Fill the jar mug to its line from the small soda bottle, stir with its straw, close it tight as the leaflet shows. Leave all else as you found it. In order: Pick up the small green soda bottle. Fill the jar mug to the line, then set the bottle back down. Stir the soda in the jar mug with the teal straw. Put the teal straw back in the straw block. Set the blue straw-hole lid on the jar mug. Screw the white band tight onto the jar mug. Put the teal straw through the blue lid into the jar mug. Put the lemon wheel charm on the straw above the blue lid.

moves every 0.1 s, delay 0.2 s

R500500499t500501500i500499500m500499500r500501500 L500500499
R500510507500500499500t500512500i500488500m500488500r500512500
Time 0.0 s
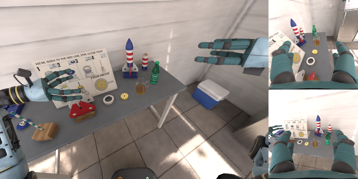C546 R559531324437524574577514562112t519434631i519566631m481566631r481434631e610589263 L435566322577522560558513420112t519566631i519434631m481434631r481566631e405611241 E497546

R499526519500499498500
R499541531500499497500t500511500i500489500m500489500r500511500
R499549537500499496500t500502501i500495501m500495501r500505501
R499552539500500496500t500514501i500478501m500478501r500522501 L500499499
R499553539500500496500t500505500i500492501m500492501r500508501
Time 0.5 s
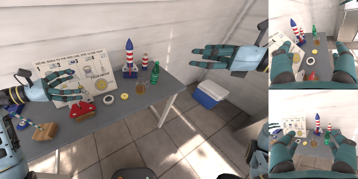C546 R559540331437526573577512563091t519447631i519554632m481554632r481446632e607594262 L435566322577522560558513420112t519566631i519434631m481434631r481566631e405611241 E497546

R499553539499500496500t500517499i500476499m500476499r500524499
R499553539499499496500t500495499i500509498m500509498r500491498e487514496
R499553539500499495500t500493499e487512499
R499554539500500495500e487510502
R498553539500500495500i500507499m500507499r500493499e487508504
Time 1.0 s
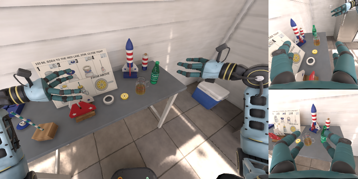C546 R558562348437530572576509564068t519456632i519540632m481540632r481460632e602601258 L435566322577522560558513420112t519566631i519434631m481434631r481566631e405611241 E497546

R498553539500500496500e487506508
R499553539500500496500e487505511
R499553539500500496500e487504514
R499553540500500496500e485502518
R499554541499500495500e483501521
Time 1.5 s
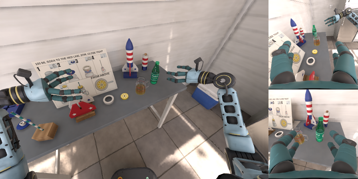C546 R557584365438533571576504565086t519449631i519550631m481550631r481450631e596605260 L435566322577522560558513420112t519566631i519434631m481434631r481566631e406611241 E497546

R496548539500500496500
R491539534500500497500
R489527527500500498500
R490517519
R493509512
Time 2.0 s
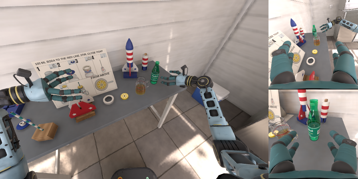C546 R556603380438537570575501566086t519449631i519550631m481550631r481449631e589605268 L435566322577522560558513420112t519566631i519434631m481434631r481566631e405611241 E497546

R496505506
R498502503
hold
hold
hold
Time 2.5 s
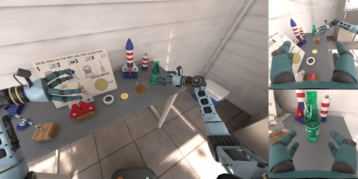C546 R553607385439537570575500566086t519449631i519550631m481550631r481449631e586605272 L435566322577522560558513420112t519566631i519434631m481434631r481566631e406611241 E497546

hold
hold
hold
R501498498
hold
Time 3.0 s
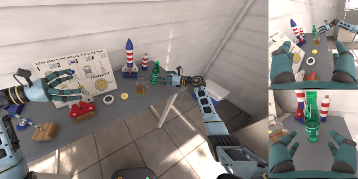C546 R553607385439537570575500566086t519449631i519550631m481550631r481449631e586605272 L435566322577522560558513420112t519566631i519434631m481434631r481566631e406611241 E497546

hold
hold
R498500500t500501500i500499500m500499500r500501500
R490505508t500505500i500495500m500495500r500505500
R482510516
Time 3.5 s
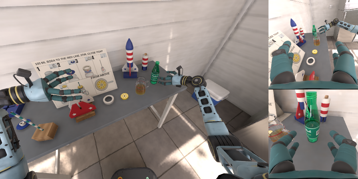C546 R553607385439537570575500566086t519449631i519550631m481550631r481449631e586605272 L435566322577522560558513420112t519566631i519434631m481434631r481566631e406611241 E497546

R476513523t500505500i500495500m500495500r500505500
R475514525t500502500
R478513522t500507500i500489500m500489500r500511500
R482510518t500504500i500495500m500495500r500505500
R487507513t500509500i500487500m500487500r500513500
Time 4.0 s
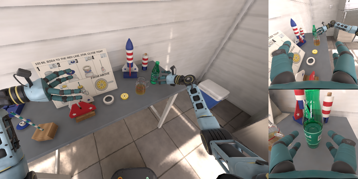C546 R546612393439537570575501566075t519455631i519545631m481545631r481455631e581603277 L435566322577522560558513420112t519566631i519434631m481434631r481566631e406611241 E497546

R491504509t500498500i500504500m500504500r500496500
R494503505
R497501503i500508500
Ri500504500
Rt500499500
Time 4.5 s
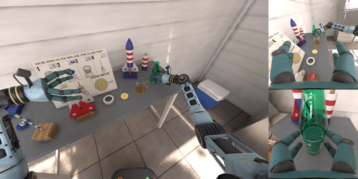C546 R541615398439537570575500566068t519457631i519542631m481541631r481459631e577601282 L435566322577522560558513420112t519566631i519434631m481434631r481566631e406611241 E497546

hold
R500499499
hold
hold
Rt500512500i500489500m500489500r500511500
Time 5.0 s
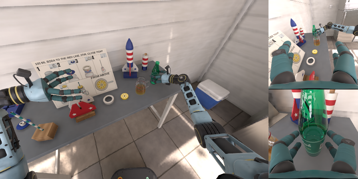C546 R541615398439537570575500566072t519456631i519544631m481544631r481456631e576601283 L435566322577522560558513420112t519566631i519434631m481434631r481566631e406611241 E497546

hold
Rt500512500i500489500m500489500r500511500
Rt500505500i500495500m500495500r500505500
Rt500501500i500499500m500499500r500501500
Rt500506498i500490498m500490498r500509498
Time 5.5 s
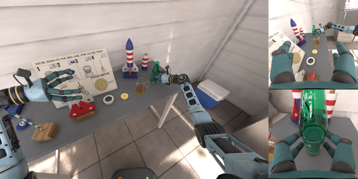C546 R541615398439537570575500566053t519466631i519536632m481535631r481466631e576601283 L435566322577522560558513420112t519566631i519434631m481434631r481566631e406611241 E497546

Rt500512497i500481496m500481496r500517496
Rt500516496i500476494m500476494r500522494
Rt500515497r500521495
Rm500478495
hold
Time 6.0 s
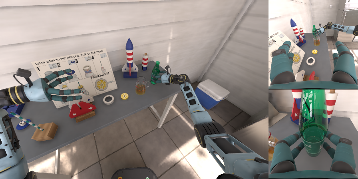C546 R541615398439537570575500566050t519468630i519534631m481533631r481468631e576600283 L435566322577522560558513420112t519566631i519434631m481434631r481566631e406611241 E497546

hold
R500490499
R501480498500500499500e501497503
R501470496501498496500
R502466492502496493500
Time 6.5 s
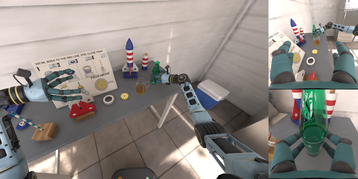C546 R541614398439537570575500566049t519469630i519533631m481533631r481469631e576600283 L435566322577522560558513420112t519566631i519434631m481434631r481566631e406611240 E497546

R501472487503494488500
R500481484504491485500
R500490482504490482500
R499493481504489481500
R497495481504489480500
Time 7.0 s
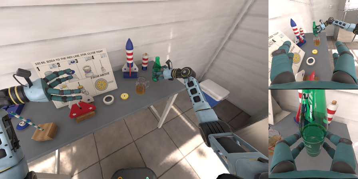C546 R541603394440544567570488571049t519469630i519533631m481533631r481469631e580598283 L435566322577522560558513420112t519566631i519434631m481434631r481566631e406611240 E497546

R496495482504489480500
R497496483504489480500e507494501
R498497484505489480500
R499499485505489480500
R500499487505491479500
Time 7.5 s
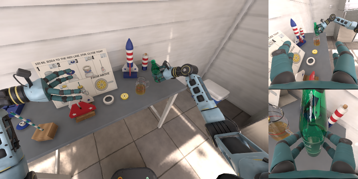C546 R540602387445557561552466579049t519469630i519533631m481533631r481469631e585596282 L435566322577522560558513420112t519566631i519434631m481434631r481566631e406611240 E497546

R501501491506494479500
R503502495507497479500
R503503497508499479500
R503502499509499479500
R502501499509500479500e500499502
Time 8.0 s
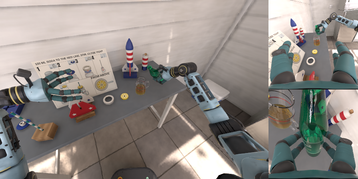C546 R540603383457566562531447579049t519469630i519533631m481533631r481469631e589594282 L435566322577522560558513420112t519566631i519434631m481434631r481566631e406611240 E497546

R501498499508500479500
R500497498508500481500
R500496498507500483500e502494504
R500497498505500487500e504492503
R500498498503500491500
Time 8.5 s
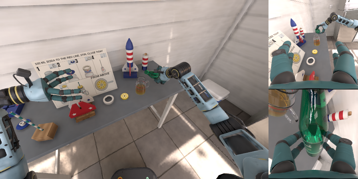C546 R541604384477568570512431571049t519469630i519533631m481533631r481469631e590593283 L435565322577522560558513420112t519566631i519434631m481434631r481566631e406611240 E497546

R500498498502500495500
R500499498501500497500
R500499499
hold
hold
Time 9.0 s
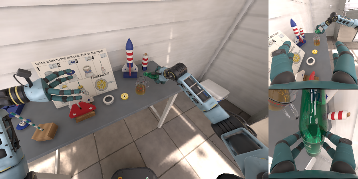C546 R542603384485567572505427569049t519469630i519533631m481533631r481469631e591591284 L435566322577522560558513420112t519566631i519434631m481434631r481566631e406611240 E497546

hold
R501493499504500493500e502495503
R502488499507500486500e505488507
R502484499508500481500e506482509
R501484499507500482500e506480510
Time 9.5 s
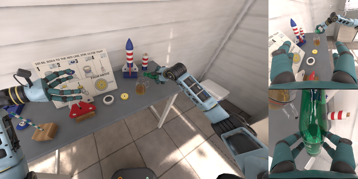C546 R542603384487567574502426567049t519469630i519533631m481533631r481469631e591591284 L435566322577522560558513420112t519566631i519434631m481434631r481566631e406611240 E497546

R500485499506500485500t500515497i500477494m500477494r500522494e504482509
R501487498505500488500e503486507
R500490498503500492500e501491505
R500493498502500495500
hold
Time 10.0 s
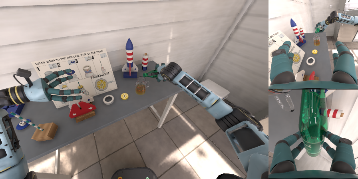C546 R542597384502561579484422560048t519469630i519533631m481533631r481469631e593584287 L435566322577522560558513420112t519566631i519434631m481434631r481566631e406611240 E497546

hold
hold
hold
hold
hold
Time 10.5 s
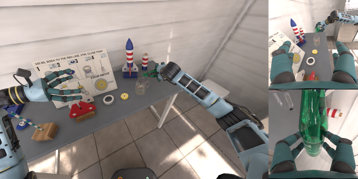C546 R542596384504560580482422559048t519469630i519533631m481533631r481469631e593582288 L435566322577522560558513420112t519566631i519434631m481434631r481566631e406611240 E497546

hold
hold
hold
hold
hold
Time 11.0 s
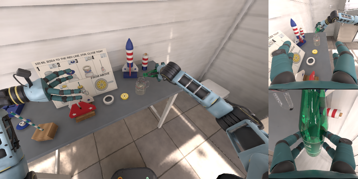C546 R542596384504560580482422559048t519469630i519533631m481533631r481469631e593582288 L435566322577522560558513420112t519566631i519434631m481434631r481566631e406611240 E497546

hold
hold
hold
hold
hold
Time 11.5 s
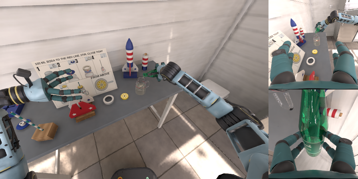C546 R542596384504560580482422559048t519469630i519533631m481533631r481469631e593582288 L435566322577522560558513420112t519566631i519434631m481434631r481566631e406611240 E497546

hold
hold
hold
hold
hold
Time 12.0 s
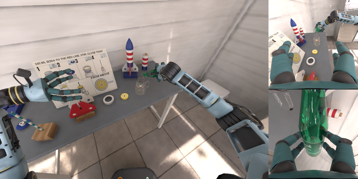C546 R542596384504560580482422559048t519469630i519533631m481533631r481469631e593582288 L435566322577522560558513420112t519566631i519434631m481434631r481566631e406611240 E497546

hold
hold
hold
hold
hold
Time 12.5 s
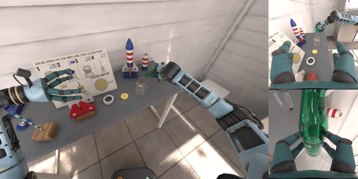C546 R542596384504560580482422559048t519469630i519533631m481533631r481469631e593582288 L435566322577522560558513420112t519566631i519434631m481434631r481566631e406611240 E497546

hold
hold
hold
hold
hold
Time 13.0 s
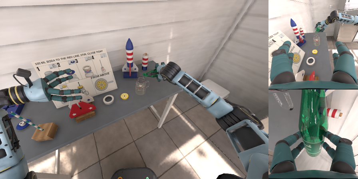C546 R542596384504560580482422559048t519469630i519533631m481533631r481469631e593582288 L435566322577522560558513420112t519566631i519434631m481434631r481566631e406611240 E497546

hold
hold
hold
R500496499501500498500
R500494499502500496500e500493504
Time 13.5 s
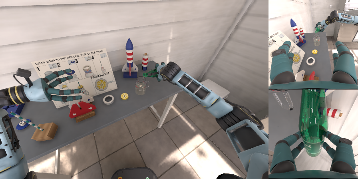C546 R542596384504560580482422559048t519469630i519533631m481533631r481469631e593582288 L435566322577522560558513420112t519566631i519434631m481434631r481566631e406611240 E497546

R499494498502500496500
R500495498
hold
hold
hold
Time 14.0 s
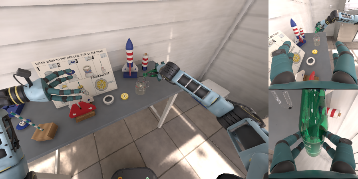C546 R542595384506558581479421558048t519469630i519533631m481533631r481469631e594581289 L435566322577522560558513420112t519566631i519434631m481434631r481566631e406611240 E497546

R500499499
hold
hold
hold
hold
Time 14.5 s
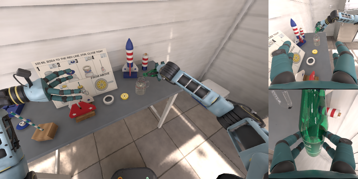C546 R542594384506558581479421558048t519469630i519533631m481533631r481469631e594581289 L435566322577522560558513420112t519566631i519434631m481434631r481566631e406611240 E497546

hold
hold
hold
hold
hold
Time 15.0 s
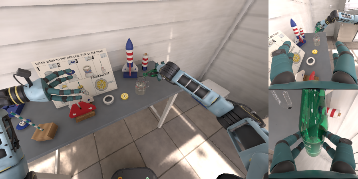C546 R542594384506558581479421558048t519469630i519533631m481533631r481469631e594581289 L435566322577522560558513420112t519566631i519434631m481434631r481566631e406611240 E497546

hold
hold
hold
R500498499501500499500
R500497499501500498500e501494502
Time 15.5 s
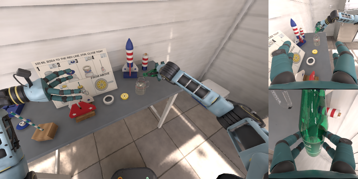C546 R542594384506558581479421558048t519469630i519533631m481533631r481469631e594581289 L435566322577522560558513420112t519566631i519434631m481434631r481566631e406611240 E497546

hold
hold
hold
hold
hold
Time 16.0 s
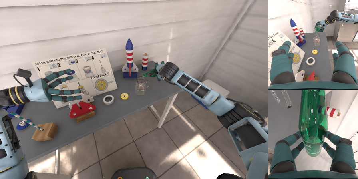C546 R542594384507557582477421557048t519469630i519533631m481533631r481469631e594579289 L435566322577522560558513420112t519566631i519434631m481434631r481566631e406611240 E497546

hold
hold
hold
hold
hold
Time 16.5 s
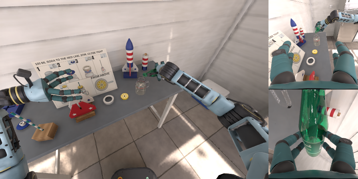C546 R542594384507557582477421557048t519469630i519533631m481533631r481469631e594579289 L435566322577522560558513420112t519566631i519434631m481434631r481566631e406611240 E497546

hold
hold
hold
hold
hold
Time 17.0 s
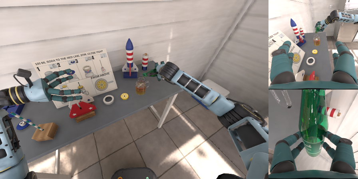C546 R542594384507557582477421557048t519469630i519533631m481533631r481469631e594579289 L435566322577522560558513420112t519566631i519434631m481434631r481566631e406611240 E497546

hold
hold
hold
hold
hold
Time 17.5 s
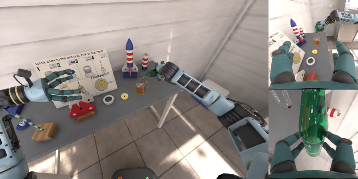C546 R542594384507557582477421557048t519469630i519533631m481533631r481469631e594579289 L435566322577522560558513420112t519566631i519434631m481434631r481566631e406611240 E497546

R501500498500500501500
R501506498497500507500
R502514499494500514500
R502518499492500519500
R501518499492500521500
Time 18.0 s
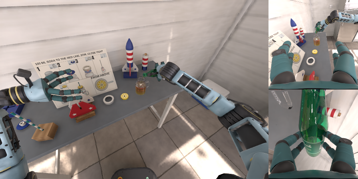C546 R542596384505559581481421559048t519469630i519533631m481533631r481469631e594580289 L435566322577522560558513420112t519566631i519434631m481434631r481566631e406611240 E497546

R500516498492500520500
R499513498493500518500
R499508498496500512500
hold
hold
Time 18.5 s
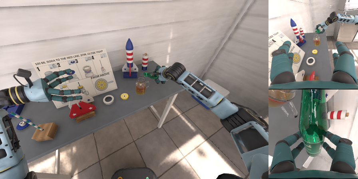C546 R542603384488567573502426567048t519469630i519533631m481533631r481469631e596582286 L435566322577522560558513420112t519566631i519434631m481434631r481566631e406611240 E497546

hold
hold
R500499499500500500500
hold
hold
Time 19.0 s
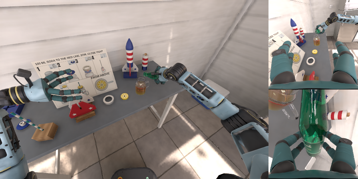C546 R541604384485567573504427568048t519469630i519533631m481533631r481469631e597582285 L435566322577522560558513420112t519566631i519434631m481434631r481566631e406611240 E497546

hold
hold
hold
hold
hold
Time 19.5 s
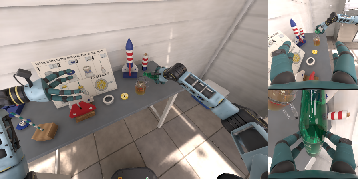C546 R541604384485567573504427568048t519469630i519533631m481533631r481469631e597582285 L435566322577522560558513420112t519566631i519434631m481434631r481566631e406611240 E497546

hold
hold
R501500499497500507500
R501500499494500514500
R501501499492500520500
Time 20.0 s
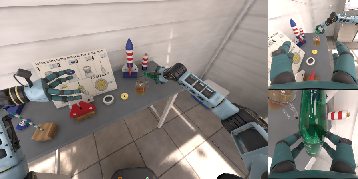C546 R541604384485567573504427568048t519469630i519533631m481533631r481469631e597582285 L435566322577522560558513420112t519566631i519434631m481434631r481566631e406611240 E497546

R501500499492500521500
R501499498492500522500
R499496498492500522500
R498494499492500522500
R497493500492500522500
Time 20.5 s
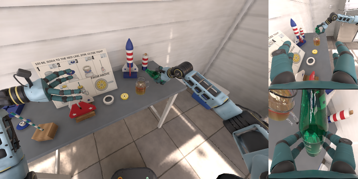C546 R541604383466568565523439576048t519469630i519533631m481533631r481469631e598583284 L435566322577522560558513420112t519566631i519434631m481434631r481566631e406611240 E497546

R498494503493502522500
R499495507494505522500
R500495511495508521500e490510502
R500496513495510521500
R500496515496511520500
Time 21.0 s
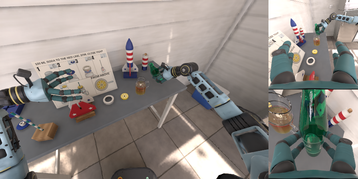C546 R540602385447561559542458580048t519469630i519533631m481533631r481469631e598584283 L435566322577522560558513420112t519566631i519434631m481434631r481566631e406611240 E497546

R500497516496511520500
R502498517496512520500
R503501517496512521500
R504505516496512520500
R503510515496511520500
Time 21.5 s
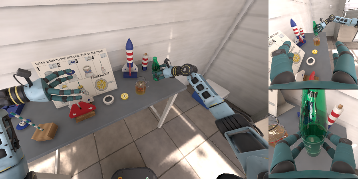C546 R540601392441549564563479575048t519469630i519533631m481533631r481469631e593588284 L435566322577522560558513420112t519566631i519434631m481434631r481566631e406611240 E497546

R503518511497508515500
R501525506498506510500
R501524502
R500519500500502503500
R500512500
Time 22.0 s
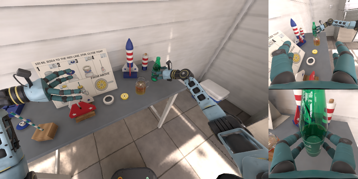C546 R541607398439539569574499567048t519469630i519533631m481533631r481469630e588592284 L435566322577522560558513420112t519566631i519434631m481434631r481566631e406611240 E497546

R500508499
hold
hold
hold
hold
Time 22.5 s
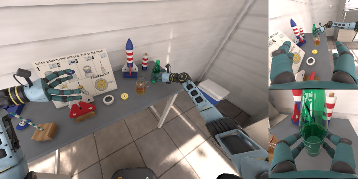C546 R541612398439537570575500566048t519469630i519533631m481533631r481469630e587594284 L435566322577522560558513420112t519566631i519434631m481434631r481566631e406611240 E497546

hold
hold
hold
hold
hold
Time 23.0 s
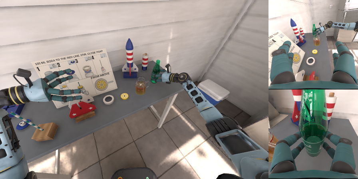C546 R541612398439537570575500566048t519469630i519533631m481533631r481469630e586594284 L435566322577522560558513420112t519566631i519434631m481434631r481566631e406611240 E497546

hold
R500502499
R500505499
R500507499
R500507499
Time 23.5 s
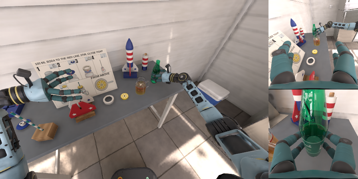C546 R541612398439537570575500566048t519469630i519533631m481533631r481469630e586594284 L435566322577522560558513420112t519566631i519434631m481434631r481566631e406611240 E497546

R500505498
hold
hold
hold
R500500499
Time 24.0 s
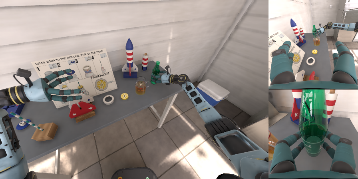C546 R541615398439537570575500566048t519469630i519533631m481533631r481469630e586595283 L435566322577522560558513420112t519566631i519434631m481434631r481566631e406611240 E497546

Rt500511498i500482496m500482496r500517496
Rt500504499i500494499m500494499r500506499
Rt500499500i500501500m500501500r500499500
Rt500497500i500503500m500503500r500497500
Rt500495500i500504500m500504500r500495500
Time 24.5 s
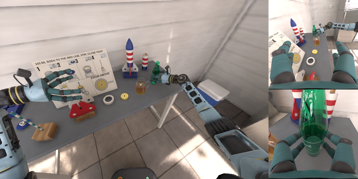C546 R541615398439537570575500566049t519468630i519533631m481533631r481468630e586595284 L435566322577522560558513420112t519566631i519434631m481434631r481566631e406611241 E497546

Rt500487500i500512500m500512500r500487500
Rt500487500i500512500r500487500
Rt500492500i500507500m500507500r500492500
Rt500499500
Ri500499500
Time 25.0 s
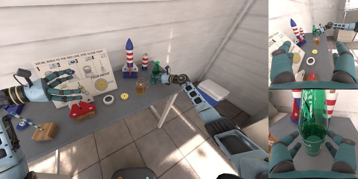C546 R541615398439537570575500566075t519455630i519545631m481545631r481456631e586595284 L435566322577522560558513420112t519566631i519434631m481434631r481566631e406611240 E497546

hold
hold
R510493488t500513500i500488500m500488500r500513500
R519488477
R526484468t500513500i500488500m500488500r500513500
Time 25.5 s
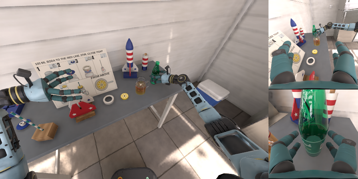C546 R541615398439537570575500566074t519455630i519545631m481545631r481455631e586595284 L435566322577522560558513420112t519566631i519434631m481434631r481566631e406611240 E497546

R527483464t500512500i500488500m500488500r500512500
R523486455t500512500i500488500m500488500r500512500e534502462
R517490447t500511500i500488500m500488500r500512500
R509494445t500511500i500488500m500488500r500512500
R504496449t500504500i500489500m500489500r500507500
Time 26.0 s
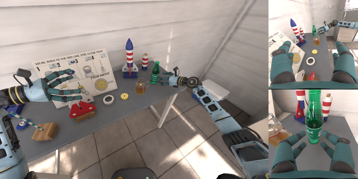C546 R550609384440537570576500565035t519476631i519527631m481527631r481474631e598596273 L435566322577522559558513420112t519566631i519434631m481434631r481566631e405611241 E497546

R501498461t500504500i500495500m500495500r500505500
R500499472t500500501i500499500m500499500r500501500
R500500483t500505499i500495498m500495498r500506498
R500499490t500502500i500498500m500498500r500502500
R500499494t500505498i500491497m500492497r500507497
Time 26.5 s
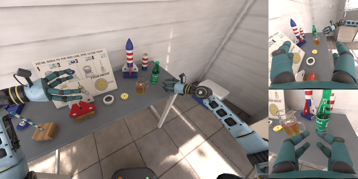C546 R552608368439537570576500565018t519484631i519517631m481517631r481483631e609594257 L435566322577522559558513420112t519566631i519434631m481434631r481566631e405611241 E497546

Rt500499501i500501501m500501501r500498501
Rt500504499i500494498m500494498r500505498
Rt500498501i500503502m500502502r500498502
Ri500502501m500502501
hold
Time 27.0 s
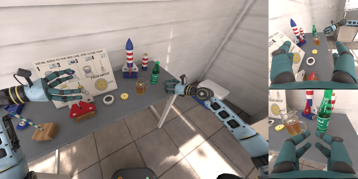C546 R552608366439537570575500566010t519487631i519512630m481513630r481487630e610593255 L435566322577522560558513420112t519566631i519434631m481434631r481566631e405611241 E497546

R500498499 L500498499
R500493499e499495501 L500494499e500494500
R500486499e499488501 L500487499e500487500
R499478499e499480501 L500479499e500479500
R499472498e500474501 L499472498e499474502
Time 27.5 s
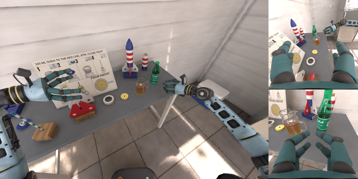C546 R552608366439537570575500566013t519486631i519514631m481514631r481486631e610594255 L435565322577522560558513420112t519566631i519434631m481434631r481566631e405612241 E497546

R500467499e501471501 L499467498e497471504
R500468499e501472501 L500468499e498471503
R500470499e500473501 L500470499e499472502
R500472499e499473501 L500472499e500473500
R500472499e499473500 L500472499e500473500
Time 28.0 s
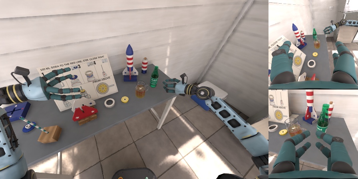C546 R552607366439537570575500566013t519486631i519514631m481514631r481486631e611593255 L435564322577522560558513420112t519566631i519434631m481434631r481566631e405611242 E497546

R500472499e499473501 L500472499e500473500
R500472499e499473501 L500473499e500473500
R500473499e499473500 L500473498e501473500
R500472499e500472500 L500472498e500472500
R500472498e500473500 L500472498e500472500
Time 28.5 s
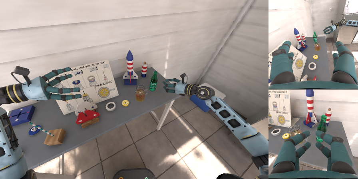C546 R552606366439537570575500566013t519486631i519514631m481514631r481486631e611594255 L435564322577522560558513420112t519566631i519434631m481434631r481566631e405612242 E497546

R500473498e500473500 L500473499e500473500
R500474499e499474500 L500474499e501473500
R500477499e498475500 L500477499e503474498
R500482499e498480500 L500483499e503479497
hold
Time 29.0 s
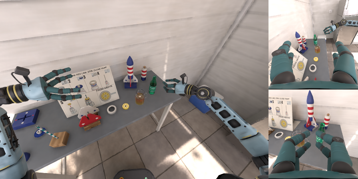C546 R552607366439537570575500566013t519486631i519514631m481514631r481486631e611594255 L435564322577522560558513420112t519566631i519434631m481434631r481566631e405612242 E497546

hold
hold
hold
E503500
E521502
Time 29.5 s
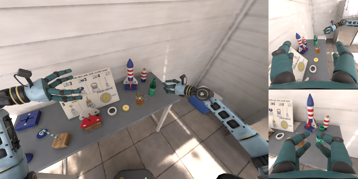C546 R552608366439537570575500566013t519486631i519514631m481514631r481486631e610593255 L435566322577522560558513420112t519566631i519434631m481434631r481566631e406611241 E497546

E549506
E575509
E583510
E568508
R499499499 L499499499
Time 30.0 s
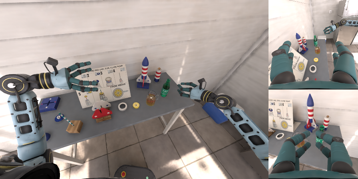C547 R574608355451537579585500553013t519486631i519514631m481514631r481486631e613593236 L451565332586522546544513411112t519566631i519434631m481434631r481566631e409611256 E506547

hold
hold
hold
hold
hold
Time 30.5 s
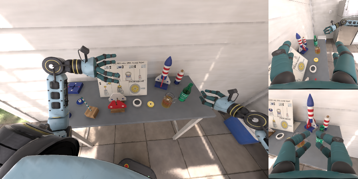C549 R601607335471537588595500531013t519486631i519514631m481514631r481486631e611592210 L476565340594522525522513403112t519566631i519434631m481434631r481566631e417610277 E520549

hold
L481511496498496502500t500489500i500511500m500511500r500489500
L463522494496493504500t500488500i500512500m500512500r500488500
L452530492494490506500t500489500i500511500m500511500r500489500
L450532492494489507500t500489500i500511500m500511500r500489500
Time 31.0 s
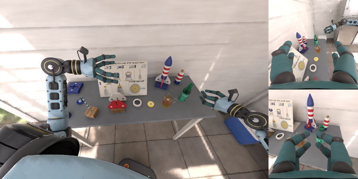C549 R601607334471537588595500531013t519486631i519514631m481514631r481486631e611592210 L475565340594522525523513403112t519564631i519436631m481436631r481564631e417611276 E520549

L451535492493489508500t500489500i500511500m500511500r500489500
L451538492493489508500t500489500i500511500m500511500r500489500
L451539492492489508500t500489500i500511500m500511500r500489500
L450538492492489508500t500489500i500511500m500511500r500489500e499501470
L449537491492489508500t500489500i500511500m500511500r500489500
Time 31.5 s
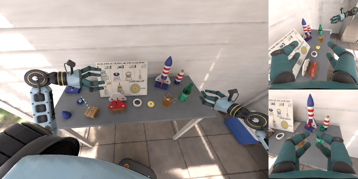C549 R601607335471537588595500531013t519486631i519514631m481514631r481486631e611593210 L454581338586534538538507408072t519543631i519455631m481455631r481545631e414612262 E520549

L448536491493489508500t500488500i500511500m500511500r500489500
L447535490493488508500t500488500i500512500m500512500r500488500
L447534490492488508500t500494500i500511500m500511500r500489500
L450534489492488509500t500496499i500506499m500506499r500494499
L453535490492489509500t500498499
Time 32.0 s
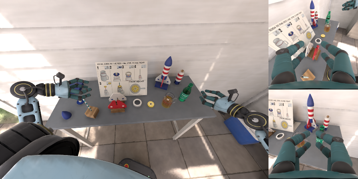C549 R601607335471537588595500531013t519486631i519514631m481514631r481486631e611593210 L432596335575546547552502414039t519526632i519470632m481470632r481530632e413612250 E520549

L458535490493490508500t500494498i500507498m500507498r500493498
L464534491494491507500t500500501i500501500m500501500r500499500
L473527493495493505500t500497500i500507499m500507499r500493499
L481520495497495504500t500502501i500499501m500499501r500501501
L489512496498497503500
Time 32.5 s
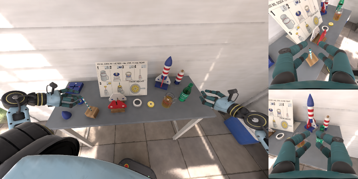C549 R601607335471537588595500531013t519486631i519514631m481514631r481486631e611593210 L415611332563558551563500422028t519522631i519478630m481478630r481522630e412611242 E520549

L493507497499498502500
hold
hold
hold
hold
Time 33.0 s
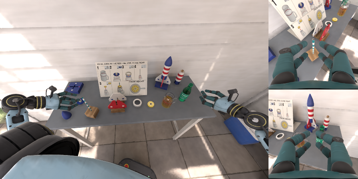C549 R601607335471537588595500531013t519486631i519514631m481514631r481486631e611593210 L411615331559561552566500425029t519523631i519477631m481477631r481523631e412610240 E520549

L500500499
hold
hold
hold
hold
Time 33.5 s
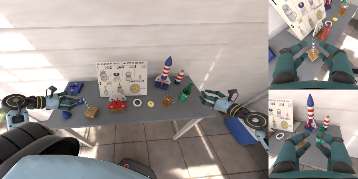C549 R601607335471537588595500531013t519486631i519514631m481514631r481486631e611593210 L410615331559562552566500425030t519523631i519477631m481477631r481523631e412610240 E520549

L499499498
hold
hold
L500499498
hold
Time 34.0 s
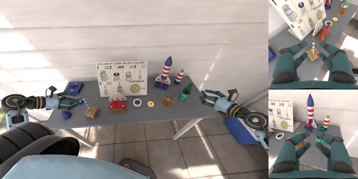C549 R601607335471537588595500531013t519486631i519514631m481514631r481486631e611593210 L410615331559562552566500425030t519523631i519477631m481477631r481523631e412610240 E520549

hold
hold
L506507504t500495500i500505500m500505500r500495500e505504504
L513513510
L517518514t500495500i500505500m500505500r500495500
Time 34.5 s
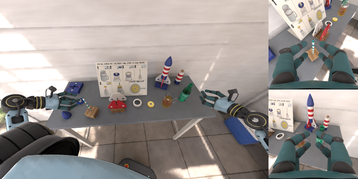C549 R601607335471537588595500531013t519486631i519514631m481514631r481486631e611593210 L410615330559562552566500425030t519523631i519477631m481477631r481523631e412610240 E520549

L518518515t500496499i500506498m500506498r500494498
L516516513t500499500i500501500m500501500r500499500
L513513510i500501500m500501500r500499500
L510509507r500501501
L507507505
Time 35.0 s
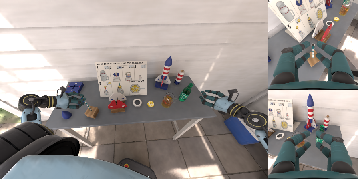C549 R601607335471537588595500531013t519486631i519514631m481514631r481486631e611593210 L417622336559562552566500425017t519517631i519483631m481483631r481517631e415612242 E520549

hold
L502502501
hold
hold
L500500499
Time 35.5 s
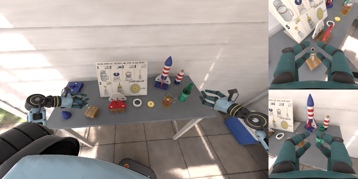C549 R601607335471537588595500531013t519486631i519514631m481514631r481486631e611593210 L420624338559562552566500425018t519517631i519483631m481483631r481517631e416613242 E520549

hold
hold
hold
hold
Lm500507498r500492498
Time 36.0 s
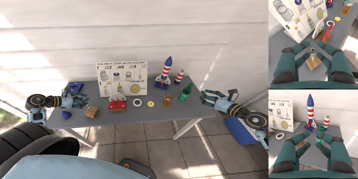C549 R601607335471537588595500531013t519486631i519514631m481514631r481486631e611593210 L420624338559562552566500425018t519517631i519483631m481483631r481517631e416613242 E520549

hold
Lm500507498
Lm500506498r500493498
Lm500506498r500493497
Lm500506498r500493497
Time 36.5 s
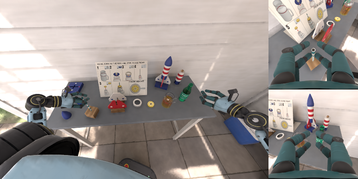C549 R601607335471537588595500531013t519486631i519514631m481514631r481486631e611593210 L420624338559562552566500425018t519517631i519483631m481489629r481511630e416613242 E520549

hold
hold
hold
L499483499
L499466499e491497509
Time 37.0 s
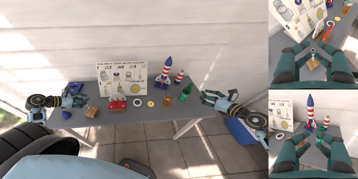C549 R601607335471537588595500531013t519486631i519514631m481514631r481486631e611593210 L420624338559562552566500425018t519517631i519483631m481490629r481509629e416613242 E520549

L500452499e486495514
L502447500500500499500e484494518
L509450502500501499500e484494520
L519455505500503499500
L527464507500504500500
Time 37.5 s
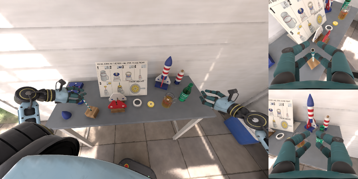C549 R601607335471537588595500531013t519486631i519514631m481514631r481486631e611593210 L420609338559562552566500425018t519517631i519483631m481490629r481509629e413612246 E520549

L533472508500504500500
L536478509500504500500
L538480509500504499500
L543479510500505499500
L550478511501506499500e497495531
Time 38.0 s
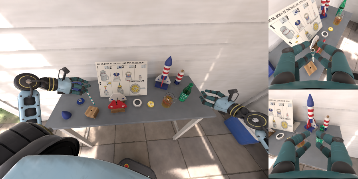C549 R601607335471537588595500531013t519486631i519514631m481514631r481486631e611593210 L432596342561562549563500422018t519517631i519483631m481490629r481509629e407609254 E520549

L557479511501507499500e498493535
L562480511501507500500e499492538
L565483509500507500500
L567487507500507499500
L568492505501507499500
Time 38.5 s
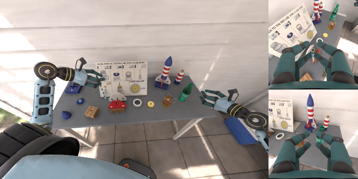C549 R601607335471537588595500531013t519486631i519514631m481514631r481486631e611593210 L451589346565562544556500417018t519517631i519483631m481490629r481509629e406607267 E520549

L569495503501506499500e514493536
L570497503501506499500e520495537
L570498503501506499500e527496538
L570498504500506499500e533497538
L570498505500505499500e539497537
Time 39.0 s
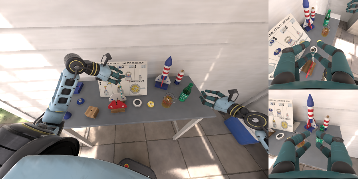C549 R601607335471537588595500531013t519486631i519514631m481514631r481486631e611592210 L480586349568563538549500413018t519517631i519483631m481490629r481509629e408603283 E520549

L570497506501505499500e545497535
L570497506501504499500e549496531
L571497506501504499500e551494528
L571497507501504499500e553491525
L570496507e554489522
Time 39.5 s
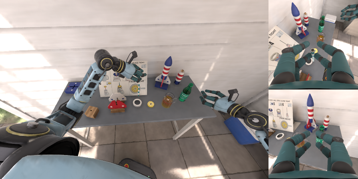C549 R601607334471537588595500531013t519486631i519514631m481514631r481486631e611592209 L511585352571563532542499409018t519517631i519483631m481490629r481509629e424601298 E520549

L570496507501503499500e554487518
L567496506501503500500e553485515
L564497505501503500500e550483511
L556497504e544484508
L548497503e538485505
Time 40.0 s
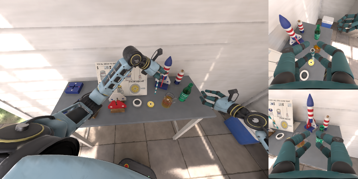C549 R601607334471537588595500531013t519486631i519514631m481514631r481486631e611592209 L539584356572563529538499407018t519517631i519483631m481490629r481509629e445596307 E520549

L542498502501501499500e533486503
L539499502e531486501
L535504502500501499500
L531509501
L523511500
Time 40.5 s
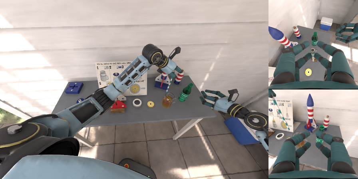C549 R601607334471537588595500531013t519486631i519514631m481514631r481486631e611592209 L557584357573563528536499407018t519517631i519483631m481490629r481509629e461590309 E520549

L516509500501501499500
L509506500
L505503500
hold
hold
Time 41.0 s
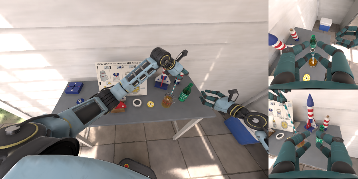C549 R601607334471537588595500531013t519486631i519514631m481514631r481486631e610592209 L567588358573562527535499406018t519517631i519483631m481490629r481509629e467587309 E520549

hold
hold
hold
hold
L497499499
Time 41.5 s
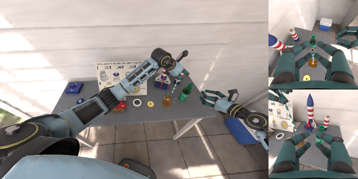C549 R601607334471537588595500531013t519486631i519514631m481514631r481486631e610592209 L568588358574562527535499406018t519517631i519483631m481490629r481509629e468587309 E520549

hold
hold
hold
hold
L497506499501500501500
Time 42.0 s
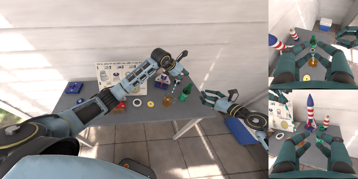C549 R601607334471537588595500531013t519486631i519514631m481514631r481486631e610592209 L568588358574562527535499406018t519517631i519483631m481490629r481509629e467588309 E520549

L496515498502500502500
L498532497
L500547494e496520487
L497556490e492526483
L492556488e488527482
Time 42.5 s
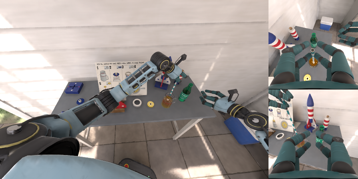C549 R601607334471537588595500531013t519486631i519514631m481514631r481486631e610592209 L567594358572563528535501406018t519517631i519483631m481490629r481509629e466589308 E520549

L485550494
L481543503
L486534515
L496525522
L510515520
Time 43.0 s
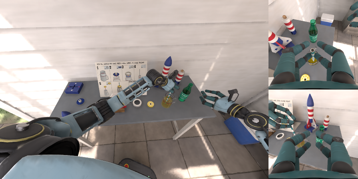C549 R601607334471537588595500531013t519486631i519514631m481514631r481486631e611592209 L564615356573563528535502406018t519517631i519483631m481490629r481509629e461599302 E520549

L520509512
L524503498
L521500486
L509498476
L497498473e494514489
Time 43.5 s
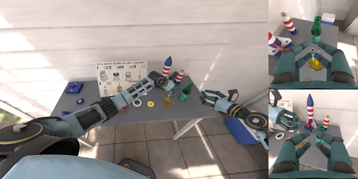C549 R601608334471537588595500531013t519486631i519514631m481514631r481486631e610592209 L569621361572563528535501406018t519517631i519483631m481490629r481509629e466596303 E520549

L483499478
L475499488
L474500503
L478499515
L490500523
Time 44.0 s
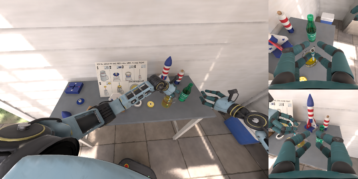C549 R601607334471537588595500531013t519486631i519514631m481514631r481486631e610592209 L567621354572563528535502406018t519517631i519483631m481490629r481509629e462601300 E520549

L502499525
L516499518
L523498508
L523498493
L517498481
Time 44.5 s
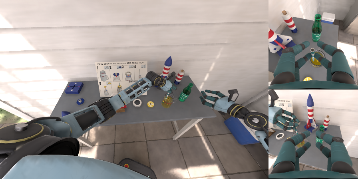C549 R601607334471537588595500531013t519486631i519514631m481514631r481486631e611592209 L565621361572563528535501406018t519517631i519483631m481490629r481509629e463598302 E520549

L504499474e500511490
L492499474
L480499482
L474499494
L475500508
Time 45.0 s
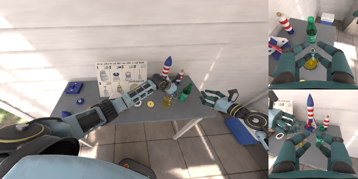C549 R601607334471537588595500531013t519486631i519514631m481514631r481486631e610592209 L570621355572563528535502406018t519517631i519483631m481490629r481509629e465598301 E520549

L481500519
L494500524
L507499523
L519499514
L524499503
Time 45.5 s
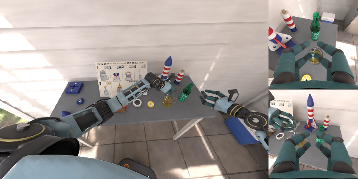C549 R601607334471537588595500531013t519486631i519514631m481514631r481486631e611592209 L563621360572563528535502406018t519517631i519483631m481490629r481509629e460600301 E520549

L522499488
L514498478e510504491
L499498474
L487499476
L476499486
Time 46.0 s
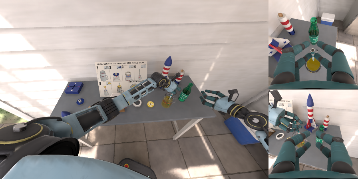C549 R601607334471537588595500531013t519486631i519514631m481514631r481486631e610592209 L571621358572563528535502406018t519517631i519483631m481490629r481509629e467596302 E520549

L472500498
L477499512
L486500522
L500499525
L513499521
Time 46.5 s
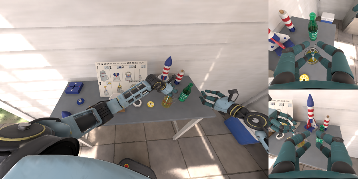C549 R601607334471537588595500531013t519486631i519514631m481514631r481486631e611592209 L563621356572563528535502406018t519517631i519483631m481490629r481509629e460601300 E520549

L522499509
L524499497
L518498484
L508498475e504509490
L494499474
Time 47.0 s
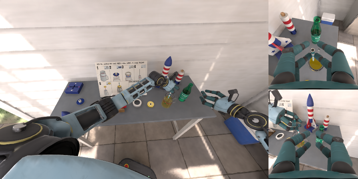C549 R601608334471537588595500531013t519486631i519514631m481514631r481486631e610592209 L570621361572563528535501406018t519517631i519483631m481490629r481509629e466595303 E520549

L482500478
L475499491
L473500504
L482500516
L493500522
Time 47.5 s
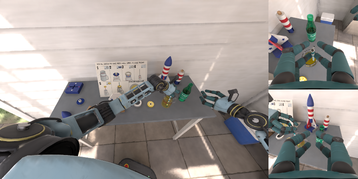C549 R601607334471537588595500531013t519486631i519514631m481514631r481486631e611592210 L566621354572563528535502406018t519517631i519483631m481490629r481509629e462601300 E520549

L506499517
L513498508
L511499498
L505498492
L500499492
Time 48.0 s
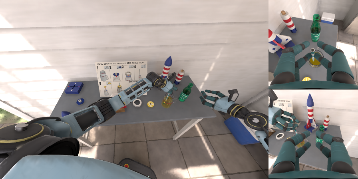C549 R601607334471537588595500531013t519486631i519514631m481514631r481486631e610592209 L566621360572563528535501406018t519517631i519483631m481490629r481509629e462598302 E520549

hold
hold
hold
hold
hold
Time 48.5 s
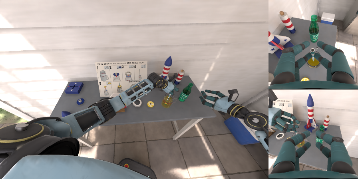C549 R601607334471537588595500531013t519486631i519514631m481514631r481486631e611592209 L567621358572563528535502406018t519517631i519483631m481490629r481509629e463598302 E520549

L498482499
L498465499e504492506
L498452499e506488509
L499448499e508485510
L499447499
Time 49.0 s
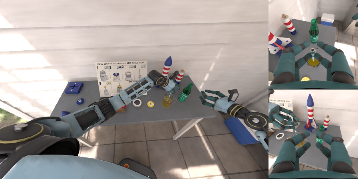C549 R601607334471537588595500531013t519486631i519514631m481514631r481486631e611592209 L567615358572563528535502406018t519517631i519483631m481490629r481509629e463597303 E520549

L499447499
L499445499
L496446499
L485454499e500485510
L471466499e488496507
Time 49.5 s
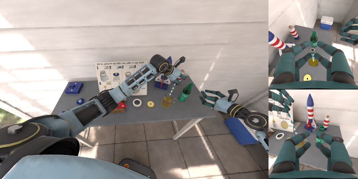C549 R601607334471537588595500531013t519486631i519514631m481514631r481486631e610592209 L567593358572563528535502406018t519517631i519483631m481490629r481509629e465590307 E520549

L461480500
L457490500
L456496500
L455498499
L450499499e466512497
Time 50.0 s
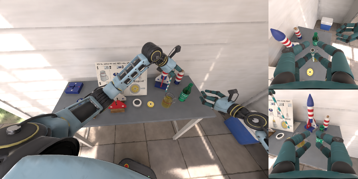C549 R601607334471537588595500531013t519486631i519514631m481514631r481486631e611592209 L555582358573563528535502406018t519517631i519483631m481490629r481509629e460588311 E520549

L443500498e461513494
L436500498500499500500e456514491
L431501497500498500500e452512489
L429502496e449511486
L428503495499497501500e449509482
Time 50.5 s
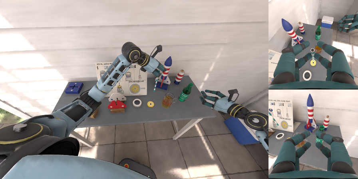C549 R601607334471537588595500531013t519486631i519514631m481514631r481486631e610592209 L533581358573562529536502407018t519517631i519483631m481490629r481509629e445594309 E520549

L429504494499497501500e449507478
L429505493499496501500e450506474
L429505492500495501500e451505470
L429505491500494501500e453504466
L430505490500493501500e457503462
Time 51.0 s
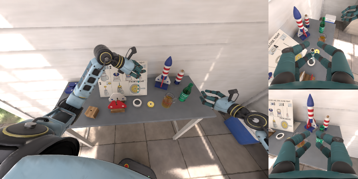C549 R601607334471537588595500531013t519486631i519514631m481514631r481486631e611592209 L504582356571562532540501409018t519517631i519483631m481490629r481509629e424598301 E520549

L430506489500492501500e463504459
L430507489499492501500e469507456
L430508488499491501500e477509455
L431509487499490501500e485510454
L431511486500489501500e491512453
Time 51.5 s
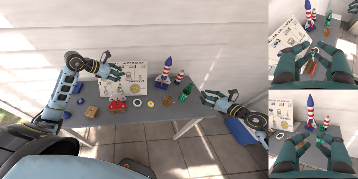C549 R601607334471537588595500531013t519486631i519514631m481514631r481486631e611592210 L476585352568562540550501413018t519517631i519483631m481490629r481509629e407600285 E520549

L432514485500488501500e497513453
L433516484500487501500e502513454
L435519483499486501500
L440521483499486501500
L447521484499488501500
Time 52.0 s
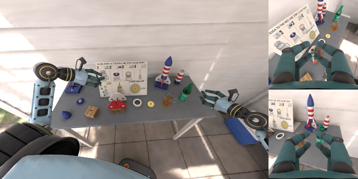C549 R601607335471537588595500531013t519486631i519514631m481514631r481486631e611593210 L448589347561562550563501422018t519517631i519483631m481490629r481509629e404606265 E520549

L455519486499490501500
L460518488499491501500
L463519489500492501500
L469523490500493501500
L476527491500494501500
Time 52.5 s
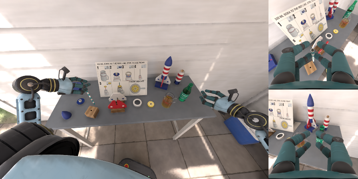C549 R601607335471537588595500531013t519486631i519514631m481514631r481486631e611593210 L428597342552562558574501433018t519517631i519483631m481490629r481509629e408609251 E520549

L484525494
L489519496499497501500
L494512497
L496507498
L498504498500499500500
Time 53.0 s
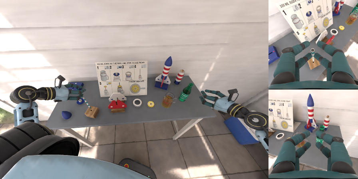C549 R601607335471537588595500531013t519486631i519514631m481514631r481486631e611593210 L420606340548562561578501437018t519517631i519483631m481490629r481509629e412611243 E520549

hold
hold
L499499499
Le503502502
hold
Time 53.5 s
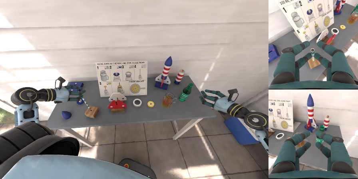C549 R601607335471537588595500531013t519486631i519514631m481514631r481486631e611593210 L419608339547563562579501438018t519517631i519483631m481490629r481509629e413611241 E520549

hold
hold
hold
hold
L501500499
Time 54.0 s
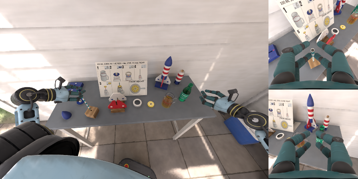C549 R601607335471537588595500531013t519486631i519514631m481514631r481486631e611593210 L419608339547563562579501438018t519517631i519483631m481490629r481509629e413611242 E520549

hold
hold
hold
hold
L501502499
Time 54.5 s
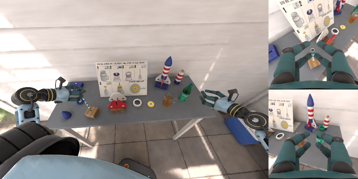C549 R601607335471537588595500531013t519486631i519514631m481514631r481486631e611593210 L419608339547563562579501438018t519517631i519483631m481490629r481509629e413611242 E520549

L501505499
L501508499
L500510499
L500510499
L500509498
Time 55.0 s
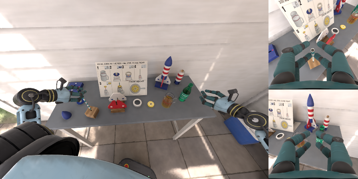C549 R601607335471537588595500531013t519486631i519514631m481514631r481486631e611593210 L420610339547563562579501438018t519517631i519483631m481490629r481509629e414611241 E520549

L500507499
L499506499
L499505499
L500504499
hold
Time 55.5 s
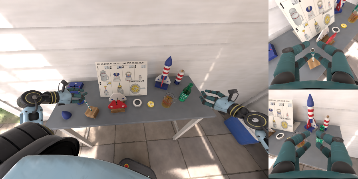C549 R601607335471537588595500531013t519486631i519514631m481514631r481486631e611593210 L420613339547563562579501438018t519517631i519483631m481490629r481509629e415612240 E520549

L500501499
hold
L499501499
hold
hold
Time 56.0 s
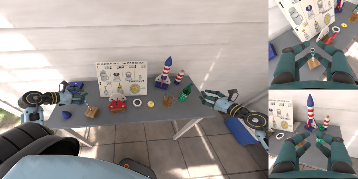C549 R601607335471537588595500531013t519486631i519514631m481514631r481486631e611593210 L420614339547563562579501438018t519517631i519483631m481490629r481509629e416612240 E520549

L499499499
L500497499
L499497499
hold
L498500499
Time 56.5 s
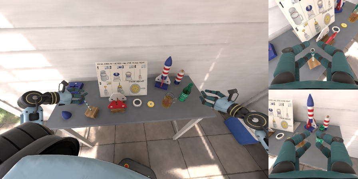C549 R601607335471537588595500531013t519486631i519514631m481514631r481486631e611593210 L420614339547563562579501438018t519517631i519483631m481490629r481509629e415612240 E520549

L499502499
L499503499
L500503499
L500503499
hold
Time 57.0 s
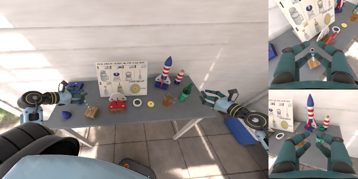C549 R601607335471537588595500531013t519486631i519514631m481514631r481486631e611593210 L420614339547563562579501438018t519517631i519483631m481490629r481509629e415612240 E520549

hold
hold
L499499499
L499497499
L499497500
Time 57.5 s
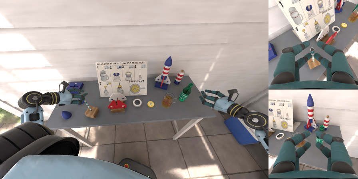C549 R601607335471537588595500531013t519486631i519514631m481514631r481486631e611593210 L420614339547563562579501438018t519517631i519483631m481490629r481509629e416612240 E520549

L499497500
L499499500
L499501499
L499503499
L500504499
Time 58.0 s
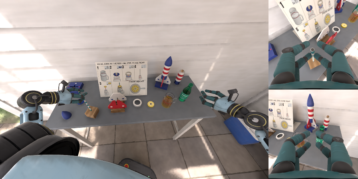C549 R601607335471537588595500531013t519486631i519514631m481514631r481486631e611593210 L419614339547563562579501438018t519517631i519483631m481490630r481509629e415612240 E520549

hold
hold
hold
L499500499
hold
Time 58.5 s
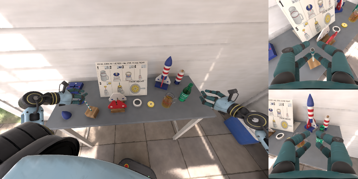C549 R601607335471537588595500531013t519486631i519514631m481514631r481486631e611593210 L420615339547563562579501438018t519517631i519483631m481490630r481509629e416612239 E520549

hold
L500503499
L500506499
L500511499
L499515499
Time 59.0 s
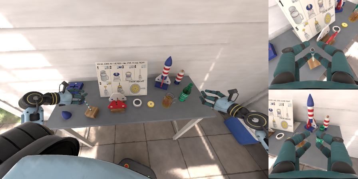C549 R601607335471537588595500531013t519486631i519514631m481514631r481486631e611593210 L419615339547563562579501438018t519517631i519483631m481490630r481509629e416612239 E520549

L499518498e509503496
L499519498
L500516499
L500513499
L500509499
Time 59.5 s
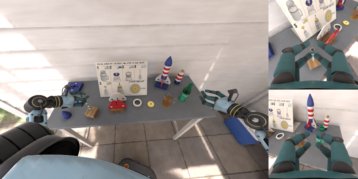C549 R601607335471537588595500531013t519486631i519514631m481514631r481486631e611593210 L419622339547563562579501438018t519517631i519483631m481490630r481509629e418613238 E520549

hold
hold
hold
hold
Lm500503499r500497499
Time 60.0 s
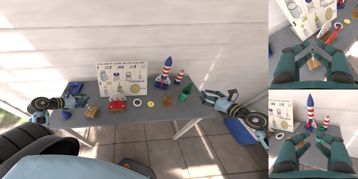C549 R601607335471537588595500531013t519486631i519514631m481514631r481486631e611593210 L419625339547563562579501438018t519517631i519483631m481490630r481509629e419613237 E520549

Lm500499500r500501500
Lt500502500i500498500m500498500r500502500
Lm500497500r500503500
Lt500502500i500498500
Lm500496500r500505500
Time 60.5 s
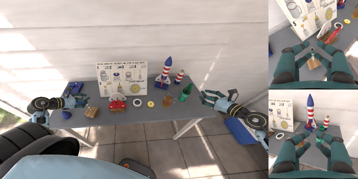C549 R601607335471537588595500531013t519486631i519514631m481514631r481486631e611593210 L419625339547563562579501438019t519518631i519483631m481488630r481511629e419613237 E520549

Li500499500m500495501r500506501
Lm500495501
Lr500504501
Lr500503501
hold
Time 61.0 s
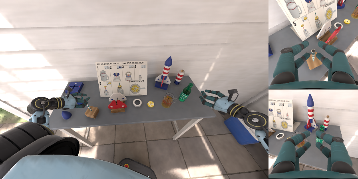C549 R601607335471537588595500531013t519486631i519514631m481514631r481486631e611593210 L419625339547563562579501438022t519519631i519481631m481483630r481517630e419613237 E520549

Lm500499500
hold
hold
L491489488t500510500i500490500m500490500r500510500
L482480478
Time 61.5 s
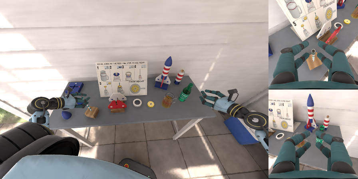C549 R601607335471537588595500531013t519486631i519514631m481514631r481486631e611593210 L419625339547563562579501438022t519519631i519481631m481481631r481519631e419613237 E520549

L474476470500498500500t500508500
L468482470500495500500m500496500r500504500e499494484
L462502480500489500500e506499488
L458522495500483499500e511503495
L460533518499479499500e509507509
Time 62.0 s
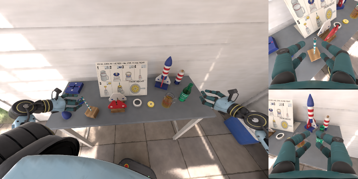C549 R601607335471537588595500531013t519486631i519514631m481514631r481486631e611593210 L411618331545563563581501441042t519529631i519471631m481472631r481528631e418611233 E520549

L464534537499477500500e506510523
L468532549499476500500
L470530554499475501500
L470532553499474501500
L470535549499474501500e509510540
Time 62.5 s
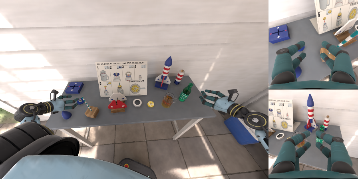C549 R601607335471537588595500531013t519486631i519514631m481514631r481486631e611593210 L395631342526563573594499467042t519529631i519471631m481471631r481529631e421613237 E520549

L476538541500477501500e514509536
L484537533500480501500
L491530524500484501500
L495522516500488501500
L497514510
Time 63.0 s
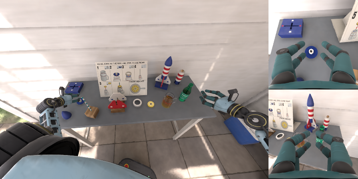C549 R601607335471537588595500531013t519486631i519514631m481514631r481486631e611593210 L385645360502564577600499498042t519529631i519471631m481471631r481529631e423617252 E520549

L499508505500496501500
L499504502
hold
L500500500500499500500
hold
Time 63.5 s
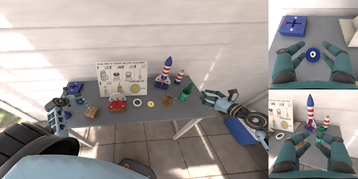C549 R601607335471537588595500531013t519486631i519514631m481514631r481486631e611593210 L383650363495564577600500506042t519529631i519471631m481471631r481529631e426618256 E520549

hold
hold
L499511502t500498500i500502500m500502500r500498500
L499522505t500494499i500509499m500508499r500492499
L499528507t500498500i500502500m500502500r500498500e501500511
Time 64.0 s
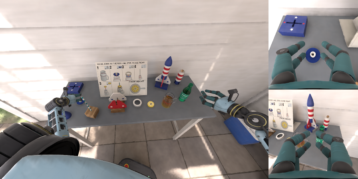C549 R601607335471537588595500531013t519486631i519514631m481514631r481486631e611593210 L383651364495564576600500507042t519529631i519471631m481471631r481529631e426618256 E520549

L499526507t500493498i500510498m500509498r500491498e502500511
L500519505t500500501i500500501m500499500r500501500
L500512503t500495499i500508498m500507499r500493499
L500507501t500501501i500498501m500498501r500502501
L499504500
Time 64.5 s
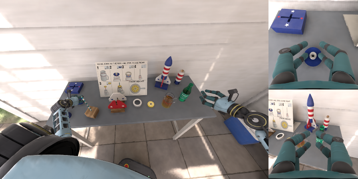C549 R601607335471537588595500531013t519486631i519514631m481514631r481486631e611593210 L383660367495564577600500507029t519524631i519478631m481477630r481522630e427618260 E520549

Li500496501
hold
L500500499
L500500499
hold
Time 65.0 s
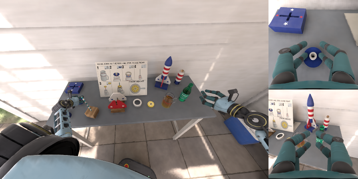C549 R601607335471537588595500531013t519486631i519514631m481514631r481486631e611593210 L383662367495564576600500507031t519524631i519477631m481476631r481524631e427618261 E520549

hold
Lm500503501r500497501
hold
hold
Lm500503501r500497501
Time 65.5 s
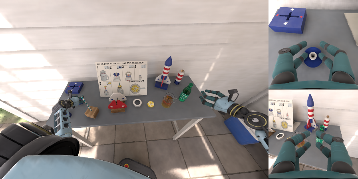C549 R601607335471537588595500531013t519486631i519514631m481514631r481486631e611593210 L383662367495564576600500507031t519524631i519476631m481477631r481523631e427618261 E520549

Lm500504501r500496501
Lm500504500r500496500
Lm500505500r500495500
Lm500506499r500494499
Lm500506499r500494499
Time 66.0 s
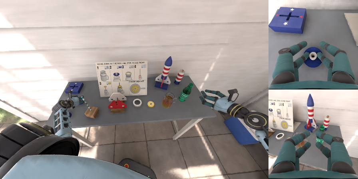C549 R601607335471537588595500531013t519486631i519514631m481514631r481486631e611593210 L383662367495564576600500507031t519524631i519476631m481482632r481518632e427618261 E520549

Lm500506498r500493498
hold
hold
L500488499
L502476499500501500500
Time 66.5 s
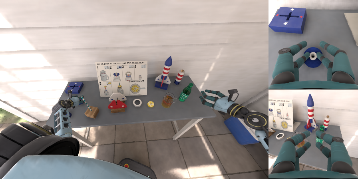C549 R601607335471537588595500531013t519486631i519514631m481514631r481486631e611593210 L383662367495564576600500507031t519524631i519476631m481483632r481516632e427618261 E520549

L511463501500505500500e498499497
L522455504500510500500e496499498
L532452507500516500500e493498500
L539454508500519500500e490497503
L545456509500521499500e490496505
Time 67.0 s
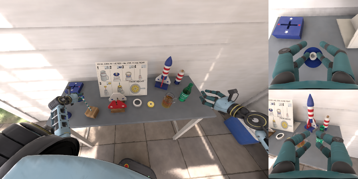C549 R601607335471537588595500531013t519486631i519514631m481514631r481486631e611593210 L387650368499564577600500501032t519524631i519476631m481483632r481516632e426618259 E520549

L549458508500521499500e491496508
L550457505501520499500e492496508
L550456501501519499500e492497508
L549454498500518499500e492496509
L549454495500518499500e493496512
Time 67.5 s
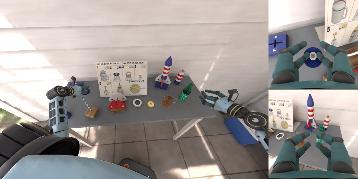C549 R601607335471537588595500531013t519486631i519514631m481514631r481486631e611593210 L406632371520564574597500474032t519524631i519476631m481483632r481516632e423616261 E520549

L549456495500516500500e495496514
L549459495500515500500e496496516
L546464496500513499500e498496517
L542468497500511499500e499496517
L533476497500508499500e500497514
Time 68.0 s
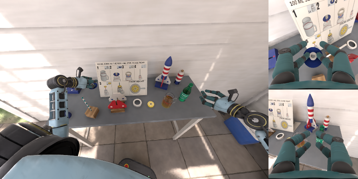C549 R601607335471537588595500531013t519486631i519514631m481514631r481486631e611593210 L427615370535565568588500453032t519524631i519476631m481483632r481516632e420615265 E520549

L524483498500506499500e501498511
L514489498
L508494499
L504497499
L502498499500501500500
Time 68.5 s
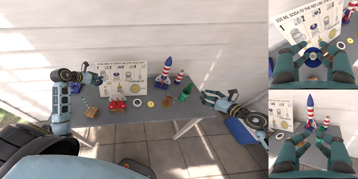C549 R601607334471537588595500531013t519486631i519514631m481514631r481486631e611593210 L438606369542564564584500445032t519524631i519476631m481483632r481516632e420614270 E520549

hold
hold
hold
L499500499 B501497500
B505489501
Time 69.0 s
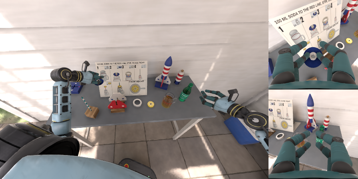C549 R601607334471537588595500531013t519486631i519514631m481514631r481486631e611593210 L439606369543564563583500445032t519524631i519476631m481483632r481516632e420614271 E520549

B511478502
B516467503
B520457503
B524450504
B526445504
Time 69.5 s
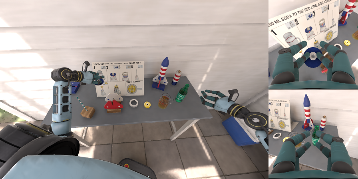C549 R602607335471537588595500531013t519485631i519514631m481514631r481486631e610593209 L440606369543564563583499444032t519524631i519476631m481483632r481516632e419614271 E520549

B527443504
B526445504
B525449504
B522454504
B518462503
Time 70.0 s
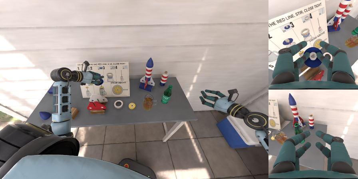C549 R601608335471537588595500531013t519485631i519514631m481514631r481486631e607592209 L439606369543565563583500444032t519524631i519476631m481483632r481516632e416614271 E520549

B513473502
B507484501
hold
hold
hold
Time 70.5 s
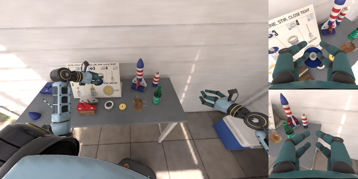C549 R600608334471537588595500531013t519485631i519514631m481514631r481486631e609592209 L438606369542565563583500445032t519524631i519476631m481483632r481516632e418614270 E520549

hold
hold
hold
hold
hold
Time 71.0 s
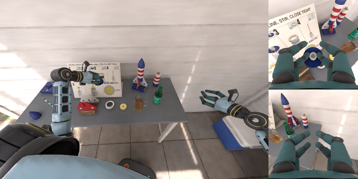C549 R601607335471537588595500531013t519485631i519514631m481514631r481486631e611593210 L439606369543564563583499445032t519524631i519476631m481483632r481516632e420614271 E520549

hold
hold
hold
hold
L519504492500506500500
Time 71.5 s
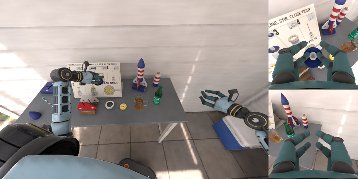C549 R601607335471537588595500531013t519485631i519514631m481514631r481486631e611592210 L439606369543564563583500444032t519524631i519476631m481483632r481516632e420614271 E520549

L537510485500512500500
L552514480500517500500e510506491
L557515479500519500500e512506492
L559515478500519500500e513506494
L560515478500519499500e512505495
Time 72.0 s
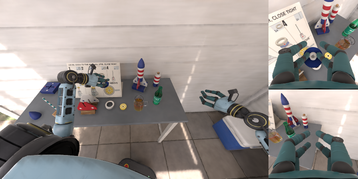C549 R601607334471537588595500531013t519485631i519514631m481514631r481486631e611593210 L448609366549565559577500436032t519524631i519476631m481483632r481516632e421615269 E520549

L559516478500520499500e511504497
L559516478500520499500e511504499
L559516478500520499500e512503502
L558515478500519499500e513503504
L553513480500518500500e513502505
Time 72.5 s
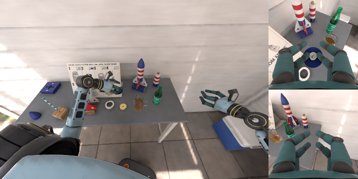C549 R601607335471537588595500531013t519485631i519514631m481514631r481486631e611592210 L476616356564565542555500417032t519524631i519476631m481483632r481516632e426617267 E520549

L546511482500515500500e512502506
L535509486500512500500e510501506
L524506490500508499500
L514503494500505499500
L508502496500503499500
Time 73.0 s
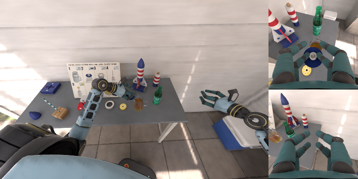C549 R601607334471537588595500531013t519485631i519514631m481514631r481486631e611592210 L495621349571565527536500407032t519524631i519476631m481483632r481516632e431618268 E520549

hold
hold
hold
hold
hold
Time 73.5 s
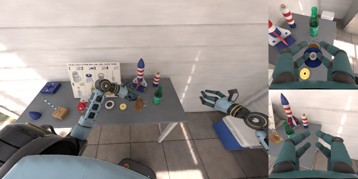C549 R601607334471537588595500531013t519485631i519514631m481514631r481486631e611592210 L499622348573564525532500405032t519524631i519476631m481483632r481516632e432618269 E520549

hold
hold
L510503502
L521507506
L528510507
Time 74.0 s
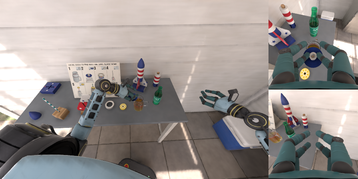C549 R601607334471537588595500531013t519485631i519514631m481514631r481486631e611592210 L499622348573564525532500405032t519524631i519476631m481483632r481516632e432618269 E520549

L527511507e517500509
L520512505e514501504
L513513503e510501501
L506513501501500500500e505501499
L502512500e502501498
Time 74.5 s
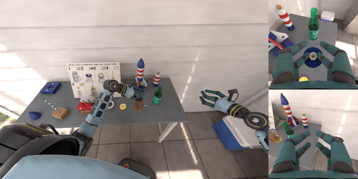C549 R601607334471537588595500531013t519485631i519514631m481514631r481486631e611592209 L508627351573564524532500405032t519524631i519476631m481483632r481516632e437618272 E520549

L499509499e501501498
L499506499
L499503499
hold
hold
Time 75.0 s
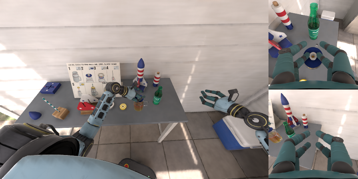C549 R601607334471537588595500531013t519485631i519514631m481514631r481486631e611592210 L510631351573564525532500405032t519524631i519476631m481483632r481516632e438618271 E520549

hold
hold
hold
hold
L498499500
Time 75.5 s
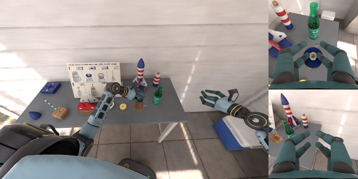C549 R601607334471537588595500531013t519485631i519514631m481514631r481486631e611592210 L510631351573564525532500405032t519524631i519476631m481483632r481516632e438618271 E520549

hold
hold
hold
Lm500504499r500495499
Lm500501500r500498500
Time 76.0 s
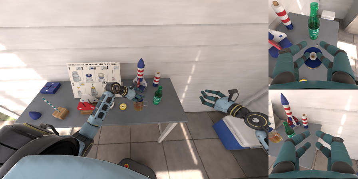C549 R601607334471537588595500531013t519485631i519514631m481514631r481486631e611592210 L510631351573564525532500405032t519524631i519476631m481483632r481516632e438618271 E520549

Lt500501500i500499500m500499500r500501500
Lt500504500i500496500m500497500r500503500
Lt500506500i500494500m500495499r500505499
Lt500502500i500497500m500489499r500511499
Li500501500m500492499r500509499
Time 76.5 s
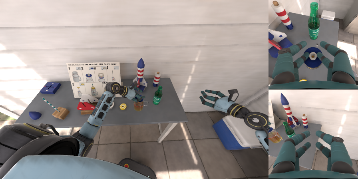C549 R601607334471537588595500531013t519485631i519514631m481514631r481486631e611592210 L510631351573564525532500405036t519526631i519474631m481481632r481518633e438618271 E520549

Lt500498500i500502500r500506499
Li500501500m500499499r500501499
hold
hold
L496491498t500512500i500488500m500488500r500512500
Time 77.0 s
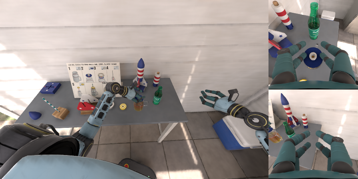C549 R601607334471537588595500531013t519485631i519514631m481514631r481486631e611592210 L510631351573564525532500405037t519527631i519473631m481473631r481527631e438618271 E520549

L491483497t500523500i500477500m500477500r500524500
L484478496499499503500i500478500m500478500r500522500
L477479496497498506500
L464492499494497512500e487494511
L452507502492496516500e483493512
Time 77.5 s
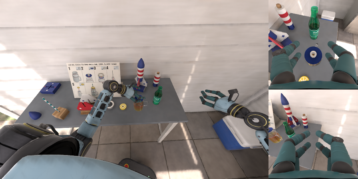C549 R601607334471537588595500531013t519485631i519514631m481514631r481486631e611592210 L506626350571565525533500406077t519547632i519454632m481454631r481546632e437618272 E520549

L444519505490495519500e480492512
L442525506489494521500e479491513
L443526507489494522500e480490514
L445527507489494523500e475486517
L446527506489494523500e470482519
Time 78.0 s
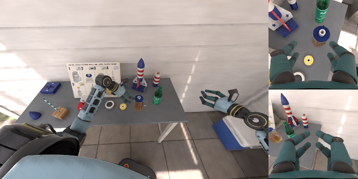C549 R601607334471537588595500531013t519485631i519514631m481514631r481486631e611593210 L487631352553583520539498408083t519549631i519450631m481450631r481550631e429615276 E520549

L446527506490494523500e465477521
L445527507490494522500e469477520
L446526507490494521500e473476521
L451524506491494519500e481479518
L458521505492495517500e486481517
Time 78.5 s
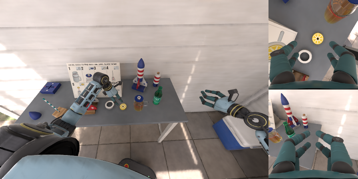C549 R601607334471537588595500531013t519485631i519514631m481514631r481486631e611592209 L464643355523597510547498412083t519549631i519450631m481450631r481550631e417608283 E520549

L469515503494496513500e490485513
L478510501496498510500e493488511
L486506501498498506500
L492504500499499504500
L496502499
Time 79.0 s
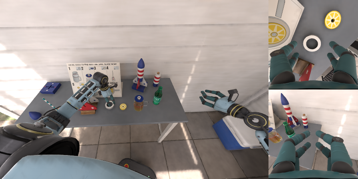C549 R601607334471537588595500531013t519485631i519514631m481514631r481486631e611593209 L450650356502600501553499415083t519549631i519450631m481450631r481550631e411601288 E520549

L498500499
hold
hold
L498511498t500497500i500504500m500504500r500496500
L497522497t500495501i500509501m500510501r500491501
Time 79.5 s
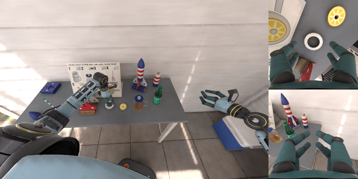C549 R601607334471537588595500531013t519485631i519514631m481514631r481486631e611593209 L448651356500600500553500415083t519549631i519450631m481450631r481550631e411600289 E520549

L497530497t500497500i500503500m500503500r500497500
L497532497t500493500i500511500m500512500r500489500
L498529498t500502499i500499499m500499499r500501499
L499524498t500501500m500497500r500502500
L499517499t500503500
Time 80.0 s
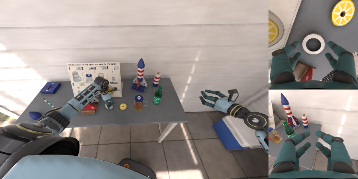C549 R601607334471537588595500531013t519485631i519514631m481514631r481486631e611593209 L447661356500600500553500415069t519543632i519458632m481459631r481542632e411601288 E520549

L499512499i500497500r500503500
L500507499m500499500
hold
L500501499
hold
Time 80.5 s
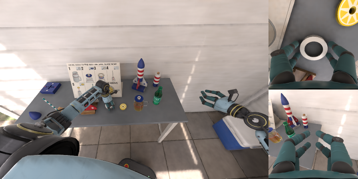C549 R601607334471537588595500531013t519485631i519514631m481514631r481486631e611592209 L447667356500600500553500415076t519546631i519454631m481454631r481546631e412602288 E520549

hold
Lt500489500i500512500m500511500r500489500
hold
Lt500490500r500490500
Lt500496499i500509499m500508499r500492499
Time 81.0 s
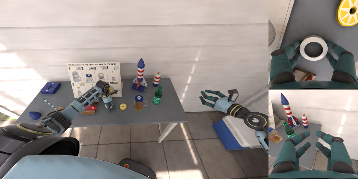C549 R601607334471537588595500531013t519485631i519514631m481514631r481486631e611593209 L447667356500600500553500415073t519544632i519456631m481456631r481544631e413603288 E520549

Lt500487498i500522497m500521497r500480497
Lt500479496i500534492m500533492r500468492
Lt500478495i500534491
Lt500479496
hold
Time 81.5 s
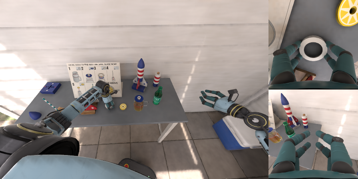C549 R601607334471537588595500531013t519485631i519514631m481514631r481486631e611593209 L447667356500600500553500415059t519538631i519463631m481464631r481536631e413602288 E520549

Lt499481497i500532492m500530492r500471492
hold
Li500531493m500529493r500472493
R496501499 L500498499
R481511499499499500500 L500491499e501501500
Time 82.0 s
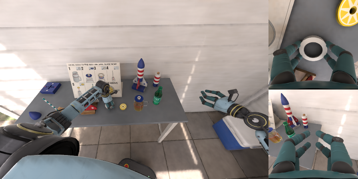C549 R601607334471537588595500531013t519485631i519514631m481514631r481486631e611593209 L447667356500600500553500415059t519537631i519462631m481463631r481536631e413602288 E520549

R463523500498498499500 L501481499e499499501
R449533500497497499500 L508467499500497500500e500498503
R443536500497496499500 L516457498500491500500e502496508
R441537500497496499500 L527452498500475500500e505493514
R441537500497496499500 L536452497500458500500e506488522
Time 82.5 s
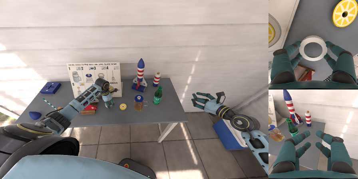C549 R592614335470539587595500533013t519485631i519514631m481514631r481486631e609595210 L448662356500600500554500416059t519537631i519462631m481463631r481536631e412602288 E520549

R441537500497496499500 L542453496499445500500e507484527
R441537500497496498500 L545454495499439499500e510481530
R440537500497497498500 L547456495499437499500e513478532
R440537500496497498500 L550458494500437499500e516475534
R441537500496497499500 L553463494499437500500e523476534
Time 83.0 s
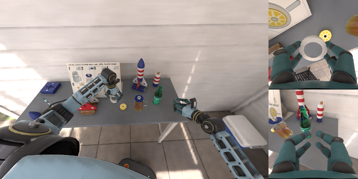C549 R565631335466544583592499538013t519485631i519514631m481514631r481486631e598606213 L464641355500600501594500466059t519537631i519462631m481463631r481536631e414597295 E520549

R442536500497496499500 L555467494499437500500e528476533
R447533500497496499500 L559472494499436499500t500482497i500530492m500528493r500473493e533476531
R454529499497497499500 L560477493500436500500e538477528
R465521499 L562480492500437500500e542480524
R476515498 L559485491500439500500e545486518
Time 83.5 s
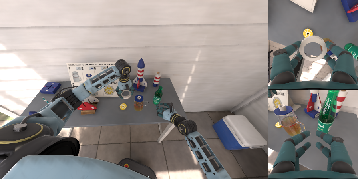C549 R542646336463548579590500543013t519485631i519514631m481514631r481486631e583615218 L486627353500600500585500552059t519537631i519462631m481463631r481536631e423588309 E520549

R486509498499499500500 L546497493500448500500e537495509
R492505499 L530511494501460499500i500530493
L515516496501476499500
L507515497501488499500
L503510498500495499500
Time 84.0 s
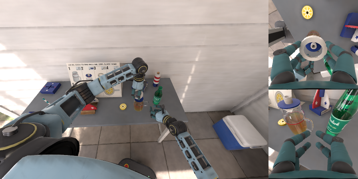C549 R533652336462550578590500544013t519485631i519514631m481514631r481486631e576617219 L506626350499600500527500596059t519537631i519462631m481463631r481536631e439583315 E520549

L502506499
hold
hold
hold
hold
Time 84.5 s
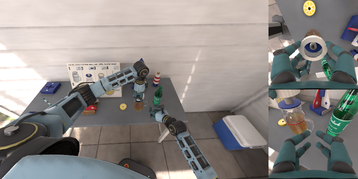C549 R533652336462550578590500544013t519485631i519514631m481514631r481486631e576617220 L507629350500600500520500598059t519537631i519462631m481463631r481536631e441585314 E520549

R495506508t500505500i500495500m500495500r500506500 L500501499
R490512518 L501504499
R488515523t500505500i500495500m500495500r500506500 L501507499
R489513521t500505500i500495500m500495500r500506500 L501510499
R492509515t500505500i500495500m500495500r500505500 L500511499
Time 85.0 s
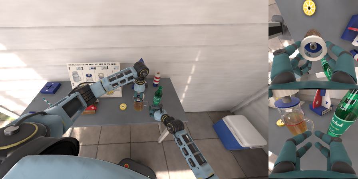C549 R532653338461550578590501544007t519489631i519511631m481512631r481489631e574617223 L508630350500600500520500598059t519537631i519462631m481463631r481536631e441585314 E520549

R495506510t500505500i500495500m500495500 L500511498
R497503505t500507497i500490495m500490495r500511495 L500510498
R498502503t500510495i500484492m500484492r500517492 L500509498
Rt500504498i500493497m500494497r500507497 L500508499
L500506499
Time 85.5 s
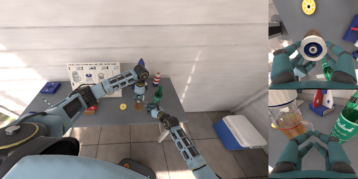C549 R529658345461550578590500544000t519494631i519506631m481506631r481494632e571617229 L508635350500600500520500598059t519537631i519462631m481463631r481536631e441587313 E520549

Rt500503499i500495498m500495498
Ri500495498m500495498
R500499499r500506498
Rr500505498
Rt500503499m500495498
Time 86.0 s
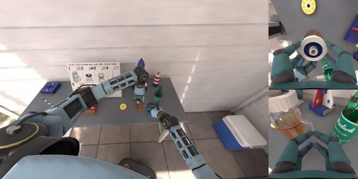C549 R528658345462550578590500544000t519494631i519506631m481507631r481495631e571617230 L508637350500600500520500598059t519537631i519462631m481463631r481536631e441587313 E520549

Rt500503498i500496498r500505497
L500499499501512500500t499484498i501527494m501526494r501476495
L500499499501532500500t499485498i501526494m501524494r501477495
Rt500502499m500496498 L500499499501551500500t499486498i501524495m501523495r501479495
L500499499500562500500i501523496m501522496r501479496
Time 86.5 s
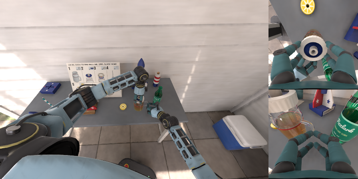C549 R528658345462550578590500544000t519494631i519506631m481507631r481494631e571617230 L508637350500600500527500596059t519538631i519462631m481463631r481536631e441587313 E520549

Ri500496498r500505498 L500499499500566500500t500486499i501523496m501522496r501479496
L500499499501567500500i501524496m501522496r501479496
Rr500504498 L500499498501568500500i501524495m501522495r501478495
Rm500496498 L500499499501568500500t499485498i501525495m501523495r501478495
L500498498500568500500
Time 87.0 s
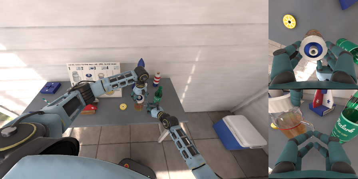C549 R528658345462550578590500544000t519494631i519506631m481507631r481494631e571617230 L508637350500600500591500541059t519538631i519462631m481463631r481536631e440583315 E520549

L500498499500568500500
L501499498500568499500
L501499499500568499500
Rt500502499m500497498 L500499498500568500500
L501499499500568500500
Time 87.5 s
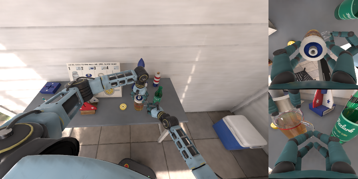C549 R528658345462550578590500544000t519494631i519506631m481507631r481494631e571617230 L508637350500600500586500448059t518538631i519462631m481463631r481536631e439579317 E520549

Rt500510495i500485492m500485492r500516491 L501499498500568500500
Rt500513494i500480489m500480490r500520489 L500500498499568500500
Rt500509495i500485492m500485493r500515492 L500501498499568500500
Rt500505498i500491496m500491497r500509496 L500501499499568500500
Rt500506498i500490496m500490496r500511496 L501502498499568500500
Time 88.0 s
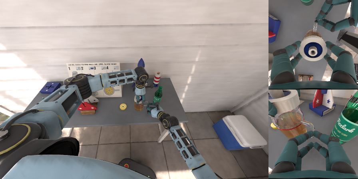C549 R528658345462550578590500544000t519495630i519505630m481506630r481495630e571617230 L508637350500600501506501400059t518538631i519462631m481463631r481536631e438575318 E520549

Rt500508498i500488495m500488495r500512495 L501503498500568500500
Rt500506498i500490496m500490496r500511496 L501503498500556500500
Ri500492497m500491497r500509496 L500503498499536500500
Ri500491497r500510496
Ri500490496m500490496
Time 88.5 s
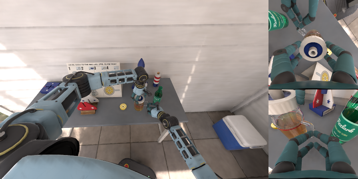C549 R528658345462550578590500544000t519495631i519506631m481506631r481495631e571617230 L508638351500600501429501429059t518538631i519462631m481463631r481536631e438573320 E520549

Rt500507497i500489495m500489495r500511495
Rt500506498i500491496m500491496r500510496
L500499499500500500500
hold
Ri500490495m500490495r500510495
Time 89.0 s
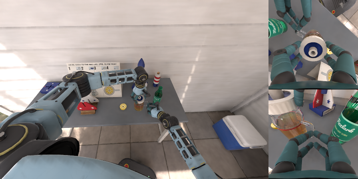C549 R528658346462550578590500544000t519495631i519506631m481507631r481495632e571617230 L508638351500600500419500441059t518538631i519462631m481463631r481536631e438572320 E520549

Rt500507497i500489495m500489495r500511494
Rt500508496i500488494m500487494r500513493 Lt500488499i501521496m501519497r501482497
Rt500509496i500486494m500486494r500514493 Lt500495499i500509499m500508499r500492499
Rt500509495i500485492m500485492r500515492 Lt500501500i500499500m500499500r500501500
Rt500510495i500484492m500484492r500516491 Lt500503500i500497500m500497500r500503500
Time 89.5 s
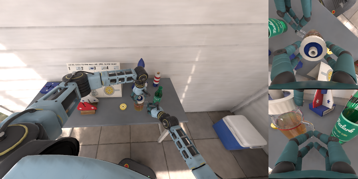C549 R528658345462550578590500544000t519495631i519506631m481506631r481495631e571617230 L508638351500600500419500441059t519538631i519462631m481463631r481536631e438572320 E520549

Rt500511495i500483491m500483491r500518491 Lt500504500i500496500m500495500r500504500
Rt500512494i500482490m500482490r500519489 Lt500507500i500493500m500492500r500509500
Ri500481490m500481490r500520489 Lt500505500r500509500
Rt500513493i500480489m500479489r500521488 Li500496500m500496500r500505500
L500500499500498500500
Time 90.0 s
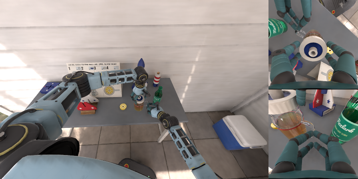C549 R528658345462550578590500544000t519495631i519506631m481506631r481495631e571617230 L508638350500600500419500441071t519544631i519457631m481457631r481543631e438572320 E520549

L500501498500482500500
L501502498500461500500
L501502498500445500500
L500501498500436500500
L500500498500433500500
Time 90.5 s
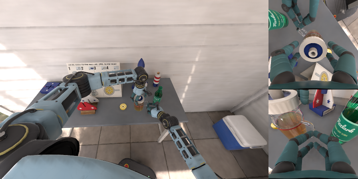C549 R528658345462550578590500544000t519495631i519505631m481506631r481495631e571617230 L508638350500600500437500422075t519546631i519454631m481454631r481546631e438573320 E520549

L500500498500432500500
L500500499500432500500
L500500499500432500500
L500499499500432500500
L500499499500432501500
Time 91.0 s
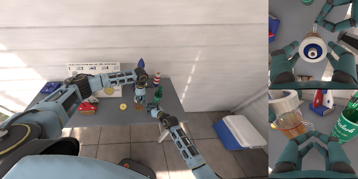C549 R528658345462550578590500544000t519495631i519505631m481506631r481495631e571617230 L508639350501600500527500404075t519546631i519454631m481454631r481546631e438575319 E520549

L500500498500432501500
L500500498500432500500
L500499499501432500500
L500499499500431500500e503511495
L500499499500431500500
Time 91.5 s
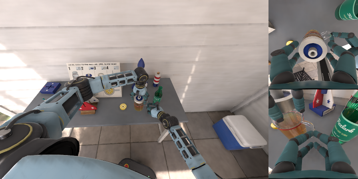C549 R528658345462550578590500544000t519495631i519505631m481506631r481495631e571617230 L508639350500600500595500468075t519546631i519454631m481454631r481546631e439578318 E520549

L500500499500432500500
L500500499500432501500
L500500498500432501500
L500499499500432501500
L500499499500432500500
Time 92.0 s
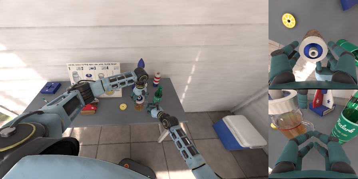C549 R528658345462550578590500544000t519495631i519505631m481506631r481495631e571617230 L508639350500600500580500561075t519546631i519454631m481454631r481546631e439582316 E520549

L500499499500432500500
L500500498500432500500
L500500499500432500500
L500500499500432500500e507513493
L500500499500432501500
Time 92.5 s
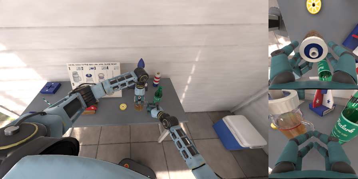C549 R528658345462550578590500544000t519495631i519505631m481506631r481495631e571617230 L508639350500600500495500600075t519546631i519454631m481454631r481546631e440586314 E520549

L500500499500432501500
L500499499500431500500
L500499499500433500500
L500499498500449500500
hold
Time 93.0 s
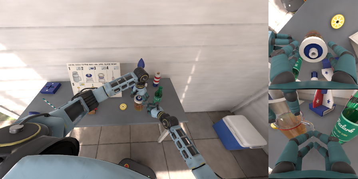C549 R528658345462550578590500544000t519495631i519505631m481506631r481495631e571617230 L508639350500600500420500560075t519546631i519454631m481454631r481546631e443591311 E520549

L500500498500488500500
L500500499
hold
hold
Lt500490500i500509500m500510500r500490500
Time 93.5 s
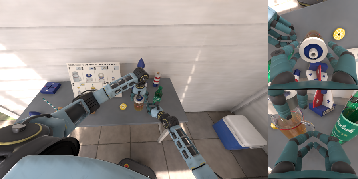C549 R528658345462550578590500544000t519495631i519505631m481506631r481495631e571617230 L508639350500600499402500519075t519546631i519454631m481454631r481546631e444593309 E520549

Lt500488500i500512500m500512500r500488500
Lt500488500i500512500m500512500r500488500
Lt500501500i500511500m500506500r500494500
L500501499t500491498i500513498m500515498r500486498
L500504499t500478495i500530492m500533492r500469492
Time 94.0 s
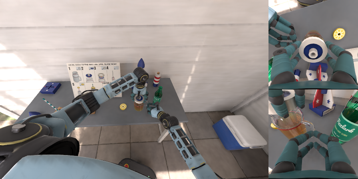C549 R528658346462550578590500544000t519495631i519506631m481506631r481495631e571617230 L508639350500600499402500519060t519538631i519462631m481461631r481538631e444593309 E520549

Rt500515492i500476486m500476486r500525485 L500506499t500467490i500544483m500546482r500453482
Ri500477486m500477486r500524485 L500507499i500544483
Ri500476485m500476485 L500507499m500546482r500455483
Rt500516491i500475484m500475484r500526483 Lt499470492
Rt500517490i500474483m500474483 L500506499500508501500
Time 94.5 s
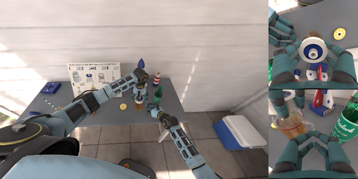C549 R529658346462550578590500544000t519495630i519505631m481506631r481496631e571617231 L508639351501600500402501519056t519536630i519464631m481463631r481536631e444593310 E520549

Rt500516491i500475484m500475484r500525483 L500506499500527501500
Rt500509495i500484491m500485491r500516490 L500506499500547501500
Rt500502499i500494497m500495497r500506497 L500506499500561500500
Rt500500499i500497498m500497498r500503498 L500506499500567500500
Ri500497498m500497498 L500505499500568501500
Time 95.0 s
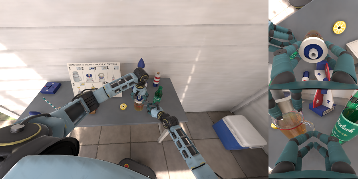C548 R529658346462550578590500544000t519495630i519505631m481506631r481495631e571617231 L508639351500600500413500549056t519536630i519464631m481463631r481537631e443592311 E520549

Ri500497498m500497498 L500505498500569501500
L500505498500569501500
L500504498500569500500
L500504498500569500500
Rr500503498 L500503498500569500500
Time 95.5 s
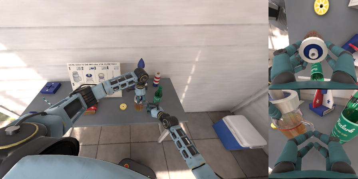C549 R529658346462550578590500544000t519493630i519506631m481507631r481494631e571617231 L508639351500600500491500600056t519536630i519464631m481463631r481536631e441587314 E520549

L500503498501569500500
L501503498501569500500
L500503498501569500500
L500503498500569500500
Rt500504499i500493497m500493497r500508497 L500503498500569500500
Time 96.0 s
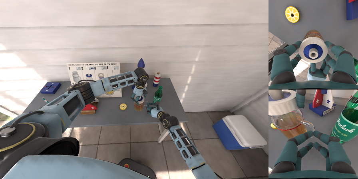C549 R528658346462550578590500544000t519493630i519506631m481507630r481494631e571617230 L508639351500600500570500571056t519536630i519464631m481463631r481536631e440582316 E520549

Rm500492497 L499502498500569499500
Rt500505499i500493497r500509497 L499502498500569499500
Rt500505498m500492497 L499503498500569499500
Rt500506498i500491497m500491497r500510496 L499503498500569500500
Rt500507497i500490496m500489496r500511495 L499503498500569500500
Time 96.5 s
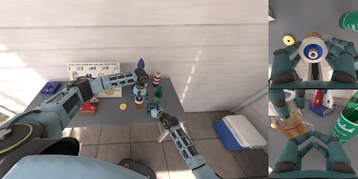C549 R528658346462550578590500544000t518494631i519506630m481507630r481495631e571617230 L508640350500600500596500472056t519536630i519464631m481463631r481536631e439578318 E520549

Rt500508497i500488495m500487495r500512494 L499503498500569500500
Rt500506498i500492496m500491496r500509496 L499503499499569500500
Ri500491496m500491496 L499503499499569500500
L499504499499569500500
Rr500510496 L499505498499569500500
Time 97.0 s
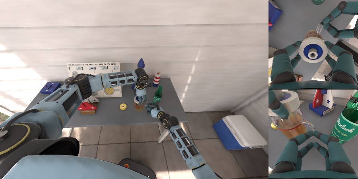C549 R528658346462550578590500544000t518494631i519506631m481506631r481495631e571617230 L508640350500600501531501405056t519536630i519464631m481463631r481536631e439575319 E520549

L500505497499565500500
R500500502i500492497 L500500498500483500500t499473493i501547482r501457484
hold
hold
Rt501508497i500492496m500489495r500511495 L499500499499487500500t499474492i500547484m500548483r500459483
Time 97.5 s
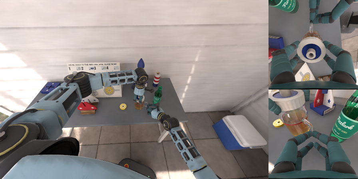C548 R528658344461549578590500545000t518493631i519503630m481507631r481495631e572617229 L508640352500600502480502402056t520532630i519460631m481460631r481532631e439573320 E520549

Rt500507497i500492496m500491496r500510495
Ri500491496m500490496r500511495
Rt500506497i500493496m500491496r500509495 Lt499484497i500528495m500528495r500475494
Rt500500498i500499498m500498497r500501497 Lt500499500i500503500m500503500r500498500
Rt500493499i500508500m500506499r500493499 Lt500502500i500498500m500498500r500502500
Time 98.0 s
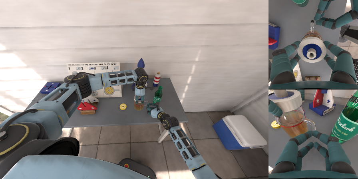C549 R528658345462550578590500544000t518494631i519505631m481507631r481495631e571617230 L508640351500600501500501400056t520533630i519461631m481460631r481533631e439574319 E520549

Rt500491500i500511501m500509500r500489500 Lt500504500i500496500m500496500r500504500
Rr500491501 Lt500511500i500492500m500492500r500511500
Ri500506501 Lt499514500i500489500m500489500r500514500
Ri500502500r500498500 Lt499510500i500492500m500493500r500510500
Lt499504501i500499500m500501500r500504500
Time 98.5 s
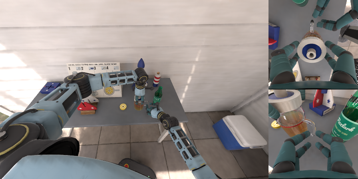C549 R528658345462550578590500544014t518485631i519515631m481514631r481486631e571617229 L508640351500600501500501400070t520541631i519454631m481454631r481540631e439574319 E520549

Li500503500
Rt500501500i500499500m500499500r500501500 Lt500499500i500504500
hold
hold
hold
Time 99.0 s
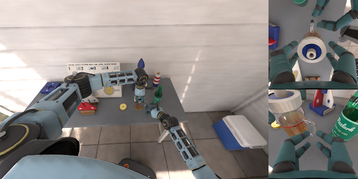C549 R528658345462550578590500544015t518485631i519515631m481515631r481485631e571617229 L508640351500600500500500400079t519547631i519452631m481453631r481547631e439574319 E520549

hold
hold
hold
L501499498
hold
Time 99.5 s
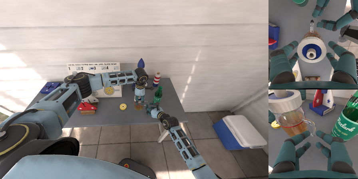C549 R528658345462550578590500544014t518485631i519515631m481515631r481486631e571617229 L508640351500600500500500400078t519547631i519453631m481453631r481547631e439574319 E520549

hold
hold
R504494491t500495500i500505500m500505500r500495500 L500490499t500494500i500505500m500505500r500496500
R508488483t500483500i500517500m500517500r500483500 L499479499t500487500i500512500m500512500r500488500
R513483475t500472500i500528500m500528500r500472500 L495469498501499499500t500487500i500512500m500512500
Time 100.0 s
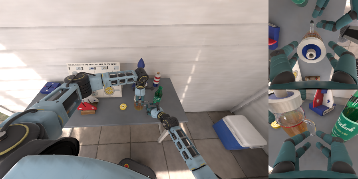C549 R528658345462550578590500544014t518485631i519515631m481515631r481486631e571617229 L508640351500600500500500400078t519547631i519453631m481453631r481547631e439574319 E520549

R517480472499500499500t500465500i500536500m500536500r500464500 L490465496502498498500t500488500i500512500m500507500r500489500
R527475471497500499500t500466500i500536500m500535500r500464500 L481471494503497497500t500488500i500497500m500496500r500488500
R538469473496500498500t500478500i500528499m500528499r500472499 L471480493503496496500t500490500r500488500
R547465475494500497500t500486499 L465487492503496496500t500495500r500489500
R552463477494499497500 L460490491503495495500t500497500r500494500
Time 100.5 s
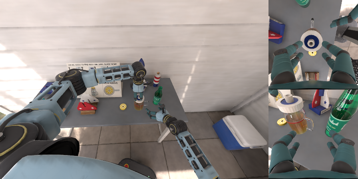C549 R534652336462551577590500544086t518448632i519549633m481549632r481451632e576617220 L505629350502600503502503400049t519530631i519465631m481463631r481534631e433570320 E520549

R553462478494500497500e542478486 L452491489504493494500t500497500i500507500m500506500r500495499
R551463479494500497500e539476488 L443492487505492492500t500488496i500523497m500522497r500483494
R545467482494500497500e533477490 L437492486506490491500t500499500i500510500m500510500r500499500
R538472484495500497500e528479493 L435492486506490490500t500502501i500512500m500512500
R528479488496500497500 L434492486506489490500i500504501m500504501
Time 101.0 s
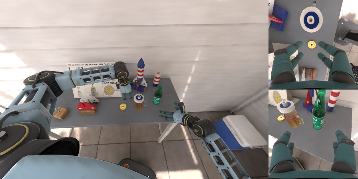C549 R557636326465560572590500544112t518434631i519566631m481566631r481434631e593609212 L485624346511599510512509401032t519518629i519470631m481468631r481517629e411567313 E520549

R521485492 L433492486506489490500
R513491495498500499500 L432493486506488490500t500498499i500505499m500505499r500497499
R508494497 L432493486506488490500t500501500i500501500m500503500r500501500
R504497497 L432493487506487490500
L432492487506487490500
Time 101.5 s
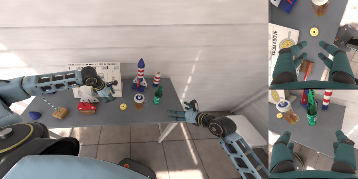C549 R567629322467564569590500544112t518434631i519566631m481566631r481434631e602603210 L459621342523595522529515406028t519521631i519477631m481476631r481521631e386556289 E520549

L432492487505486490500
L433491487506485490500e496470433
L433490488506484490500e501478436
L433488488506484490500e504487438
L433487487506483490500e507496442
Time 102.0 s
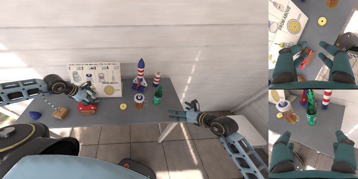C549 R568628322467564569590500544112t518434631i519566631m481566631r481434631e603602210 L431618337531588535549517415030t519523631i519477631m481477631r481523631e378540260 E520549

L433485487506482490500
L435483486506482490500
L436481486506482490500
L437480486506481490500
L437480487506480490500
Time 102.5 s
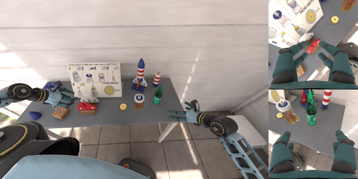C549 R568629322467564569590500544112t518434631i519566631m481566631r481434631e603602210 L404612333533580551571515431030t519523631i519477631m481477631r481523631e381538236 E520549

L440484487506480490500
L442490488506480491500
L443504488507479491500
L443516488507479492500
L449523489506481493500
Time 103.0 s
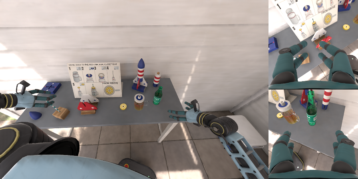C549 R568629322467564569590500544112t518434631i519566631m481566631r481434631e603602210 L378606328527570566589508454030t519523631i519477631m481477631r481523631e385545223 E520549

L457524491505483494500
L469520493504487495500
R501500500 L480515495502491497500
L488509497501494498500
L494505498
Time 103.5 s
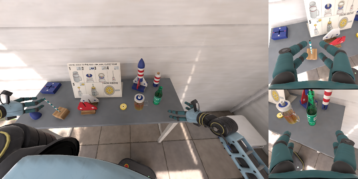C549 R568629322467564569590500544112t518434631i519566631m481566631r481434631e603602210 L359614325517562576597501477030t519523631i519477631m481477631r481523631e387556220 E520549

L497502499
hold
hold
hold
hold
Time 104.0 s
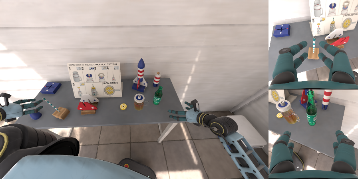C549 R568629322467564569590500544112t518434631i519566631m481566631r481434631e603602210 L357616324515562577598500481030t519523631i519477631m481477631r481523631e387558220 E520549

hold
hold
hold
hold
R501500499 L501499499
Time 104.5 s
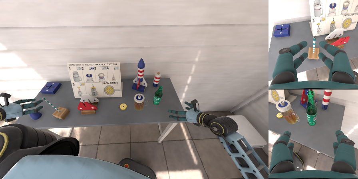C549 R568629322467564569590500544112t518434631i519566631m481566631r481434631e603602210 L357616324515562577598500481030t519523631i519477631m481477631r481523631e387558220 E520549

hold
hold
L504505509t500495500i500505500m500505500r500495500
R501500500 L507511518
L509516525t500495500i500505500m500505500r500495500
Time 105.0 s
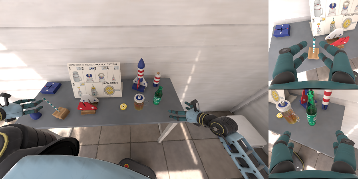C549 R568629322467564569590500544112t518434631i519566631m481566631r481434631e603602210 L357616324515562577598500481030t519523631i519477631m481477631r481523631e387558220 E520549

L508517525t500498499i500504499m500504499r500496499
L507516522t500493498i500510497m500510497r500490497
R501500499 L505513518t500498499i500504499m500504499r500496499
L504510513t500495499i500508498m500508498r500492498
L503506508t500503502i500496502m500496502r500504502
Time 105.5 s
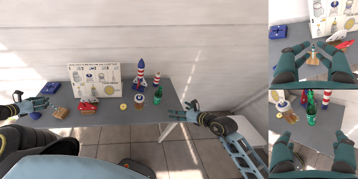C549 R568629322467564569590500544112t518434631i519566631m481566631r481434631e603602210 L359622333515562577598500481017t519517630i519484630m481484630r481516630e384560227 E520549

L502504504
L501502502t500503501r500506502
hold
hold
Lm500499500
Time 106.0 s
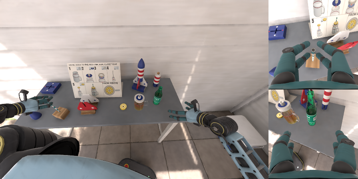C549 R568629322467564569590500544112t518434631i519566631m481566631r481434631e603602210 L360625337515562577598500481017t519517631i519484631m481484631r481516631e382562230 E520549

hold
hold
hold
hold
hold
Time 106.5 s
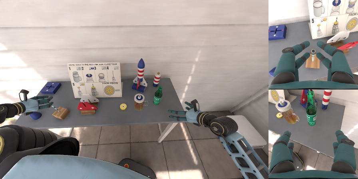C549 R568629322467564569590500544112t518434631i519566631m481566631r481434631e603602210 L360625337515562577598500481017t519517631i519483631m481483631r481517631e382562231 E520549

Lm500508498r500492498
hold
Lm500507498r500493498
Lm500507498r500493498
Lm500506498r500494498
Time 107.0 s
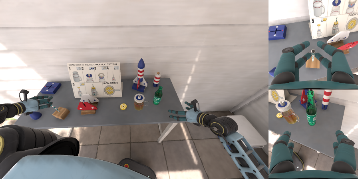C549 R568629322467564569590500544112t518434631i519566631m481566631r481434631e603602210 L360625337515562577598500481017t519517631i519483631m481489630r481511630e382562231 E520549

Lm500506498r500494498
Lm500506498r500494498
Lm500507497r500493497
Lm500507497r500493497
Lm500507496r500493496
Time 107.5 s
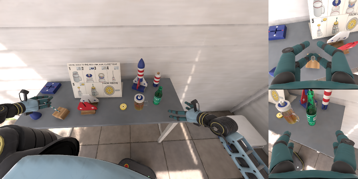C549 R568629322467564569590500544112t518434631i519566631m481566631r481434631e603602210 L360625337515562577598500481017t519517631i519483631m481495628r481505628e382562231 E520549

Lm500504498r500496498
Lm500502499r500498499
Lr500499500
Lm500501500
Lt500503500i500497500m500482504r500518504
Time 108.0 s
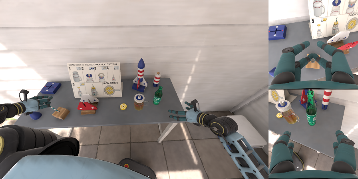C549 R568629322467564569590500544112t518434631i519566631m481566631r481434631e603602210 L360625337515562577598500481017t519517631i519483631m481497627r481502627e382562231 E520549

hold
Lm500483503r500517503
Lm500492501
Lr500503500
hold
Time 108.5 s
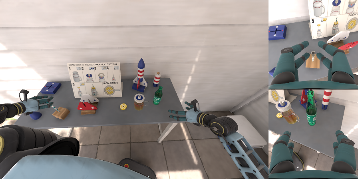C549 R568629322467564569590500544112t518434631i519566631m481566631r481434631e603602210 L360625337515562577598500481023t519520631i519481631m481481631r481519631e382562231 E520549

Lm500501500
hold
hold
Lt500498500i500504499m500502500r500498500
Lt500494499i500510497m500508498r500491498
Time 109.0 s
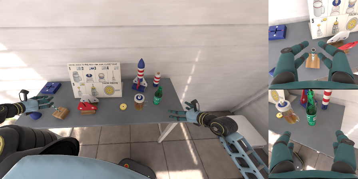C549 R568629322467564569590500544112t518434631i519566631m481566631r481434631e603602210 L360625337515562577598500481023t519520631i519480631m481480631r481520631e382562231 E520549

Lt500498499i500504499m500503499r500497499
Lt500494498i500510497m500510497r500491497
Lt500501501i500497501m500499501r500501501
hold
Li500494502r500504502
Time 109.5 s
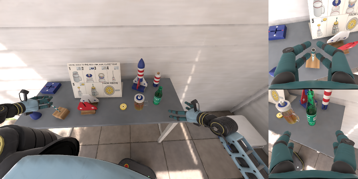C549 R568629322467564569590500544112t518434631i519566631m481566631r481434631e603602210 L360625337515562577598500481010t519515630i519488629m481487629r481514629e382562231 E520549

Lm500497501
hold
hold
Lm500507498r500493498
hold
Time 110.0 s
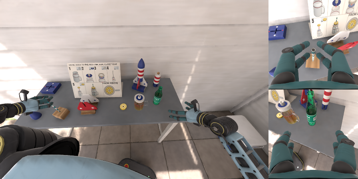C549 R568629322467564569590500544112t518434631i519566631m481566631r481434631e603602210 L360625337515562577598500481017t519517631i519483631m481483631r481517631e382562231 E520549

Lm500507498r500493498
Lm500506498r500494498
Lm500506498r500494498
Lm500506498r500494498
hold
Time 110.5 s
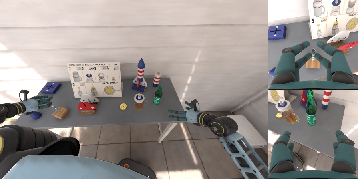C549 R568629322467564569590500544112t518434631i519566631m481566631r481434631e603602210 L360625337515562577598500481017t519517631i519483631m481489629r481510629e382562231 E520549

hold
hold
L501482499
L501464499
L501450499
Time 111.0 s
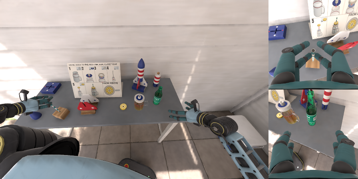C549 R568629322467564569590500544112t518434631i519566631m481566631r481434631e603602210 L360625337515562577598500481017t519517631i519483631m481490629r481510629e382562231 E520549

L503446499
L511449503501503500500
L521455506501505500500
L530464509501507500500
L535473511500507500500
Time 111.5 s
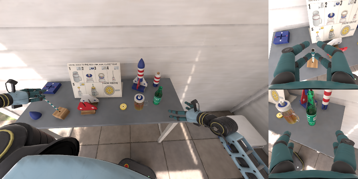C549 R568629322467564569590500544112t518434631i519566631m481566631r481434631e603602210 L362606338516562577598500480017t519517631i519483631m481490629r481510629e382552228 E520549

L537478511500508500500
L539480512500508500500
L544480512500510500500
L551479512500512499500
L559480511500513499500
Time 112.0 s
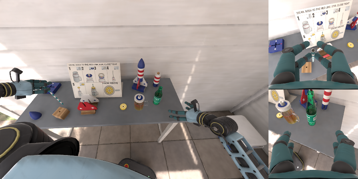C549 R568629322467564569590500544112t518434631i519566631m481566631r481434631e603602210 L376595342523562575595501470017t519517631i519483631m481490629r481510629e382545229 E520549

L564481509501514500500
L568484506501514500500
L570488503500515500500
L571491501500515499500
L571494500500514499500
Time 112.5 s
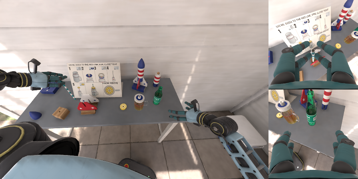C549 R568629322467564569590500544112t518434631i519566631m481566631r481434631e603602210 L398588347535562570589501455017t519517631i519483631m481490629r481510629e382540233 E520549

L571496501500514499500
L571498502500514500500
L571500503500514500500
L571501504500513500500
L572501505500513499500
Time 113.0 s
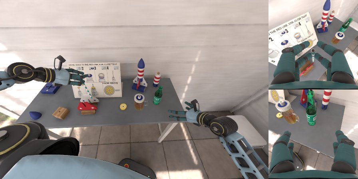C549 R568629322467564569590500544112t518434631i519566631m481566631r481434631e603602210 L430586348549563560577501437017t519517631i519483631m481490629r481510629e380536242 E520549

L572501506500513499500
L572502506501512499500
L571502506501512499500
L571500506501512499500
L570498506500512499500
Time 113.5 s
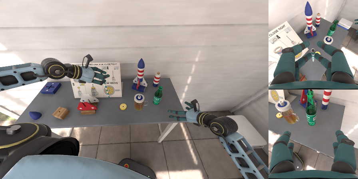C549 R568629322467564569590500543112t518434631i519566631m481566631r481434631e603602210 L457587350558563551566500425017t519517631i519483631m481490629r481510629e379536263 E520549

L568496505500511499500
L564494504500511499500
L557492503501509500500
L549492501501508500500
L544491500501506500500
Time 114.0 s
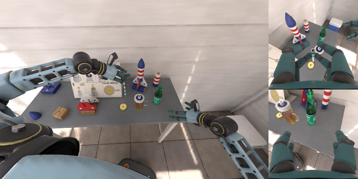C549 R568629322467564569590500544112t518434631i519566631m481566631r481434631e603602210 L488587352567563539550499414017t519517631i519483631m481490629r481510629e385555288 E520549

L540493499501506500500
L535500499500505500500
L529507499500505500500
L520511499
L513509499501502499500
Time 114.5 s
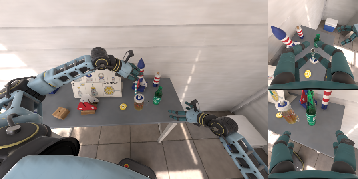C549 R568629322467564569590500544112t518434631i519566631m481566631r481434631e602602210 L505585353570563533542500409017t519517631i519483631m481490629r481510629e398567302 E520549

L508506498
L504503498
hold
hold
hold
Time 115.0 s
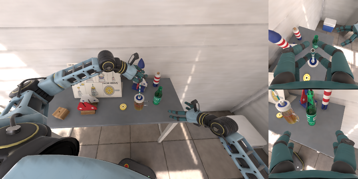C549 R568629322467564569590500544112t518434631i519566631m481566631r481434631e603602210 L510588353571563531540500408017t519517631i519483631m481490629r481510629e403571305 E520549

L500500499
hold
hold
hold
hold
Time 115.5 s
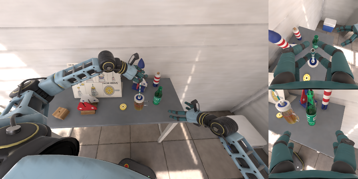C549 R568629322467564569590500544112t518434631i519566631m481566631r481434631e602602210 L510588353571563531540500408017t519517631i519483631m481490629r481510629e403571305 E520549

hold
hold
hold
L499499499
hold
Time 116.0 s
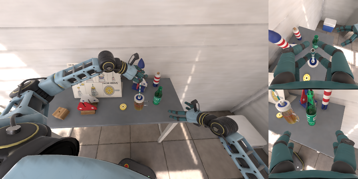C549 R568629322467564569590500544112t518434631i519566631m481566631r481434631e602602210 L510588353571563531540500408017t519517631i519483631m481490629r481510629e403571305 E520549

hold
hold
L499501499
L499503500
L499506500
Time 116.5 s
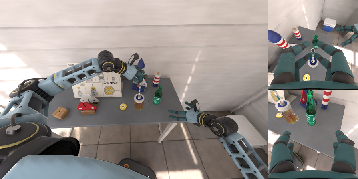C549 R568629322467564569590500544112t518434631i519566631m481566631r481434631e603602210 L510588353571563531540500408017t519517631i519483631m481490629r481510629e403571305 E520549

L499508500
L500510500
L500511499
L500511499
L500511498
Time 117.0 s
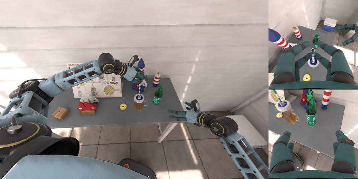C549 R568629322467564569590500544112t518434631i519566631m481566631r481434631e603602210 L510591353571563531540500408017t519517631i519483631m481490629r481510629e402571305 E520549

L499509499
L499507499
hold
hold
hold
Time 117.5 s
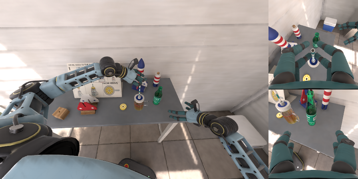C549 R568629322467564569590500544112t518434631i519566631m481566631r481434631e603602210 L510595354571563531540500408017t519517631i519483631m481490629r481510629e402573304 E520549

hold
hold
hold
hold
hold
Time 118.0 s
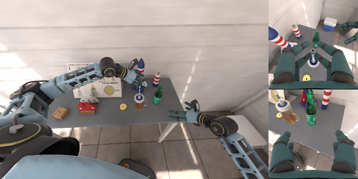C549 R568629322467564569590500544112t518434631i519566631m481566631r481434631e602602210 L510595354571563531540500408017t519517631i519483631m481490629r481510629e402573304 E520549

hold
L500507498
L501516498
L501530498
L500540499
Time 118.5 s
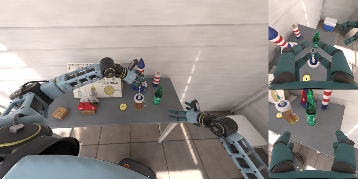C549 R568629322467564569590500544112t518434631i519566631m481566631r481434631e602602210 L510597353571563531540500408017t519517631i519483631m481490629r481510629e402573304 E520549

L500548499
L500551499
L500547498
L500542498
L500531498
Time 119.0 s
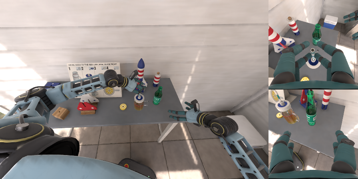C549 R568629322467564569590500544112t518434631i519566631m481566631r481434631e603602210 L510612354572563531540500408017t519517631i519483631m481490629r481510629e402578302 E520549

L500522498
L500511499500500500500
hold
hold
hold
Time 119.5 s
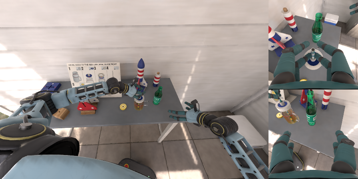C549 R568629322467564569590500544112t518434631i519566631m481566631r481434631e602602210 L510625353572563531540500408017t519517631i519483631m481490629r481510629e404582300 E520549

hold
Lm500503499r500498499
Lm500500499r500499500
Lt500502500i500498500m500498500r500502500
Lt500503500i500497500m500496500r500504500
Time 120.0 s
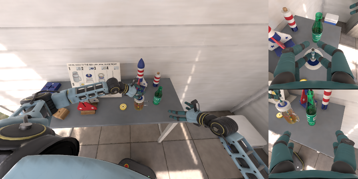C549 R568629322467564569590500544112t518434631i519566631m481566631r481434631e602602210 L510625353571563531540500408017t519517631i519483631m481490630r481510629e404582300 E520549

Lt500503500m500497500
Lm500496500r500504500
Lm500496501r500505501
Lm500496501r500505501
Lm500496501r500504501
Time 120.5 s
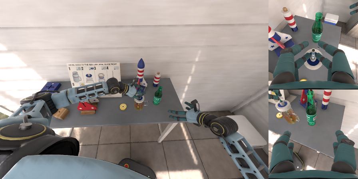C549 R568629322467564569590500544112t518434631i519566631m481566631r481434631e602602210 L510625353571563531540500408023t519520631i519480631m481485630r481514629e404582300 E520549

Lr500503501
hold
hold
L488489493t500511500i500488500m500487501r500513501
L475480488t500523500i500476500m500476501r500524501
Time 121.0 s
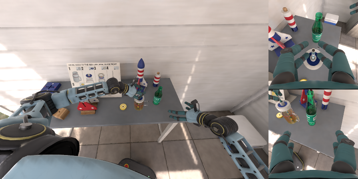C549 R568629322467564569590500544112t518434631i519566631m481566631r481434631e602602210 L510625353571563531540500408024t519520631i519480631m481481631r481519631e404582300 E520549

L465473484t500523500i500476500m500476500r500524500
L461477483
L463500485498497502500
L466526489497494503500
L466544497497491505500m500498500
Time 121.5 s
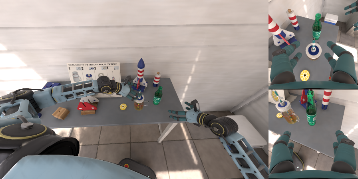C549 R568629322467564569590500544112t518434631i519566631m481566631r481434631e603602210 L499618349571563532540500408071t519544632i519457631m481457631r481543631e395574296 E520549

L463551504497490505500r500501500
L462553507497489505500
L463554508497488505500
L469551506497488505500
L476546505498489505500
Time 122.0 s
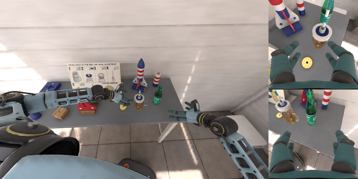C549 R568629322467564569590500544112t518434631i519566631m481566631r481434631e603602210 L485636349563568537552499414074t519545632i519455631m481455631r481545631e390571290 E520549

L484535503498491504500
L489525502499493503500
L493515501
L496508500500497502500
L498504499
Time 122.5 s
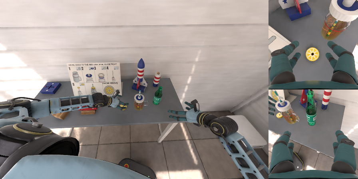C549 R568629322467564569590500544112t518434631i519566631m481566631r481434631e603602210 L476651352554572543562499422074t519545631i519455631m481455631r481545631e391577288 E520549

hold
hold
L500499499500500500500
hold
hold
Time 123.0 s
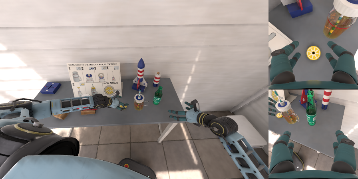C549 R568629322467564569590500544112t518434631i519566631m481566631r481434631e603602210 L475654352552573544564500423074t519545631i519455631m481455631r481545631e391578288 E520549

hold
L502511500t500496500i500505500m500505500r500495500
L505523502e510515504
L506528503r500496500
L506525503t500498500i500504500m500505500r500496500
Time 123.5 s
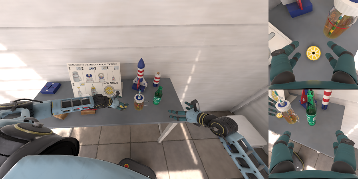C549 R568629322467564569590500544112t518434631i519566631m481566631r481434631e603602210 L475656352552573544564500423070t519543632i519457631m481457631r481543631e392579288 E520549

L505519502t500494499i500510499m500510499r500490499
L504513501t500498500i500503500m500504500r500496500
L502507500t500501500i500498500m500498500r500502500
L501504499
hold
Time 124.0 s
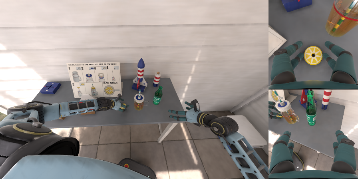C549 R568629322467564569590500544112t518434631i519566631m481566631r481434631e603602210 L477664353552573544564500423057t519538631i519465631m481465631r481535631e396585289 E520549

Lr500504500
Lm500498500r500505500
hold
Lr500506500
Lm500497500
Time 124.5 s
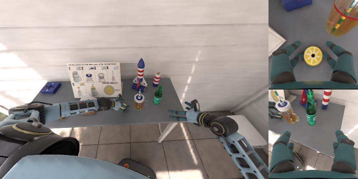C549 R568629322467564569590500544112t518434631i519566631m481566631r481434631e603602210 L478665354552573544564500423064t519540631i519460631m481461631r481537631e397586290 E520549

Lt500495500i500505500m500505500r500496501
hold
Li500505500r500495500
Lt500495500i500505500m500505500r500495500
Lr500495500
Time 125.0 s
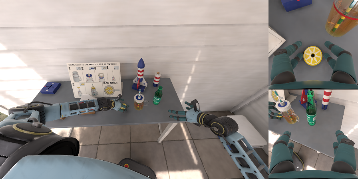C549 R568629322467564569590500544112t518434631i519566631m481566631r481434631e603602210 L478665354552573544564500423057t519536631i519463631m481464631r481538631e396586290 E520549

Lt500499500i500502500m500502500r500498500
Lt500496499i500507499m500508499r500491499
Lt500492498i500513498m500515498r500485498
Lt500488497i500518496m500519496r500480496
Lt500502500i500496500m500500501r500497500
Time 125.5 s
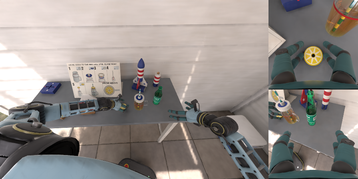C549 R568629322467564569590500544112t518434631i519566631m481566631r481434631e603602210 L478665354552573544564500423046t519532631i519469631m481467631r481536631e396586290 E520549

hold
Lt500508502i500488502r500497501
Lr500496501
hold
L499500500r500495500
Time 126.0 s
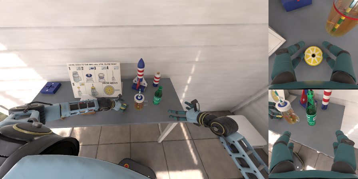C549 R568629322467564569590500544112t518434631i519566631m481566631r481434631e603602210 L478665354552573544564500423046t519532631i519469631m481467631r481534631e396586290 E520549

L499490500
L500476500
L502456498
L504441495m500503499r500495499
L508434493500501500500m500504499
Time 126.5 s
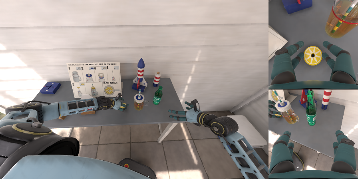C549 R568629322467564569590500544112t518434631i519566631m481566631r481434631e603602210 L478660353552573544564500423048t519532631i519468631m481465632r481533632e395584289 E520549

L513432493500502500500
L520433493500504500500m500505499
L524434493500506500500
L527434493500508500500m500506499
L527435492500509500500m500506499
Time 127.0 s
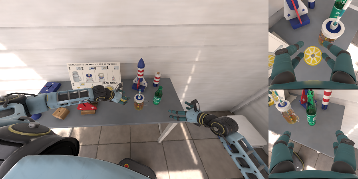C549 R568629322467564569590500544112t518434631i519566631m481566631r481434631e603602210 L483634352553573543563501422048t519532631i519468631m481465631r481532631e390573290 E520549

L529443490500510499500m500506499
L530454488500509499500m500506499
L525468490500508499500m500507499
L519478492500506500500
L512487495
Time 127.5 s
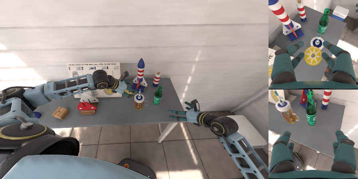C549 R568629322467564569590500544112t518434631i519566631m481566631r481434631e603602210 L493612349557573537554501416048t519532631i519468631m481466631r481533631e393570295 E520549

L507492497
hold
L501498498m500507500r500494499
Lm500508500
hold
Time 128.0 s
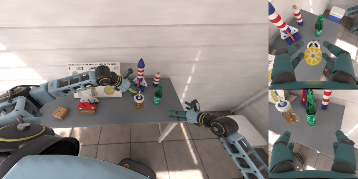C549 R568629322467564569590500544112t518434631i519566631m481566631r481434631e603602210 L498607347559573534549501413048t519532631i519468631m481467631r481533631e396572298 E520549

hold
Lr500493499
hold
Lm500508499
Lr500492499
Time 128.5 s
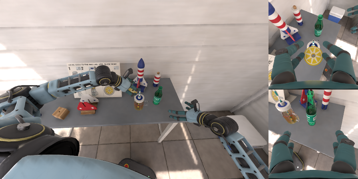C549 R568629322467564569590500544112t518434631i519566631m481566631r481434631e603602210 L499606347559573534549500413048t519532631i519468631m481467632r481534631e396572298 E520549

hold
hold
L511500506m500508498
L523500512r500491499
L531501516
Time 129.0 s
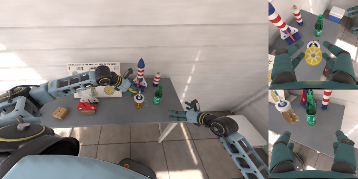C549 R568629322467564569590500544112t518434631i519566631m481566631r481434631e603602210 L499606347559573534549500413048t519532631i519468631m481467631r481534631e396572298 E520549

L531502515e531514520
L524503511500500500500
L515504506r500491499
L507505502
L502507500r500490499
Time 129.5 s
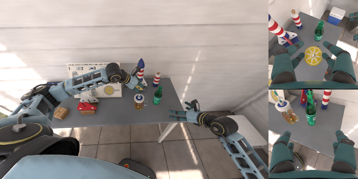C549 R568629322467564569590500544112t518434631i519566631m481566631r481434631e602602209 L509608353559573533549500413048t519532631i519468631m481467631r481533631e406578305 E520549

L500509500
L500511500m500509499
L500517499
L499523498
L499529498
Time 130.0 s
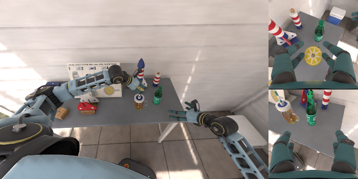C549 R568629322467564569590500544112t518434631i519566631m481566631r481434631e603602210 L511611354559573534549500413048t519532631i519468631m481467631r481533631e408580305 E520549

L498531498m500510499
L499531498r500490498
L499527499
L499522498
L499516499
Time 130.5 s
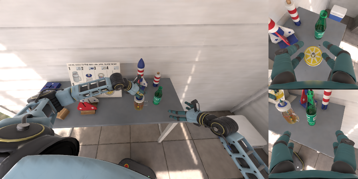C549 R568629322467564569590500544112t518434631i519566631m481566631r481434631e603602210 L510623354559573533549500413048t519532631i519468631m481467631r481533631e408583303 E520549

Lm500511499
hold
Lm500511498
L499500499
Lm500512498
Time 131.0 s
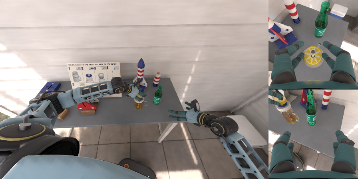C549 R568629322467564569590500544112t518434631i519566631m481566631r481434631e603602210 L510629353559573534549500413048t519532631i519468631m481467631r481532631e408585302 E520549

hold
hold
Lt500510500i500490500m500500499r500501500
Lm500498500r500503500
Li500491500m500497500r500504500
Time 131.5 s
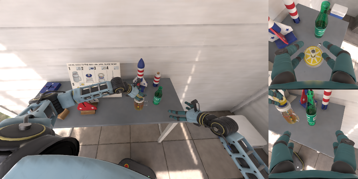C549 R568629322467564569590500544112t518434631i519566631m481566631r481434631e603602210 L510629353559573534549500413049t519533631i519468631m481467631r481533631e408585302 E520549

Lm500496500r500505500
Lm500494500r500506500
Lm500493500r500506500
hold
hold
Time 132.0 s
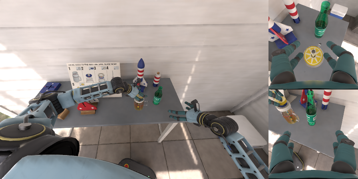C549 R568629322467564569590500544112t518434631i519566631m481566631r481434631e603602210 L510629353559573534549500413068t519542631i519458631m481463631r481538631e408585302 E520549

hold
hold
L489492493t500512500i500488500m500488500r500512500
L477485486t500523500i500476500m500476500r500524500
L467478480
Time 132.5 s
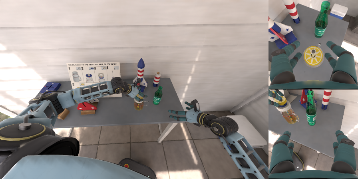C549 R568629322467564569590500544112t518434631i519566631m481566631r481434631e602602210 L510629353559573534549500413069t519542631i519458631m481458631r481542631e408585302 E520549

L465476478t500513499
L472472481
L483467486
L498455490
L509443494
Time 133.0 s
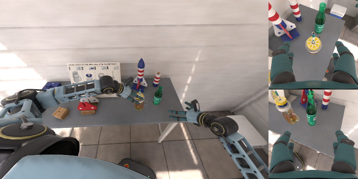C549 R568629322467564569590500544112t518434631i519566631m481566631r481434631e603602210 L498619347559573534550501413112t519566631i519434631m481434631r481566631e397576297 E520549

L516437495500501500500
L518438496
L517445497
L515453498
L511465498
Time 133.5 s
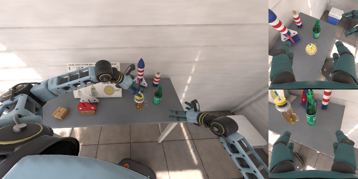C549 R568629322467564569590500544112t518434631i519566631m481566631r481434631e603602210 L501599345559573534549500413112t519566631i519434631m481434631r481566631e398571301 E520549

L508475498
L505484498
L503490499
L501495499
hold
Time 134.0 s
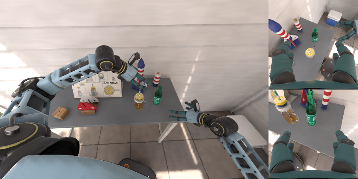C549 R568629322467564569590500544112t518434631i519566631m481566631r481434631e602602210 L506584344559573534549500413112t519566631i519434631m481434631r481566631e404570307 E520549

hold
hold
hold
hold
hold
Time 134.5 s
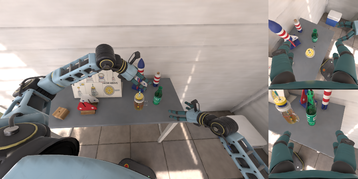C549 R568629322467564569590500544112t518434631i519566631m481566631r481434631e603602210 L506584344559573533549500413112t519566631i519434631m481434631r481566631e405570307 E520549

hold
hold
hold
hold
hold
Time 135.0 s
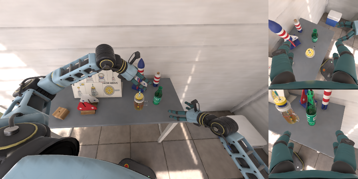C549 R568629322467564569590500544112t518434631i519566631m481566631r481434631e603602210 L506584344560573533549500413112t519566631i519434631m481434631r481566631e405570307 E520549

hold
hold
hold
hold
hold
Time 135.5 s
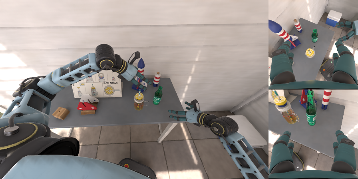C549 R568629322467564569590500544112t518434631i519566631m481566631r481434631e603602210 L506584344559573534549500413112t519566631i519434631m481434631r481566631e405570307 E520549

done
